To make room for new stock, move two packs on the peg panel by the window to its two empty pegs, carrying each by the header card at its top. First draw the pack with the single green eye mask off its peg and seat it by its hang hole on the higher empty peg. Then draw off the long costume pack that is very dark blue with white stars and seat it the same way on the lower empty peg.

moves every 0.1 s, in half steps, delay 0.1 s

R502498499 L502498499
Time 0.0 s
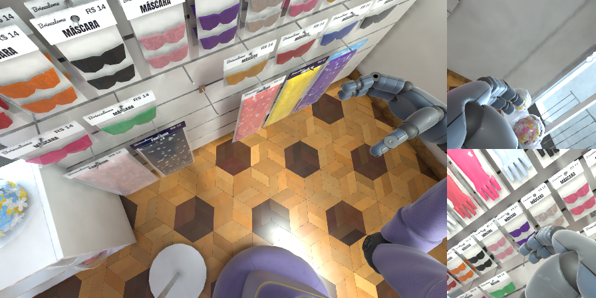C570 R555569291405525479480505598083t517489604i526592607m507592607e594622239 L418578127460509591590486541082t517511604i526408607m507408607e512622083

R500504500e512502493 L500504500e499506506
R500518500e529510480 L500520500e497524512
R500534500e537520474 L500538500e496542516
R500544500e534528471 L500548500e499550514
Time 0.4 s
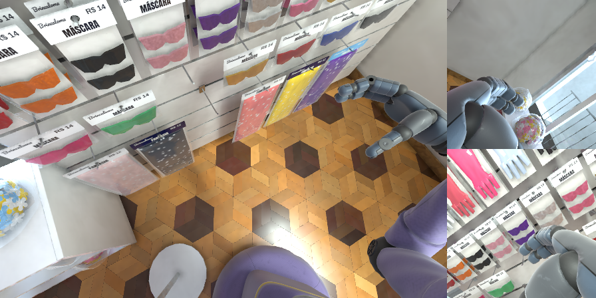C570 R554573292406526479480505598083t517489604i526592607m507592607e599624235 L418583127460509591590486541082t517511604i526408607m507408607e513627085

R500548498500500500500e525528471 L500548498500500500500e501550513
R502544499e518526476 L503542497e500548510
R504534499e520524484 L504530499e492544508
R504516499e521512491 L504512499e488532507
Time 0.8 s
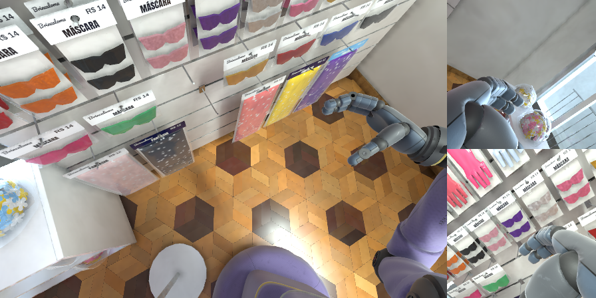C570 R554583292406526479480505598083t517489604i526592607m507592607e604630230 L418593127460509591590486541082t517511604i526408607m507408607e512637087

R505502497e516502494 Le492514506
Re505498495
L502498499
hold
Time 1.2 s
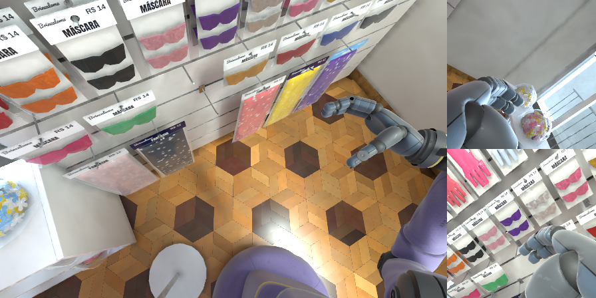C570 R555584291406526479480505598083t517489604i526592607m507592607e606630229 L419593127460509591590486541082t517511604i526408607m507408607e511639088

E543500
hold
hold
hold
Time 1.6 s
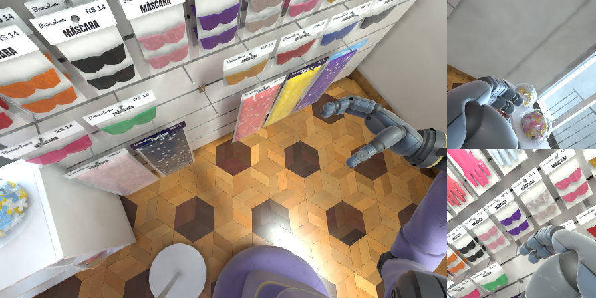C570 R555584291406526479480505598083t517489604i526592607m507592607e606630229 L418593127460509591590486541082t517511604i526408607m507408607e511639087

hold
hold
R500498500499500502500t500501500i500499500m500499500
R493502501494498510500t500511501i500488500m500488500
R486506503485494520500
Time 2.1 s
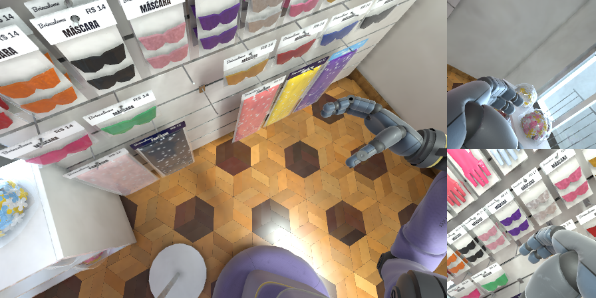C570 R554584292405524479480505598083t517490604i526591607m507591607e605630229 L418593127460509591590486541082t517511604i526408607m507408607e511639087

R477510508477490530500t500515501i500488500m500488500
R468514511467488538500t500513500i500489500m500489500
R461516510461486542500t500513500i500488500m500488500
R459516509458484545500t500513500i500488500m500488500
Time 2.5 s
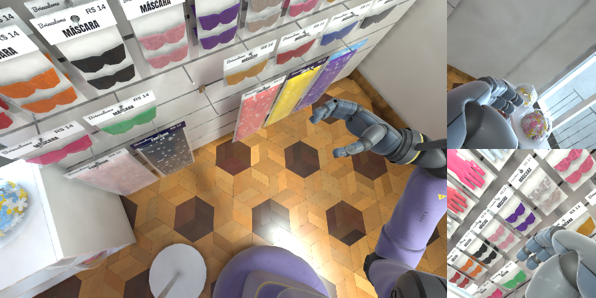C570 R548586293405496470469519593054t517506606i526576607m507576607e595635228 L418593127460509591590486541082t517511604i526408607m507408607e511639087

R459516509457482543500t500505500i500489500m500489500
R460516508456482540500t500503500i500495500m500495500
R460516508453480537500t500502500i500496500m500496500
R460514508450476533500t500503500e488504493
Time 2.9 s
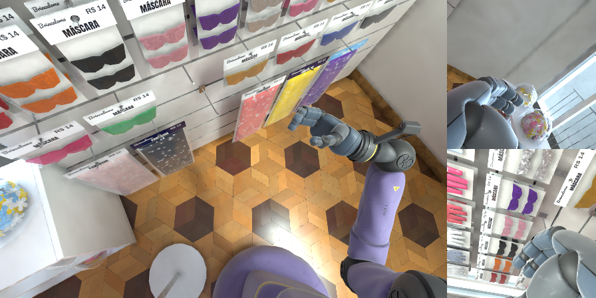C570 R539589295417456466449535579035t517514606i526565607m507565607e585639225 L418593127460509591590486541082t517511604i526408607m507408607e511639087

R463514506449474531500i500496499m500498499e516496493
R465514505448474526500t501509499i500493498m500496499e519496497
R464512505447474524500t500501500i500501500m500501500e505498498 L503496499
R464512505447474524500i500502500m500502500e512496503
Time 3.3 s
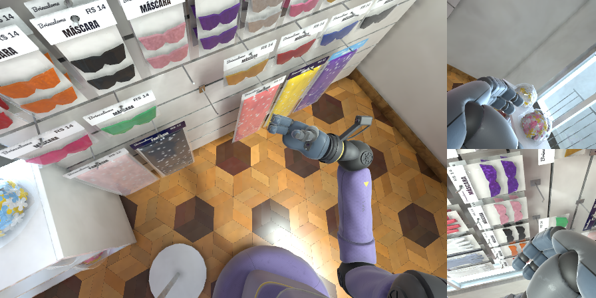C570 R530591296436427475427547550026t517519605i526561606m507561606e587639225 L418593127460509591590486541082t517511604i526408607m507408607e511639087

R464512503446474521500e512496503
R466510503445474519500
R466508503446474517500
R467508502446474517500
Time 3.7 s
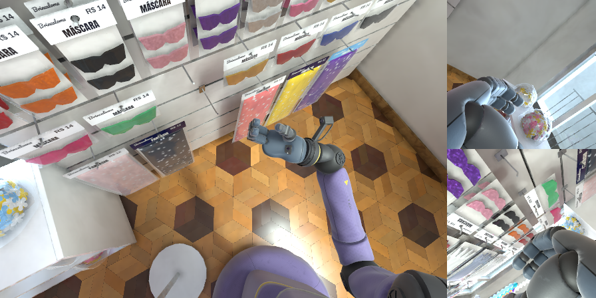C570 R523594298452412498413547514030t517518606i526564606m507564606e587639225 L418593127460509591590486541082t517511604i526408607m507408607e511639087

R465508501444474516500
R467506502443474513500
R469506502443474511500
R470506501443474511500e526492515
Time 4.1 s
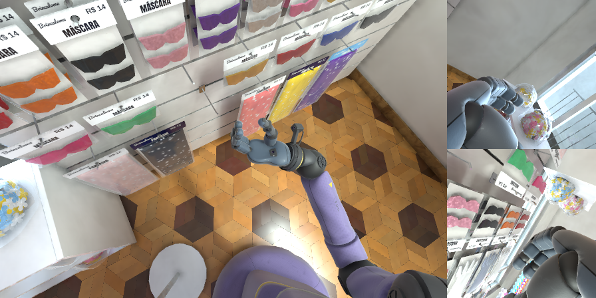C570 R515596299459413527409536479030t517518606i526564606m507564606e587639225 L418593127460509591590486541082t517511604i526408607m507408607e511639087

R468506500442476511500e531490519
R467504502440478510500e521492517
R469504502440480510500
R469504502440480510500
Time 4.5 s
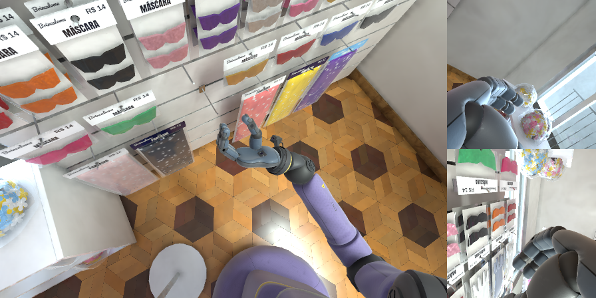C570 R508597301459429557413512452031t517518606i526564606m507564606e592637229 L418593127460509591590486541082t517511604i526408607m507408607e511639087

R469502502440482510500
R469502502438484509500
R469502502439484507500
R466502503439486507500
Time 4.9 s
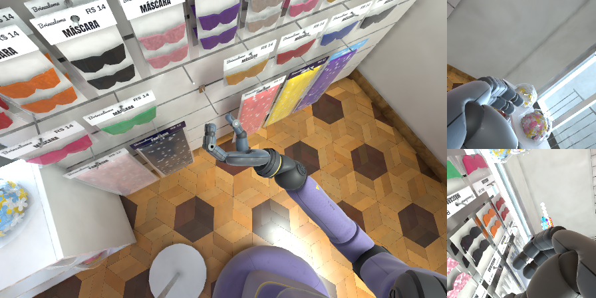C570 R500599302454457578420481443031t517518606i526564606m507564606e596635236 L418593127460509591590486541082t517511604i526408607m507408607e511639087

R465502505436490508500
R465502505436492508500
R465502505436496508500
R463504506436498508500
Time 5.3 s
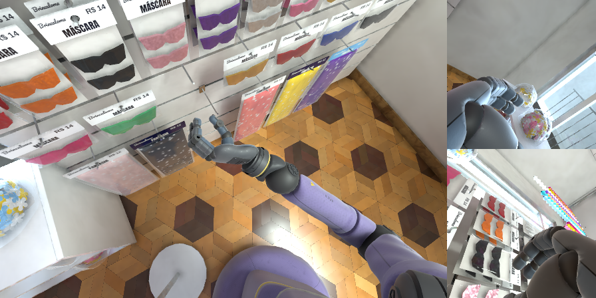C570 R492601303450494586426451453031t517518606i526564606m507564606e597632248 L418593127460509591590486541082t517511604i526408607m507408607e511639087

R460502508436502508500
R462502508438506509500
R462504508438510509500
R459504509440514510500
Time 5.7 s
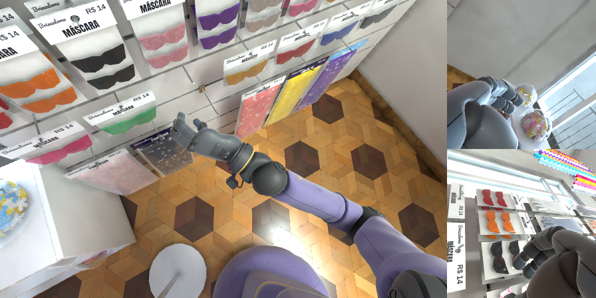C570 R484603305451531581430430485031t517518606i526564606m507564606e586634255 L418593127460509591590486541082t517511604i526408607m507408607e511639087

R454506512442520511500
R452508513443526511500
R450508512445532512500e364518462
R448510511449536514500e372504469
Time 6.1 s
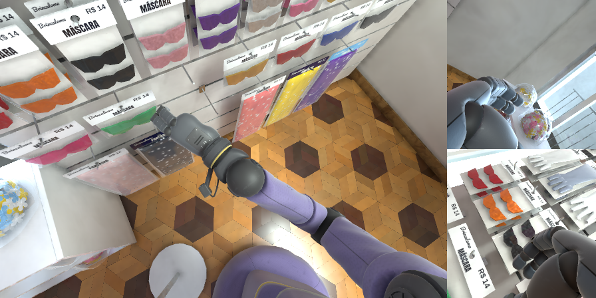C570 R473606308459561568438427528031t517518606i526564606m507564606e560639250 L418593127460509591590486541082t517511604i526408607m507408607e511639087

R451510510457538515500e394490485
R457508510464536513500e416484498
R468504509474528511500e442482509
R481502505484518507500e468486515
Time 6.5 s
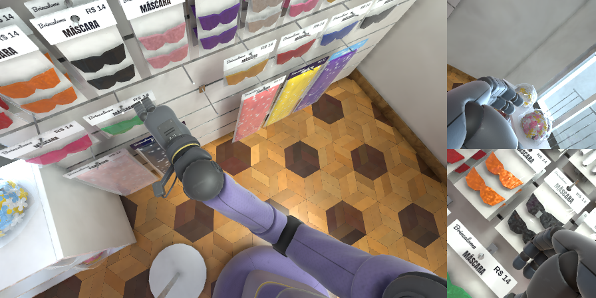C570 R463609310468576556457436564031t517518606i526564606m507564606e542636249 L418593127460509591590486541082t517511604i526408607m507408607e511639087

R493500501492508503500e487492512
R500498500
hold
hold
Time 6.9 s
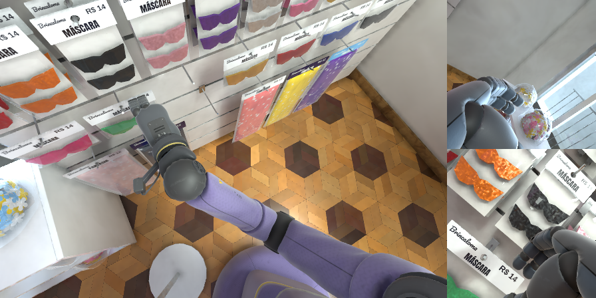C570 R461609310470579554462438569031t517518606i526564606m507564606e540635250 L418593127460509591590486541082t517511604i526408607m507408607e511639087

hold
hold
hold
R504496500
hold
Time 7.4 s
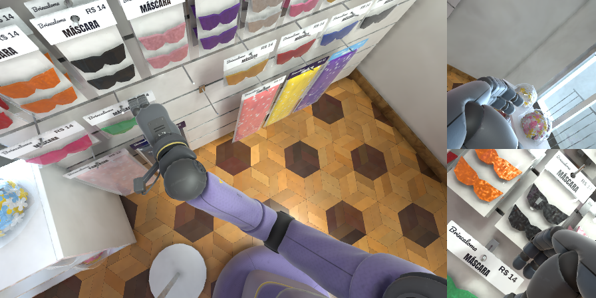C570 R461609310470579554462438569031t517518606i526564606m507564606e540635250 L418593127460509591590486541082t517511604i526408607m507408607e511639087

hold
R502496501
hold
R497498507
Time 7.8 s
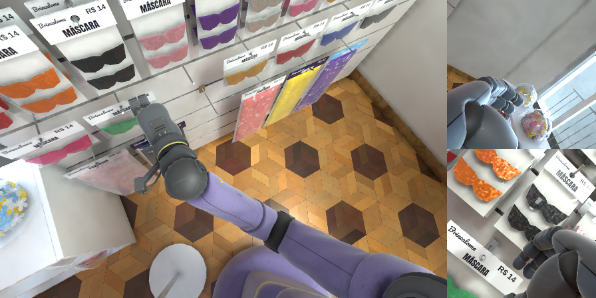C570 R461609310470579554462438569031t517518606i526564606m507564606e540635250 L418593127460509591590486541082t517511604i526408607m507408607e511639087

R489502521504500502500
R477508540506500502500
R467512554507500503500
R465514555
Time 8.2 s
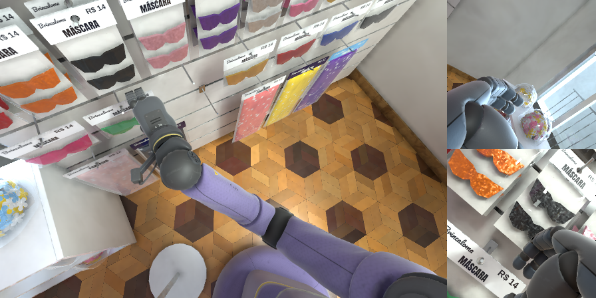C570 R456611318469576557463435567031t517518606i526564606m507564606e538633254 L418593127460509591590486541082t517511604i526408607m507408607e511639087

R473512545
R483514530493500497500
R492516514484500491500
R498516506479500489500
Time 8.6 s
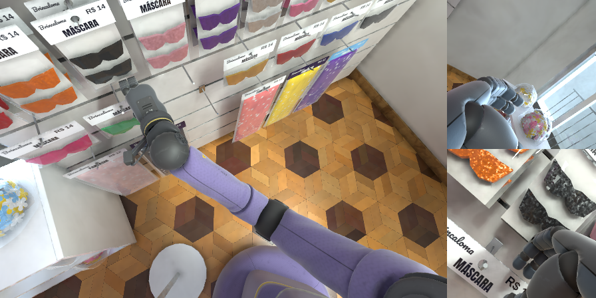C570 R452615325471580553461440570031t517518606i526564606m507564606e534630258 L418593127460509591590486541082t517511604i526408607m507408607e511639087

R499516502477498488500
R500512500479498489500
R501508498484500491500
R503502499491500494500
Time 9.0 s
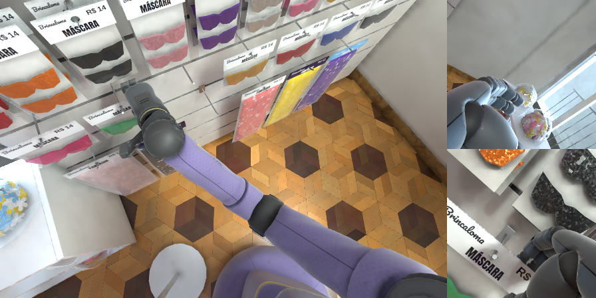C570 R452619325478589540457454578031t517518606i526564606m507564606e530627260 L418593127460509591590486541082t517511604i526408607m507408607e511639087

R503500499
hold
hold
hold
hold
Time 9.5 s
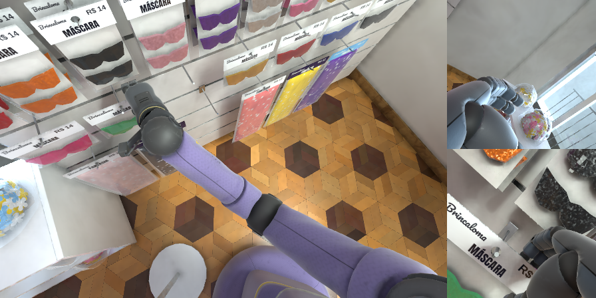C570 R452619325479590539456456578031t517518606i526564606m507564606e530627260 L418593127460509591590486541082t517511604i526408607m507408607e511639087

R501496498
hold
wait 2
Rt501511500i500496500m500496500
Rt502519496
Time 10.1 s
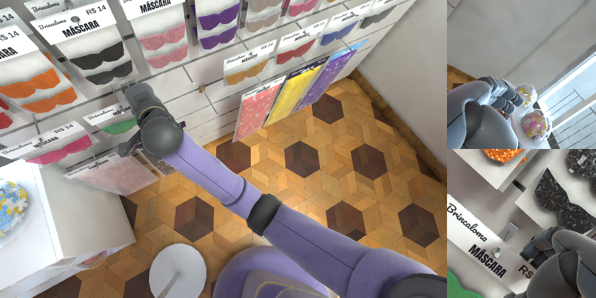C570 R452619325479590539456456578030t517518606i526564606m507564606e530627260 L418593127460509591590486541082t517511604i526408607m507408607e511639087

Rt503524492
Rt504523491
Rt504519491
Rt503516492
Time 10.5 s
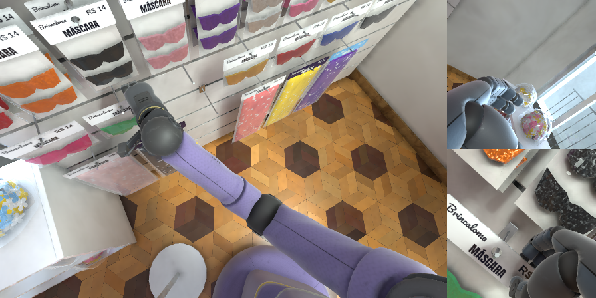C570 R452619325479590539456456578002t520542599i526560606m507560606e530627260 L418593127460509591590486541082t517511604i526408607m507408607e511639087

Rt502516490i500500501m500500501
Rt502514490i500498501m500498501
Ri500496500m500496500
Ri500492498m500492498
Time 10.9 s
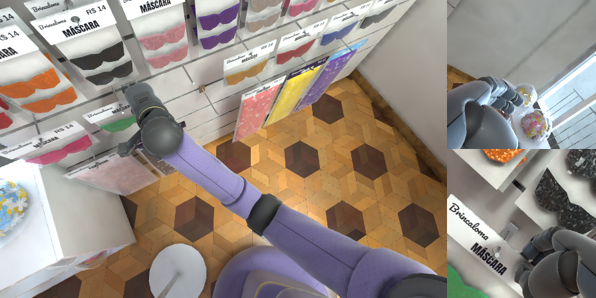C570 R452619325479590539456456578000t522553594i526564608m507564608e530627260 L418593127460509591590486541082t517511604i526408607m507408607e511639087

Ri500489497m500489497
hold
R501496498498500499500
R503494497494500498500
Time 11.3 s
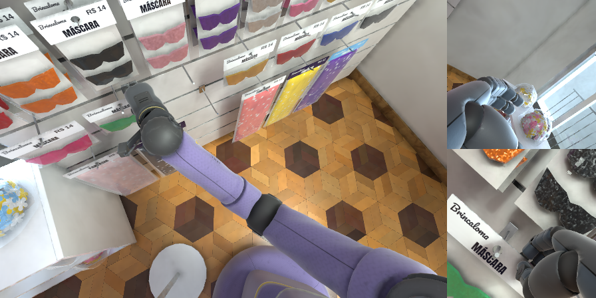C570 R452619325479590539456456578000t522553593i526563608m507563608e530627260 L418593127460509591590486541082t517511604i526408607m507408607e511639087

R504490495490500494500
R506488491484500491500
R508490486482500491500
R509492482482498491500
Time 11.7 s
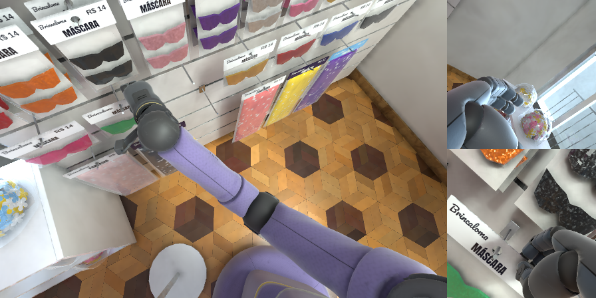C570 R452618324483594530454466582000t522553593i526563608m507563608e526624261 L418593127460509591590486541082t517511604i526408607m507408607e511639087

R511490483484498491500
R511490485488500493500
R511490485493500495500
R509488484496500498500
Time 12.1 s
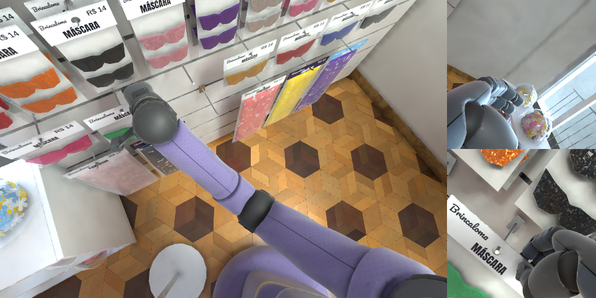C570 R454617320489597520452477585000t522553593i526563608m507563608e524623261 L418593127460509591590486541082t517511604i526408607m507408607e511639087

R509486484
R508484486
R511484485
R515482485
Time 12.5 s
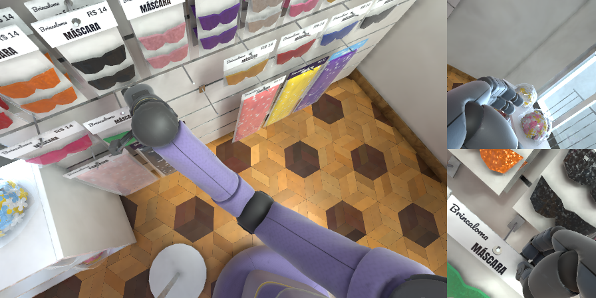C570 R456614317489598519452478585000t522553593i526563608m507563608e524623260 L418593127460509591590486541082t517511604i526408607m507408607e511639087

R522482483
R538480485
R556480490
R575486513
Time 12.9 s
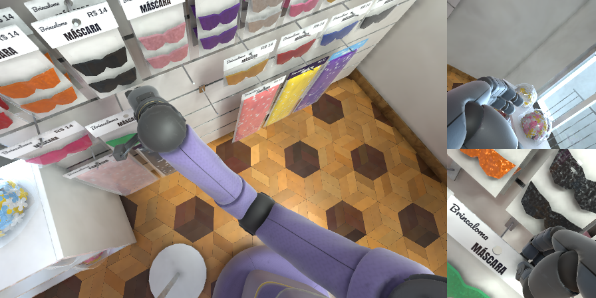C570 R462611314489598519452478585000t522553593i526563608m507563608e527625260 L418593127460509591590486541082t517511604i526408607m507408607e511639087

R584494537
R590498550
R594498551
R590500550e557506525
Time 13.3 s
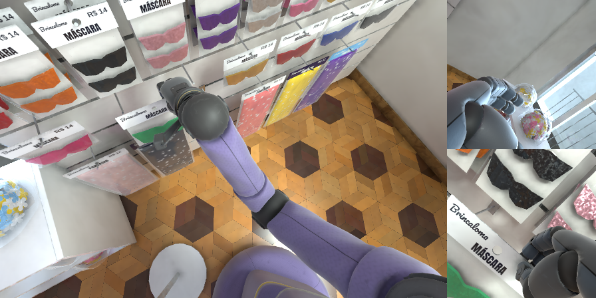C570 R480610322489598519452478585000t522553593i526563608m507563608e538628265 L418593127460509591590486541082t517511604i526408607m507408607e511639087

R581500546
R562502545
R539504542
R522508535
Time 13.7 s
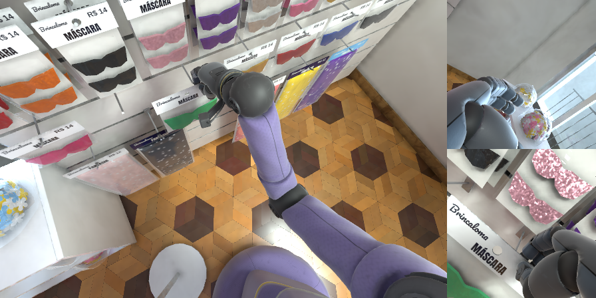C570 R496611332489598519452478585000t522553593i526563608m507563608e547628269 L419593127460509591590486541082t517511604i526408607m507408607e512639087

R513506527
R507502516
hold
hold
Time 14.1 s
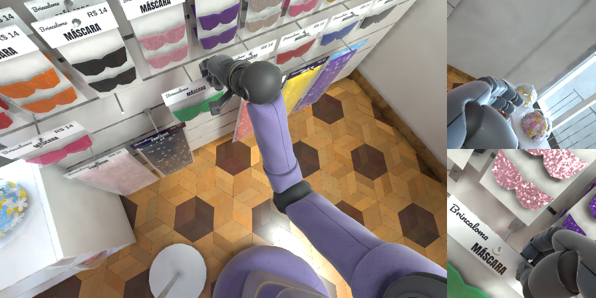C570 R498613338490598519452479585000t522553593i526563608m507563608e548627270 L418593127460509591590486541082t517511604i526408607m507408607e511639087

hold
hold
hold
hold
hold
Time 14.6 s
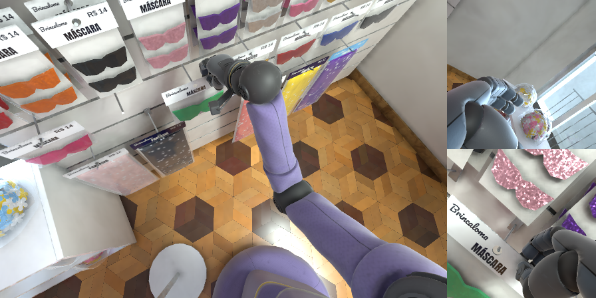C570 R498613337490598519452479585000t522553593i526563608m507563608e548627270 L418593127460509591590486541082t517511604i526408607m507408607e511639087

R500498500502498501500
R498500504
R500502506
R501500509499500502500
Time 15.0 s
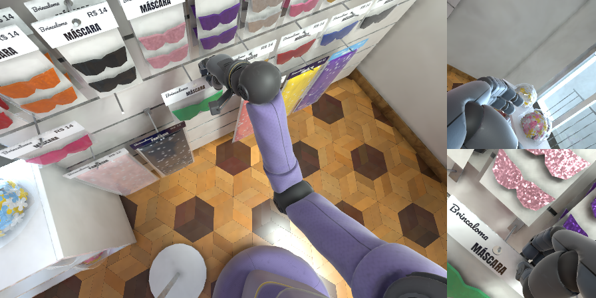C570 R497614338489598519452478585000t522553593i526563608m507563608e548627270 L418593127460509591590486541082t517511604i526408607m507408607e511639087

R501500509
R500502506
R498502506
R498502506
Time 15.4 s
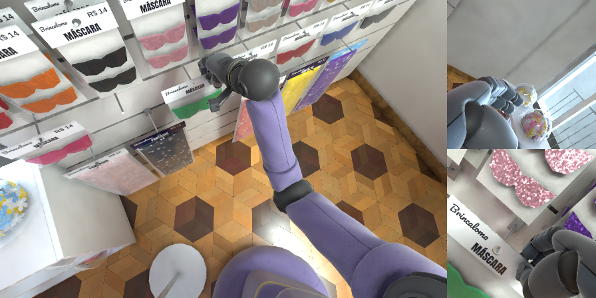C570 R497615340489598519452478585000t522553593i526563608m507563608e548627270 L418593127460509591590486541082t517511604i526408607m507408607e512639087

R498502506
R498504506
R497504507
R498502506
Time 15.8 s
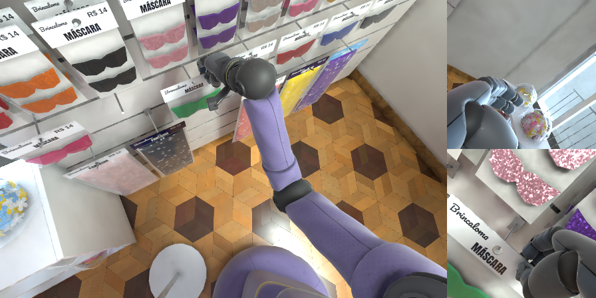C570 R496616342489598519452478585000t522553593i526563608m507563608e547627271 L418593127460509591590486541082t517511604i526408607m507408607e512639087

R496502505
R495502507
R497500507
R498498506502500501500
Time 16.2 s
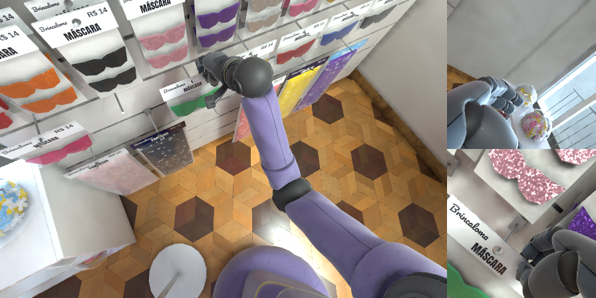C570 R495617344489598519452478585000t522553593i526563608m507563608e547626271 L418593127460509591590486541082t517511604i526408607m507408607e512639087

R498498506505500504500
R497498507509500506500
R497500507510500506500
R498500506510500506500
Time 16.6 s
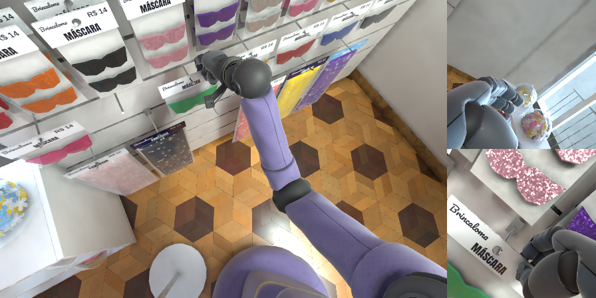C570 R494617346485596524452472583000t522553593i526563608m507563608e548627270 L418593127460509591590486541082t517511604i526408607m507408607e512639087

R498498506510500506500
R498498506511500505500
R498498506511500505500
R497500507510500506500
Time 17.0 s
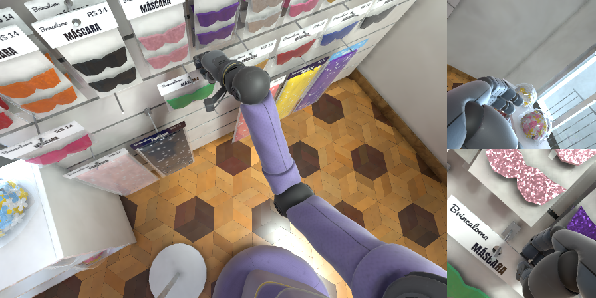C570 R493618347482593532454464581000t522553593i526563608m507563608e549629268 L418593127460509591590486541082t517511604i526408607m507408607e512639087

R497500507509500506500
R498504504505500504500
R499502502504500502500
R500500500502500501500
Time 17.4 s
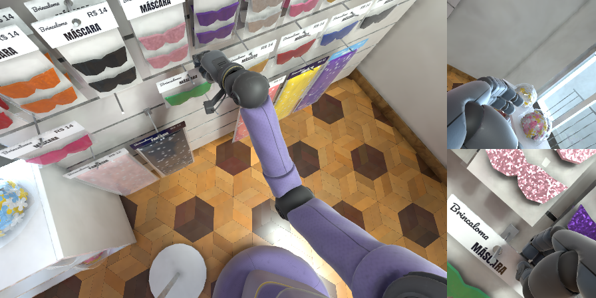C570 R492619349479591536455459579000t522553593i526563608m507563608e549630266 L419593127460509591590486541082t517511604i526408607m507408607e512639087

hold
hold
hold
R500498500t501504497i500495499m500495499
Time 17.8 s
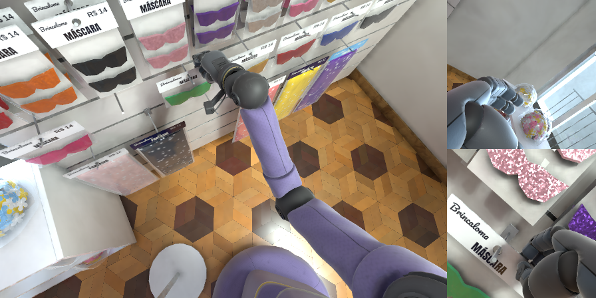C570 R492619349479591536455458579000t522553593i526563608m507563608e549630266 L418593127460509591590486541082t517511604i526408607m507408607e511639087

Rt500499500i500499500m500499500
R499496502t500498501i500502500m500502500
Rt500496501i500504500m500504500
R500494500504500502500t498483507i500507499m500507499
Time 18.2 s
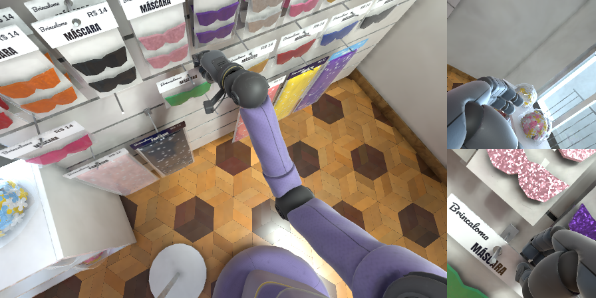C570 R492619349479591536455458579000t522551594i526565608m507565608e549630267 L418593127460509591590486541082t517511604i526408607m507408607e511639087

R501490498509500506500t496471510
R503484499514502508500t496472510i500500499m500502499
R503480497521502511500t497480506i500495499m500499499
R505476493526502515500t498489502i500494499
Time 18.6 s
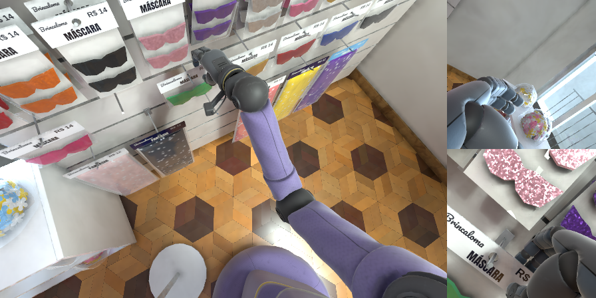C570 R492616350474585545458448574030t518523605i526569607m507569607e550632264 L418593127460509591590486541082t517511604i526408607m507408607e511639087

R509474484528502516500m500496500
R524478456518502509500t500497500i500496500m500496500
R540488428
R544500414496500498500t500498501e546524450
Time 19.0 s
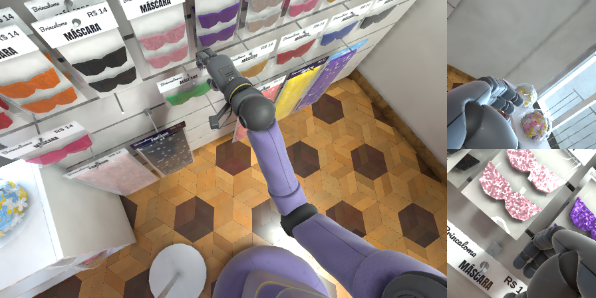C570 R496612341469577556463436567030t517518605i526564607m507564607e556637254 L418593127460509591590486541082t517511604i526408607m507408607e511639087

R532514416493500495500e558518459
R503542430493500495500e557512467
R475568449493500497500e548506477
R459584462493500497500e537500489
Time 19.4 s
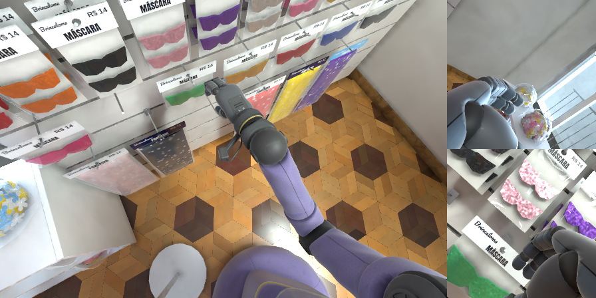C570 R497621326471580552461440570031t517517606i526563607m507563607e568640246 L418593127460509591590486541082t517511604i526408607m507408607e511639087

R453586468493500497500e522498498
R449586471493500497500e507500499
R450586473493500497500e493502495
R451586471494500498500e487502499
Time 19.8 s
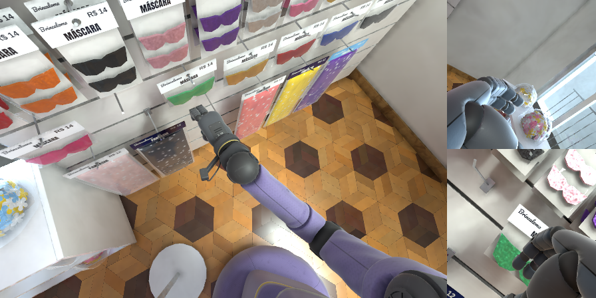C570 R487641319473584548460445573031t517517606i526563607m507563607e570640245 L418593127460509591590486541082t517511604i526408607m507408607e511639087

R451584471494500498500e484500502
R454578475495500496500e479500504
R462568478494500498500e471502497
R473550482496500498500e478502500
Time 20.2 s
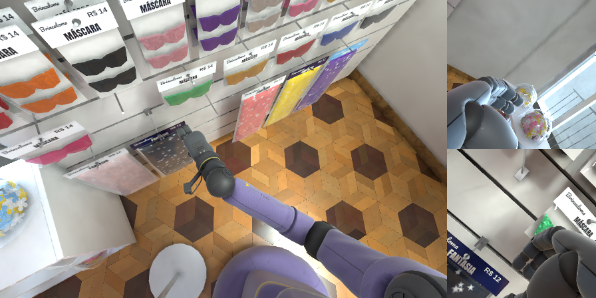C570 R476658313475586545458449575031t517517606i526563607m507563607e566640245 L418593127460509591590486541082t517511604i526408607m507408607e511639087

R483530489496500498500e489498511
R493512495e497496514
hold
hold
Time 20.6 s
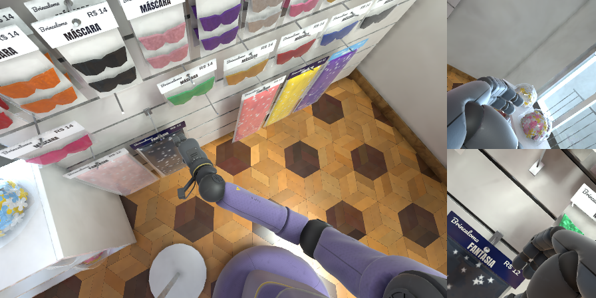C570 R474663312476587544458450576031t517517606i526563607m507563607e565640246 L418593127460509591590486541082t517511604i526408607m507408607e511639087

hold
hold
hold
R503498503
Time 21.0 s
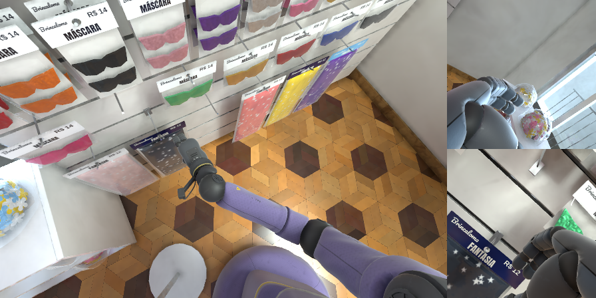C570 R474663312476587544458450576031t517517606i526563607m507563607e565640246 L418593127460509591590486541082t517511604i526408607m507408607e511639087

hold
R502496501
hold
hold
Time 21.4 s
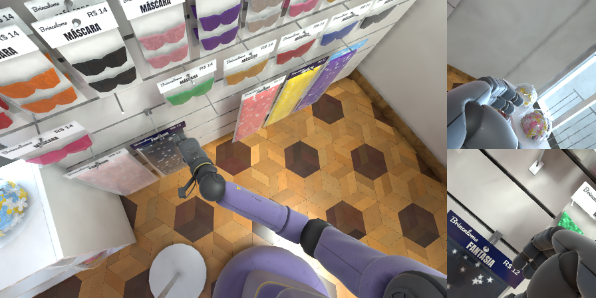C570 R474663312476587544458450576031t517517606i526563607m507563607e565640246 L418593127460509591590486541082t517511604i526408607m507408607e511639087

hold
hold
hold
hold
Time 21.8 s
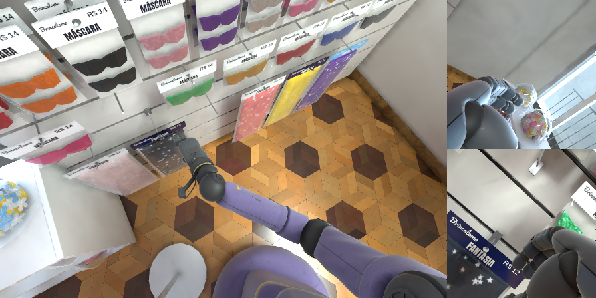C570 R474663312476587544458450576031t517517606i526563607m507563607e565640246 L418593127460509591590486541082t517511604i526408607m507408607e511639087

hold
hold
hold
hold
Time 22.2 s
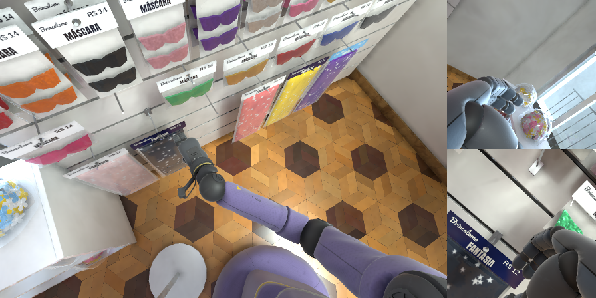C570 R474663312476587544458450576031t517517606i526563607m507563607e565640246 L418593127460509591590486541082t517511604i526408607m507408607e511639087

hold
hold
hold
hold
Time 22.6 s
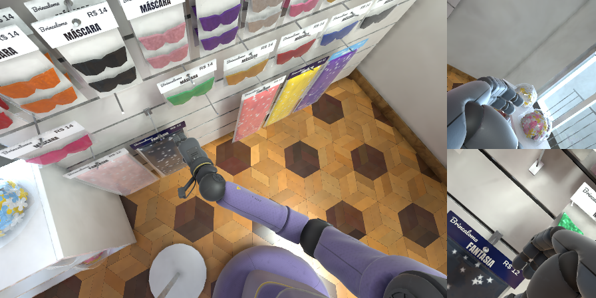C570 R474663312476587544458450576031t517517606i526563607m507563607e565640246 L418593127460509591590486541082t517511604i526408607m507408607e511639087

hold
hold
hold
hold
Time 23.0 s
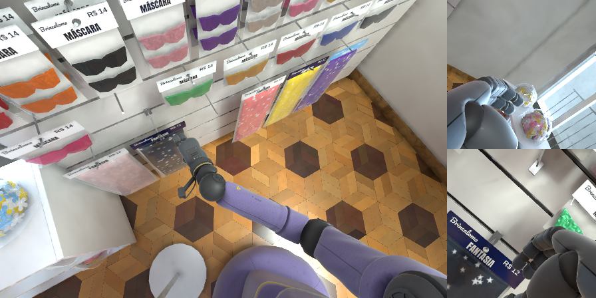C570 R474663312476587544458450576031t517517606i526563607m507563607e565640246 L418593127460509591590486541082t517511604i526408607m507408607e511639087

hold
hold
hold
hold
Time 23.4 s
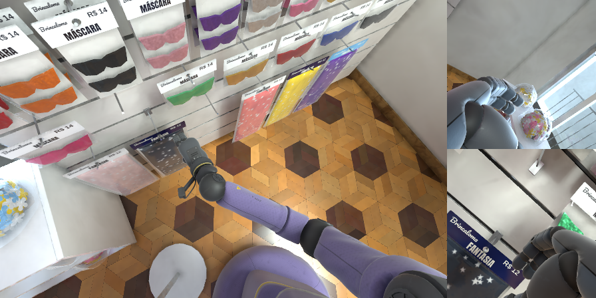C570 R474663312476587544458450576031t517517606i526563607m507563607e565640246 L418593127460509591590486541082t517511604i526408607m507408607e511639087

hold
hold
hold
R499498502
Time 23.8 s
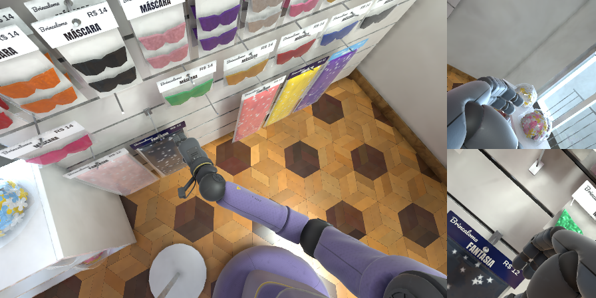C570 R474663312476587544458450576031t517517606i526563607m507563607e565640246 L418593127460509591590486541082t517511604i526408607m507408607e511639087

R493500512
R483502526
R470508542
R463510554
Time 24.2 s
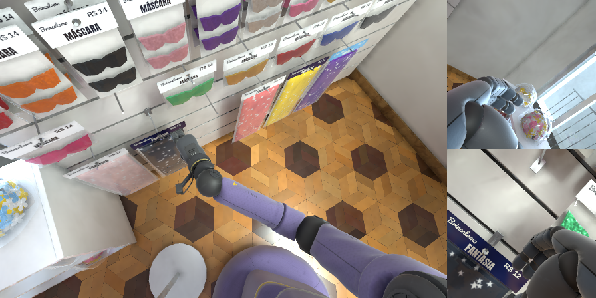C570 R470664317476587543458450576031t517517606i526563607m507563607e560639250 L418593127460509591590486541082t517511604i526408607m507408607e511639087

R461510558
R464510552
R472512538498500499500
R483516526496500498500
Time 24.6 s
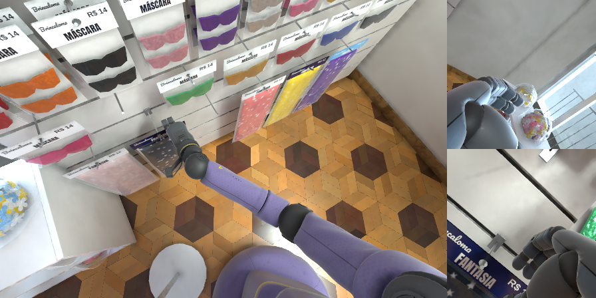C570 R462667328476587543458451576031t517517606i526563607m507563607e550635256 L418593127460509591590486541082t517511604i526408607m507408607e511639087

R493522512493500497500
R498524506491500494500
R499522502491500494500
R500516500493500497500
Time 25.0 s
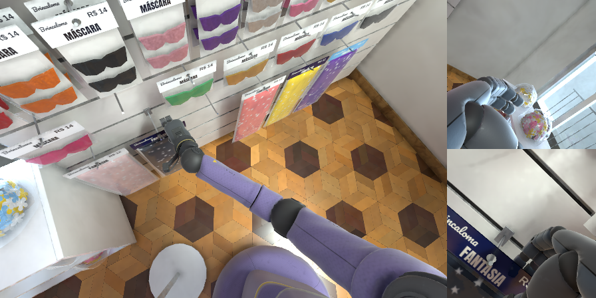C570 R461673331479590538456457579031t517517606i526563607m507563607e546634258 L418593127460509591590486541082t517511604i526408607m507408607e511639087

R503508499494500498500
hold
hold
R501498498
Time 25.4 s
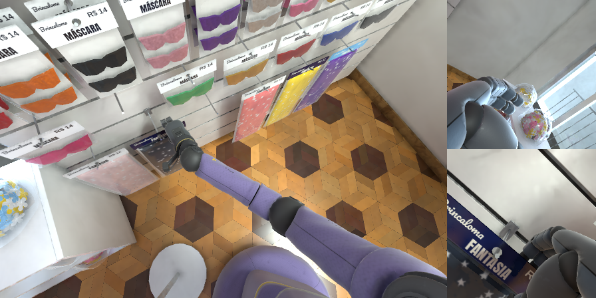C570 R461674330480591536456459580031t517517606i526563607m507563607e546633259 L418593127460509591590486541082t517511604i526408607m507408607e511639087

hold
hold
hold
hold
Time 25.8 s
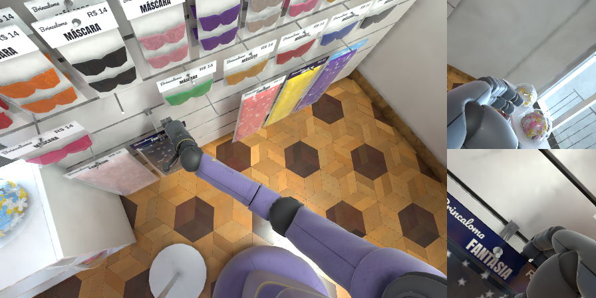C570 R461675330480591536456459580031t517517606i526563607m507563607e546633259 L418593127460509591590486541082t517511604i526408607m507408607e511639087

hold
hold
hold
hold
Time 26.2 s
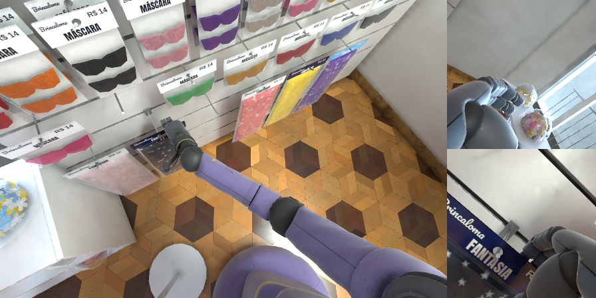C570 R461675330480591536456459580031t517517606i526563607m507563607e546633259 L418593127460509591590486541082t517511604i526408607m507408607e511639087

hold
hold
hold
hold
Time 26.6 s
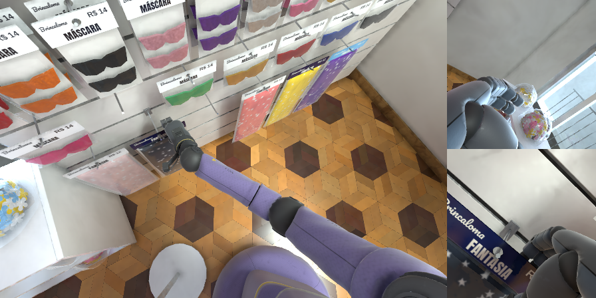C570 R461675330480591536456459580031t517517606i526563607m507563607e546633259 L418593127460509591590486541082t517511604i526408607m507408607e511639087

hold
hold
hold
hold
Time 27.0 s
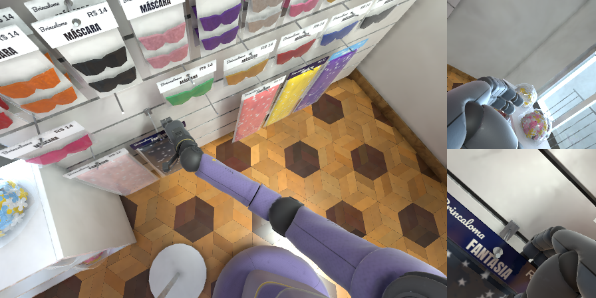C570 R461675330480591536456459580031t517517606i526563607m507563607e546633259 L418593127460509591590486541082t517511604i526408607m507408607e511639087

hold
hold
hold
hold
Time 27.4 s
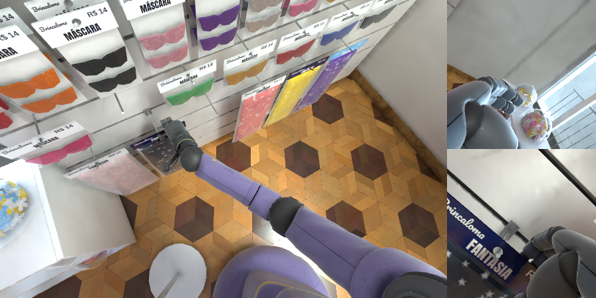C570 R461675330480591536456459580031t517517606i526563607m507563607e546633259 L418593127460509591590486541082t517511604i526408607m507408607e511639087

hold
hold
hold
hold
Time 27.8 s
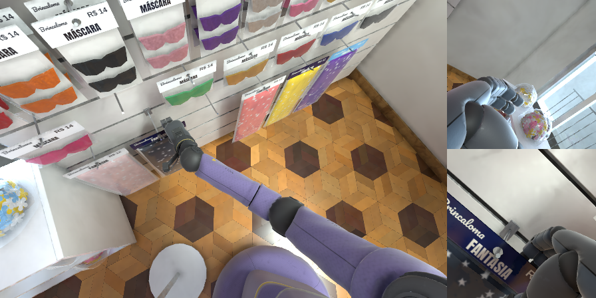C570 R461675330480591536456459580031t517517606i526563607m507563607e546633259 L418593127460509591590486541082t517511604i526408607m507408607e511639087

Rt501508500i500497500m500497500
Rt502516499
Rt503524493
Rt503524492
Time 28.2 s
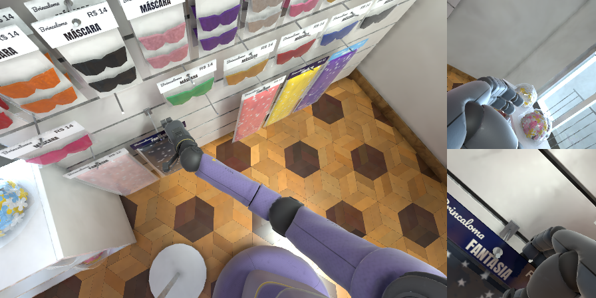C570 R461675330480591536456459580015t519530605i526561607m507561607e546633259 L418593127460509591590486541082t517511604i526408607m507408607e511639087

Rt504522490
Rt504521487
Rt504520485i500498500m500498500
Rt503519484i500495499m500495499
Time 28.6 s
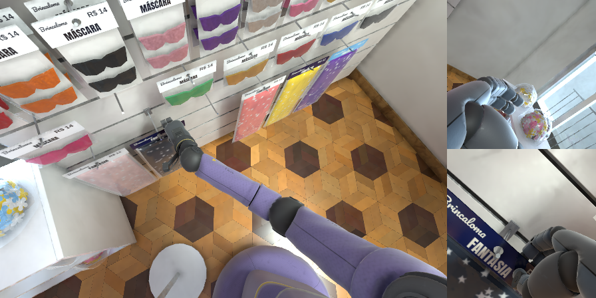C570 R461675330480591536456459580000t522551595i526563607m507563607e546633259 L418593127460509591590486541082t517511604i526408607m507408607e511639087

Rt502515486i500492498m500492498
Rt501513489i500488497m500488497
Ri500487496m500487496
hold
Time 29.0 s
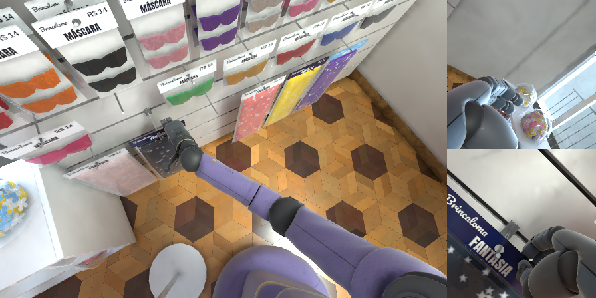C570 R461675330480591536456459580000t522554592i526564608m507564608e546633259 L418593127460509591590486541082t517511604i526408607m507408607e511639087

hold
hold
hold
hold
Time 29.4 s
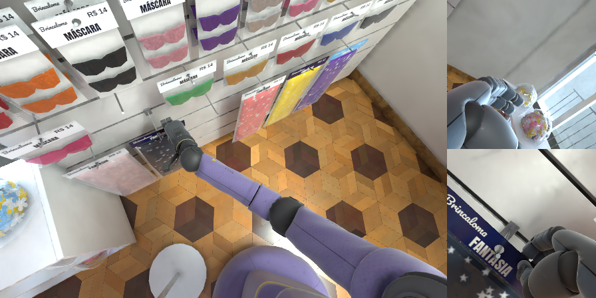C570 R461675330480591536456459580000t522554592i526564607m507564607e546633259 L418593127460509591590486541082t517511604i526408607m507408607e511639087

hold
hold
hold
hold
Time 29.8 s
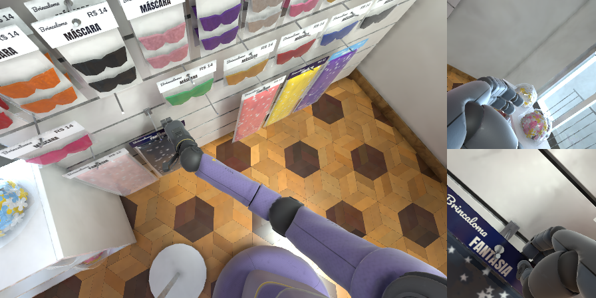C570 R461675330480591536456459580000t522554592i526564607m507564607e546633259 L418593127460509591590486541082t517511604i526408607m507408607e511639087

hold
hold
hold
hold
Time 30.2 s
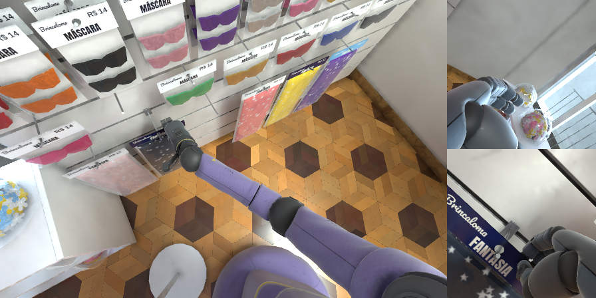C570 R461675330480591536456459580000t522554592i526564607m507564607e546633259 L418593127460509591590486541082t517511604i526408607m507408607e511639087

hold
R503496499
R503492499495500496500
R503488497490500494500
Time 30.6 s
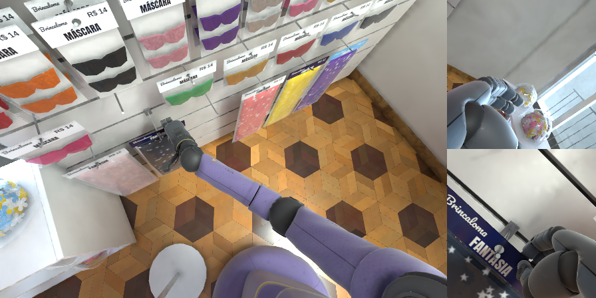C570 R461674330482592534455461580000t522554592i526564607m507564607e546633259 L418593127460509591590486541082t517511604i526408607m507408607e511639087

R506486491486500492500
R508488486485498489500
R509488484485498489500
R509490482487500490500
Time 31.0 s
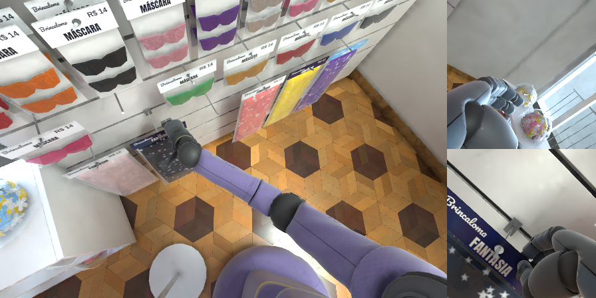C570 R463673328488596524452473584000t522554592i526564607m507564607e546632262 L418593127460509591590486541082t517511604i526408607m507408607e511639087

R509490482490500494500
R509488484493500497500
R508486486494500498500
R509486484
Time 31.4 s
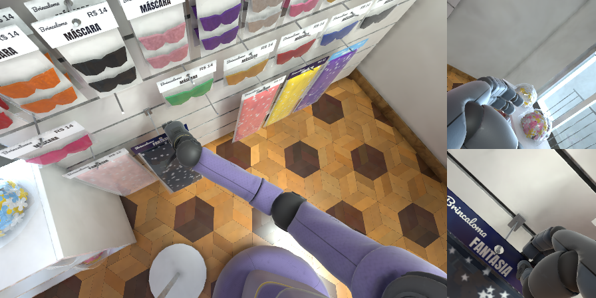C570 R465671324492598518452480585000t522554592i526564607m507564607e547632262 L418593127460509591590486541082t517511604i526408607m507408607e511639087

R509484484
R511484485e513502501
R512484486
R517482485
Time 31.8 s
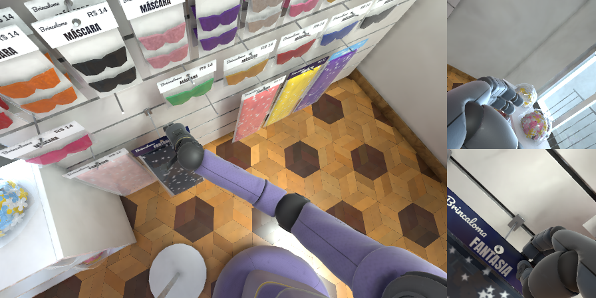C570 R467668321492598518452480585000t522554592i526564607m507564607e551633261 L418593127460509591590486541082t517511604i526408607m507408607e511639087

R531480482
R547478485
R564482507
R577490529
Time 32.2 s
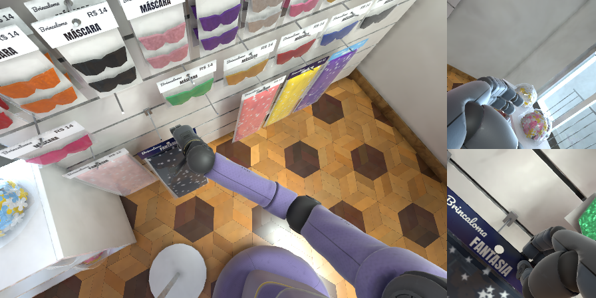C570 R476665320492598518452480585000t522554592i526564607m507564607e560635260 L418593127460509591590486541082t517511604i526408607m507408607e511639087

R586496544
R590496550
R590496550
R590496550
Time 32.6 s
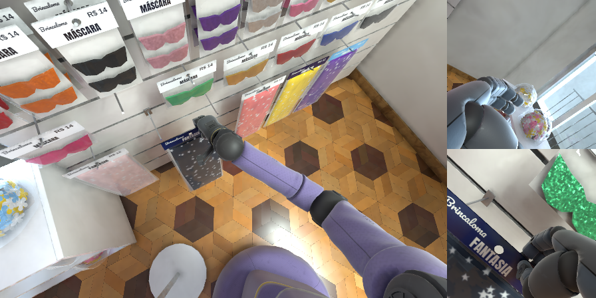C570 R495665330492598518452481585000t522554592i526564607m507564607e575632264 L419593127460509591590486541082t517511604i526408607m507408607e511639087

R584498547e563474519
R576498546502500501500e554472520
R557502545
R537504541
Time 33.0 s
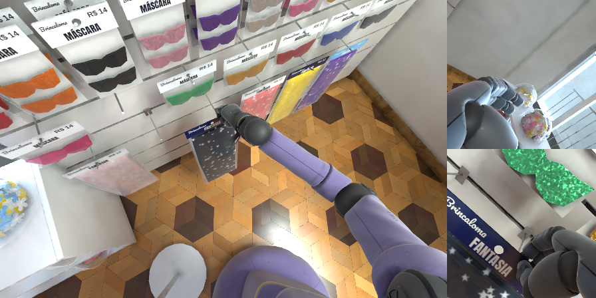C570 R511666340492598519452480585000t522554592i526564607m507564607e587626268 L419593127460509591590486541082t517511604i526408607m507408607e511639087

R521506534
R511506526
R505502515
hold
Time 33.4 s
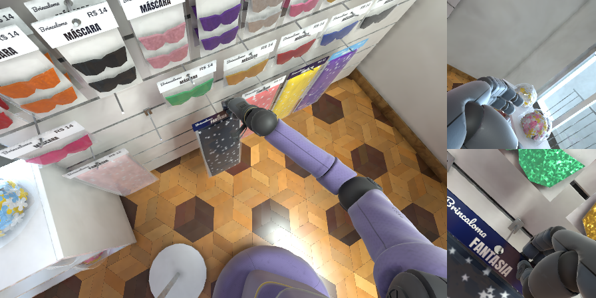C570 R514668346492598519452480585000t522554592i526564607m507564607e587625270 L418593127460509591590486541082t517511604i526408607m507408607e511639087

hold
hold
hold
hold
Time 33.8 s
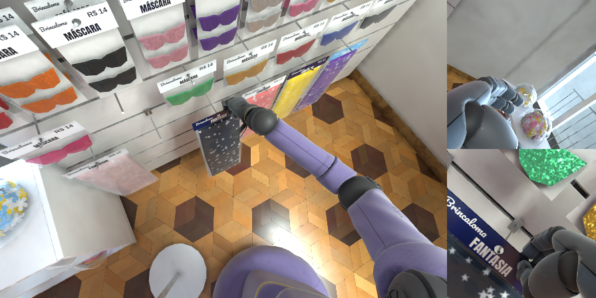C570 R514668346492598519452480585000t522554592i526564607m507564607e587625270 L418593127460509591590486541082t517511604i526408607m507408607e511639087

R500496496
hold
hold
hold
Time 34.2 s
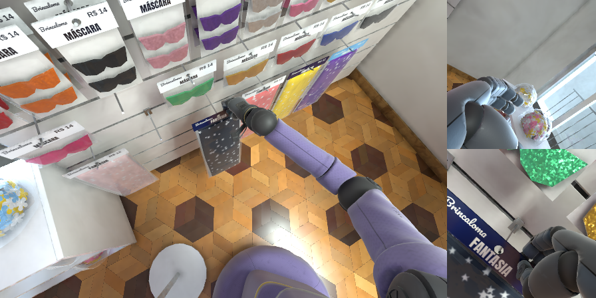C570 R514668346492598519452480585000t522554592i526564607m507564607e587625270 L418593127460509591590486541082t517511604i526408607m507408607e511639087

hold
hold
hold
hold
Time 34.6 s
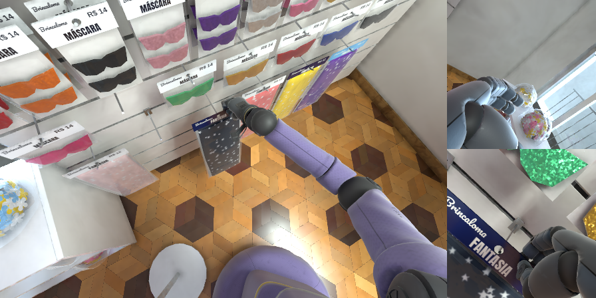C570 R514668346492598519452480585000t522554592i526564607m507564607e587625270 L418593127460509591590486541082t517511604i526408607m507408607e511639087

hold
hold
hold
hold
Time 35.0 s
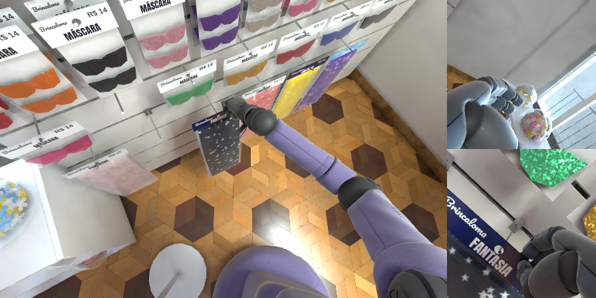C570 R514668346492598519452480585000t522554592i526564607m507564607e587625270 L418593127460509591590486541082t517511604i526408607m507408607e511639087

hold
hold
hold
hold
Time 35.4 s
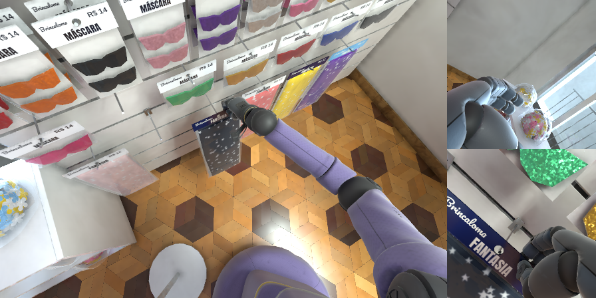C570 R514668346492598519452480585000t522554592i526564607m507564607e587625270 L418593127460509591590486541082t517511604i526408607m507408607e511639087

hold
hold
hold
R501498503497500501500
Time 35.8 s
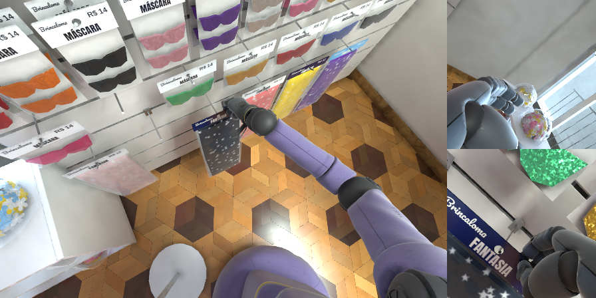C570 R514668346492598519452480585000t522554592i526564607m507564607e587625270 L418593127460509591590486541082t517511604i526408607m507408607e511639087

R502500505496498500500
R503500508494498500500
R503500508494500500500
R499502508496500500500
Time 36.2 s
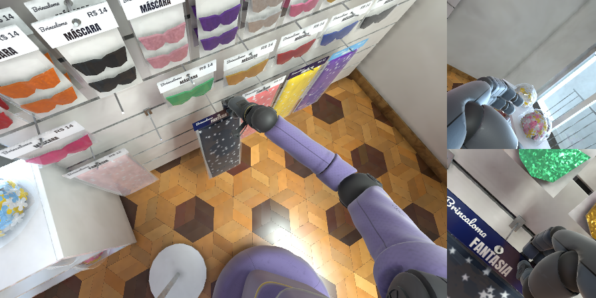C570 R514669348492599515451484586000t522554592i526564607m507564607e586623273 L419593127460509591590486541082t517511604i526408607m507408607e511639087

R498504506
R500502506
R498502506
R495502507
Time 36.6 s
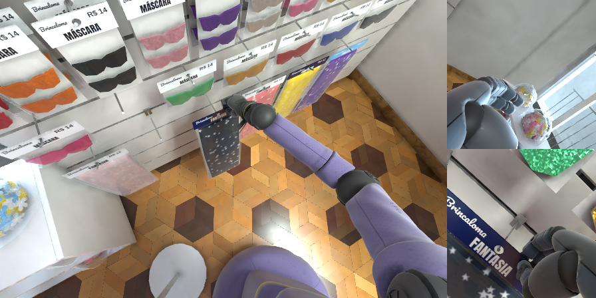C570 R513670349492599514451484586000t522554592i526564607m507564607e585623274 L419593127460509591590486541082t517511604i526408607m507408607e511639087

R497502507
R498502506499500502500
R498502506
R498500506
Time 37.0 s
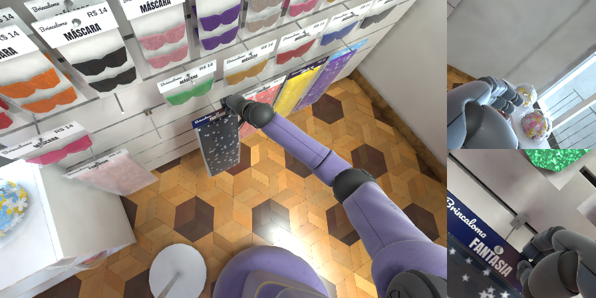C570 R513672351492599514451484586000t522554592i526564607m507564607e583623275 L419593127460509591590486541082t517511604i526408607m507408607e511639087

R497500507
R497500507502500501500
R495498507504500502500
R496496505505500504500
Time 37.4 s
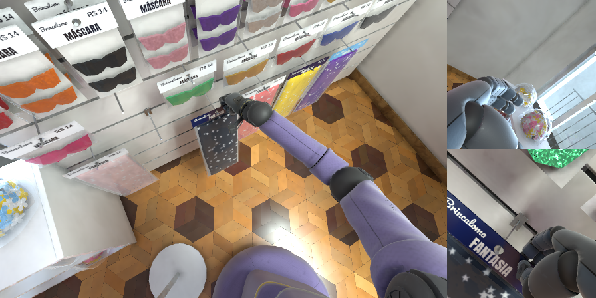C570 R512673353491599515451483585000t522554592i526564607m507564607e581623275 L418593127460509591590486541082t517511604i526408607m507408607e511639087

R496496505509500506500
R498498506510500506500
R498498506510500506500
R497498507510500506500
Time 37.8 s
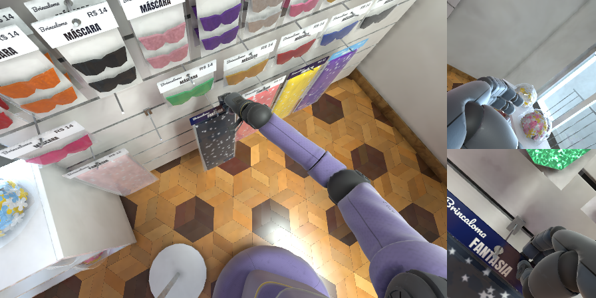C570 R510673355487597522452475584000t522554592i526564607m507564607e580624274 L418593127460509591590486541082t517511604i526408607m507408607e511639087

R497498507510500506500
R499498508511500505500
R497498507511500505500
R498500506507502505500
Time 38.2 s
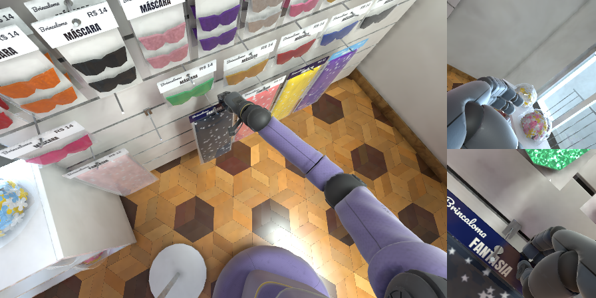C570 R509673357484594529453467581000t522554592i526564607m507564607e579626272 L419593127460509591590486541082t517511604i526408607m507408607e511639087

R498502504505502504500
R499500502
hold
hold
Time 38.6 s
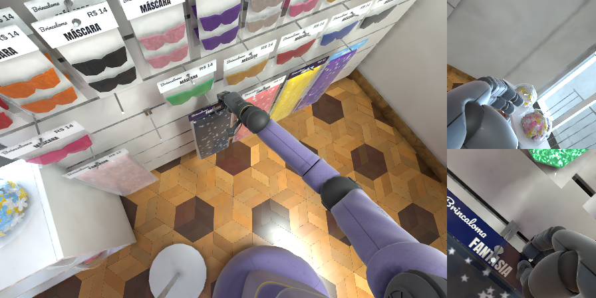C570 R509674358482593531454464581000t522554592i526564607m507564607e577627271 L418593127460509591590486541082t517511604i526408607m507408607e511639087

hold
hold
hold
R503496499
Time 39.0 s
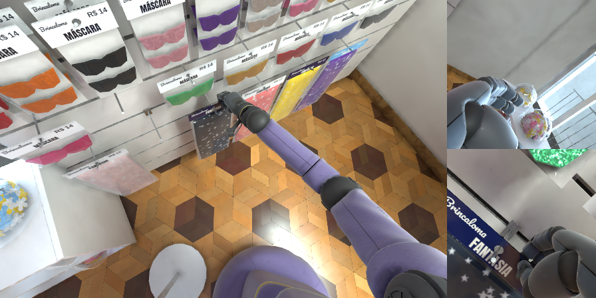C570 R509674358482593531454464581000t522554592i526564607m507564607e577627271 L418593127460509591590486541082t517511604i526408607m507408607e511639087

hold
hold
hold
hold
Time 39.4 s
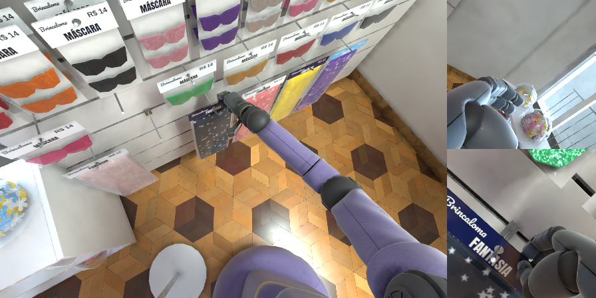C570 R509674358482593531454464581000t522554592i526564607m507564607e577627271 L418593127460509591590486541082t517511604i526408607m507408607e511639087

hold
hold
hold
hold
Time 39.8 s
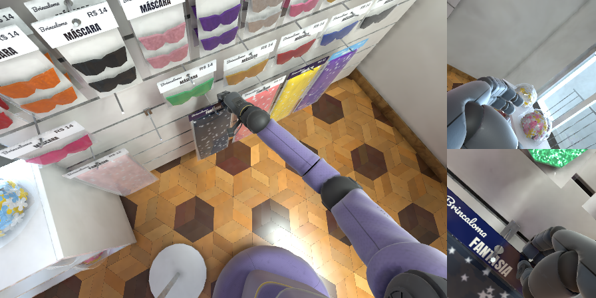C570 R509674358482593531454464581000t522554592i526564607m507564607e577627271 L418593127460509591590486541082t517511604i526408607m507408607e511639087

hold
hold
hold
hold
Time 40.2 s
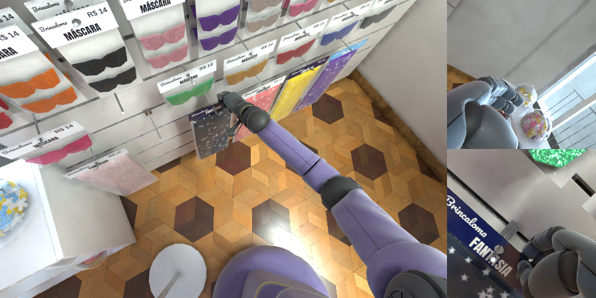C570 R509674358482593531454464581000t522554592i526564607m507564607e577627271 L418593127460509591590486541082t517511604i526408607m507408607e511639087

hold
hold
hold
hold
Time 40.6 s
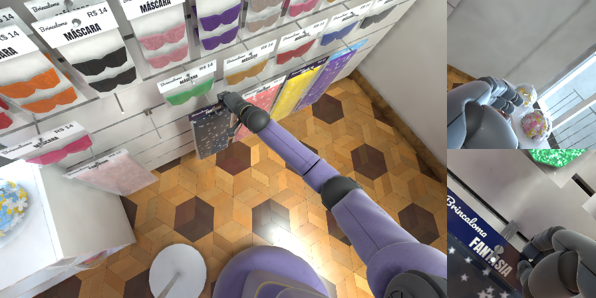C570 R509674358482593531454464581000t522554592i526564607m507564607e577627271 L418593127460509591590486541082t517511604i526408607m507408607e511639087

hold
hold
hold
hold
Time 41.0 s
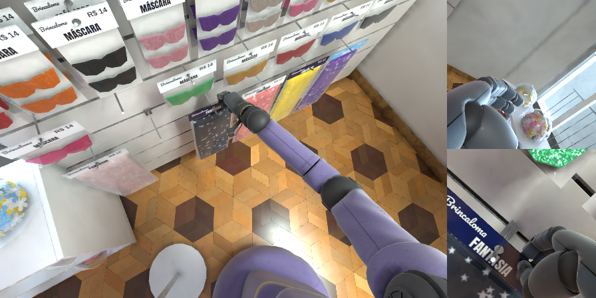C570 R509674358482593531454464581000t522554592i526564607m507564607e577627271 L418593127460509591590486541082t517511604i526408607m507408607e511639087

hold
hold
hold
hold
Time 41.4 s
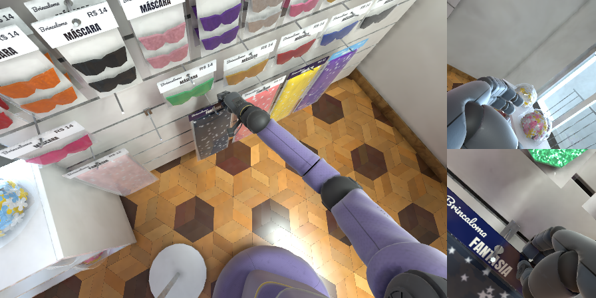C570 R509674358482593531454464581000t522554592i526564607m507564607e577627271 L418593127460509591590486541082t517511604i526408607m507408607e511639087

hold
hold
hold
hold
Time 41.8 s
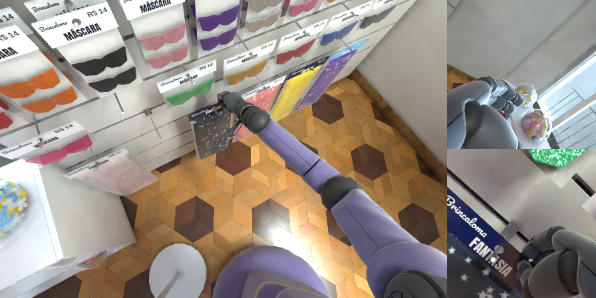C570 R509674358482593531454464581000t522554592i526564607m507564607e577627271 L418593127460509591590486541082t517511604i526408607m507408607e511639087

hold
Rt501506495i500494498m500494498
R500496500t499500500i500501500m500501500
R499496502t500498501i500502500m500502500
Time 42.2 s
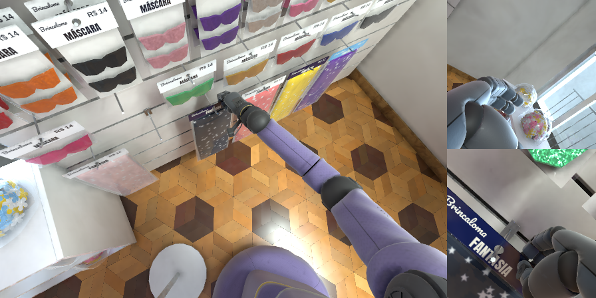C570 R509674358482593531454464581000t522554592i526565607m507565607e577627271 L418593127460509591590486541082t517511604i526408607m507408607e511639087

Rt500496501i500504500m500504500
R502494501504500502500t498478508i500509499m500509499
R502492501505500504500t497458513i500522498m500520499
R501488498510500506500t496447512i500525499m500523499
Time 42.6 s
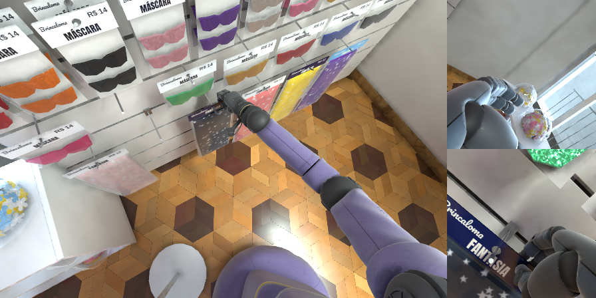C570 R509674358481593533454462580022t521537600i526574607m507574607e577627271 L419593127460509591590486541082t517511604i526408607m507408607e511639087

R501482498518500509500t497455505i500518499
R504478495523502514500t498472499m500509500
R506476490526502515500t499486497i500503500
R519480464521502511500m500501500
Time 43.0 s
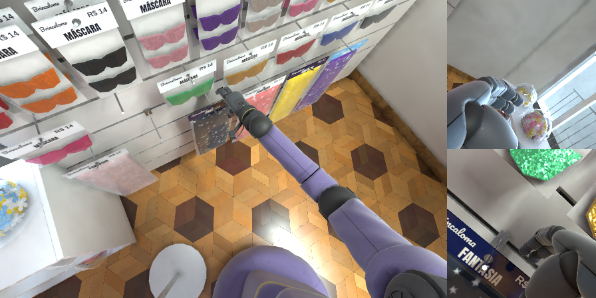C570 R509670358473584547459446573083t518493605i526592606m507592606e576633263 L418593127460509591590486541082t517511604i526408607m507408607e511639087

R533484440513500505500
R545488426504500502500
R547488422498500499500
R545486421494500498500
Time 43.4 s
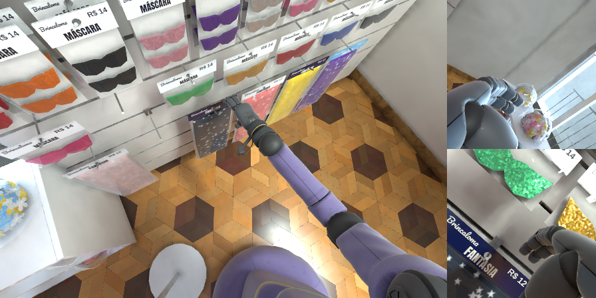C570 R517667343472582551460442571083t517490605i526592607m507592607e586637247 L419593127460509591590486541082t517511604i526408607m507408607e511639087

R543482422493500497500
R538482427491500496500t500499500
R535482435491500494500
R526486452493500495500
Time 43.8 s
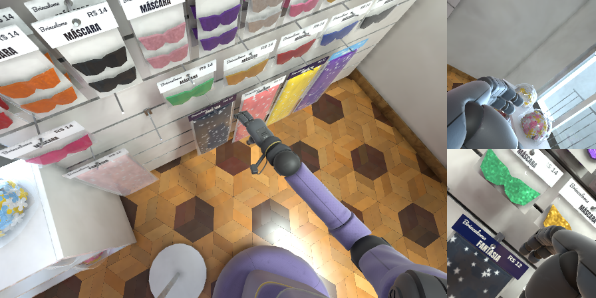C570 R526664327475585546459448574083t517489604i526592607m507592607e597635235 L418593127460509591590486541082t517511604i526408607m507408607e511639087

R517492470
R509496484498500499500
hold
hold
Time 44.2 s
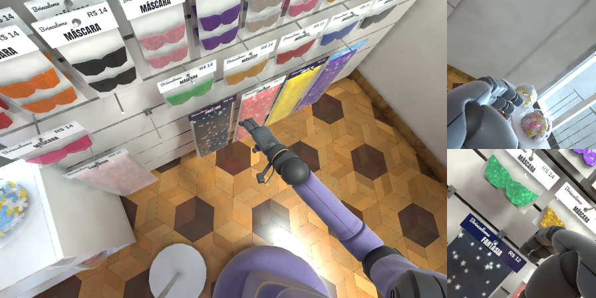C570 R528663323476586544458450575083t517489604i526592607m507592607e599633231 L418593127460509591590486541082t517511604i526408607m507408607e511639087

hold
hold
hold
R500498500
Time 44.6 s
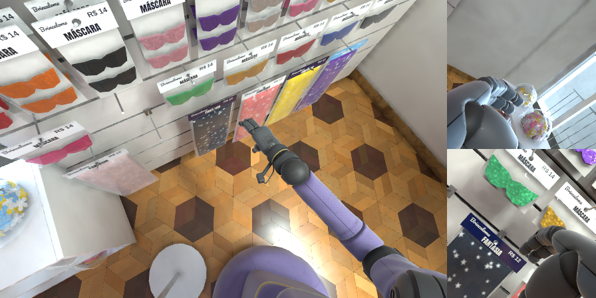C570 R528663323476586544458450575083t517489604i526592607m507592607e599633231 L418593127460509591590486541082t517511604i526408607m507408607e511639087

hold
hold
R502498501
hold
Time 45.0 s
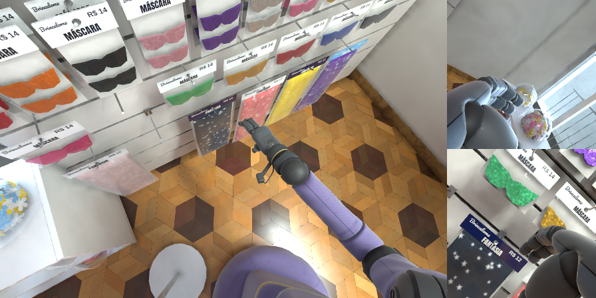C570 R528663323476586544458450575083t517489604i526592607m507592607e599634232 L418593127460509591590486541082t517511604i526408607m507408607e511639087

hold
hold
hold
hold
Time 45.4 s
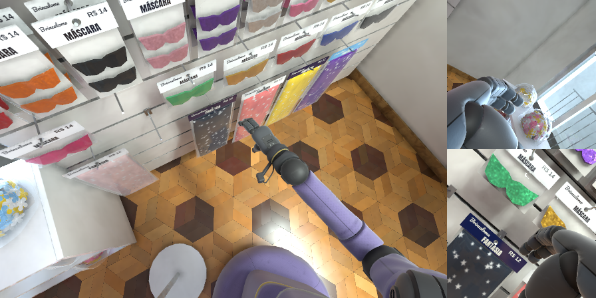C570 R528663323476586544458450575083t517489604i526592607m507592607e599634232 L418593127460509591590486541082t517511604i526408607m507408607e511639087

hold
hold
hold
hold
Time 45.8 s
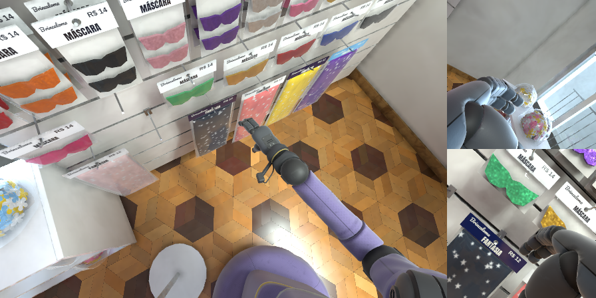C570 R528663323476586544458450575083t517489604i526592607m507592607e599634232 L418593127460509591590486541082t517511604i526408607m507408607e511639087

hold
hold
hold
hold
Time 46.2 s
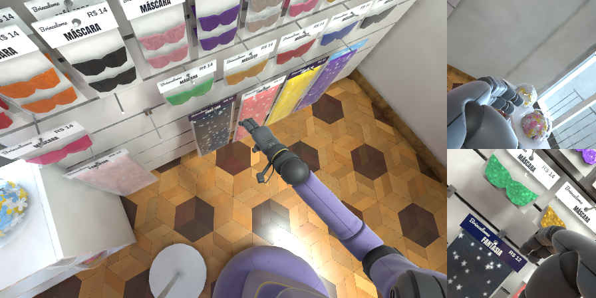C570 R528663323476586544458450575083t517489604i526592607m507592607e599634232 L418593127460509591590486541082t517511604i526408607m507408607e511639087

hold
hold
hold
hold
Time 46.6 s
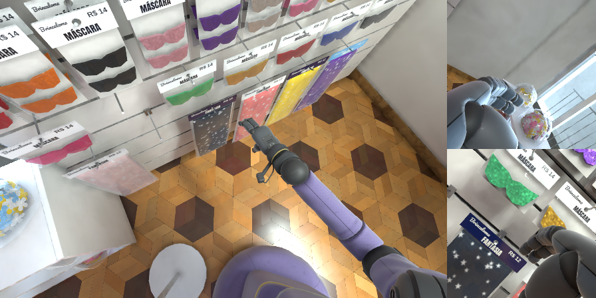C570 R528663323476586544458450575083t517489604i526592607m507592607e599634232 L418593127460509591590486541082t517511604i526408607m507408607e511639087

hold
hold
hold
hold
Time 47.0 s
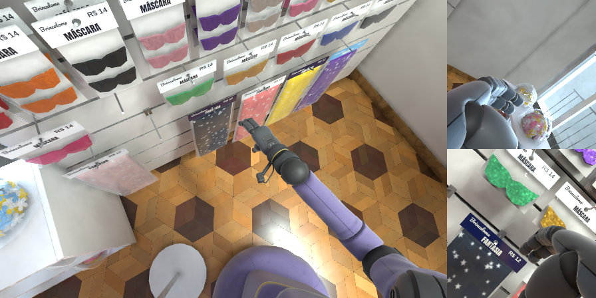C570 R528663323476586544458450575083t517489604i526592607m507592607e599634232 L418593127460509591590486541082t517511604i526408607m507408607e511639087

hold
hold
hold
hold
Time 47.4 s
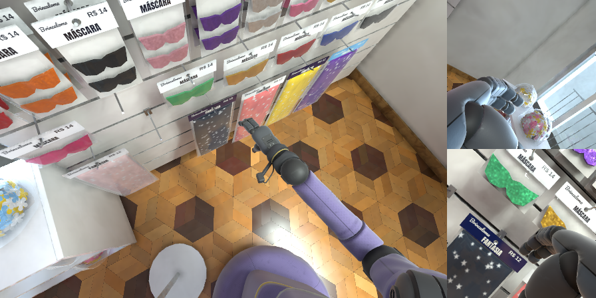C570 R528663323476586544458450575083t517489604i526592607m507592607e599634232 L418593127460509591590486541082t517511604i526408607m507408607e511639087

done
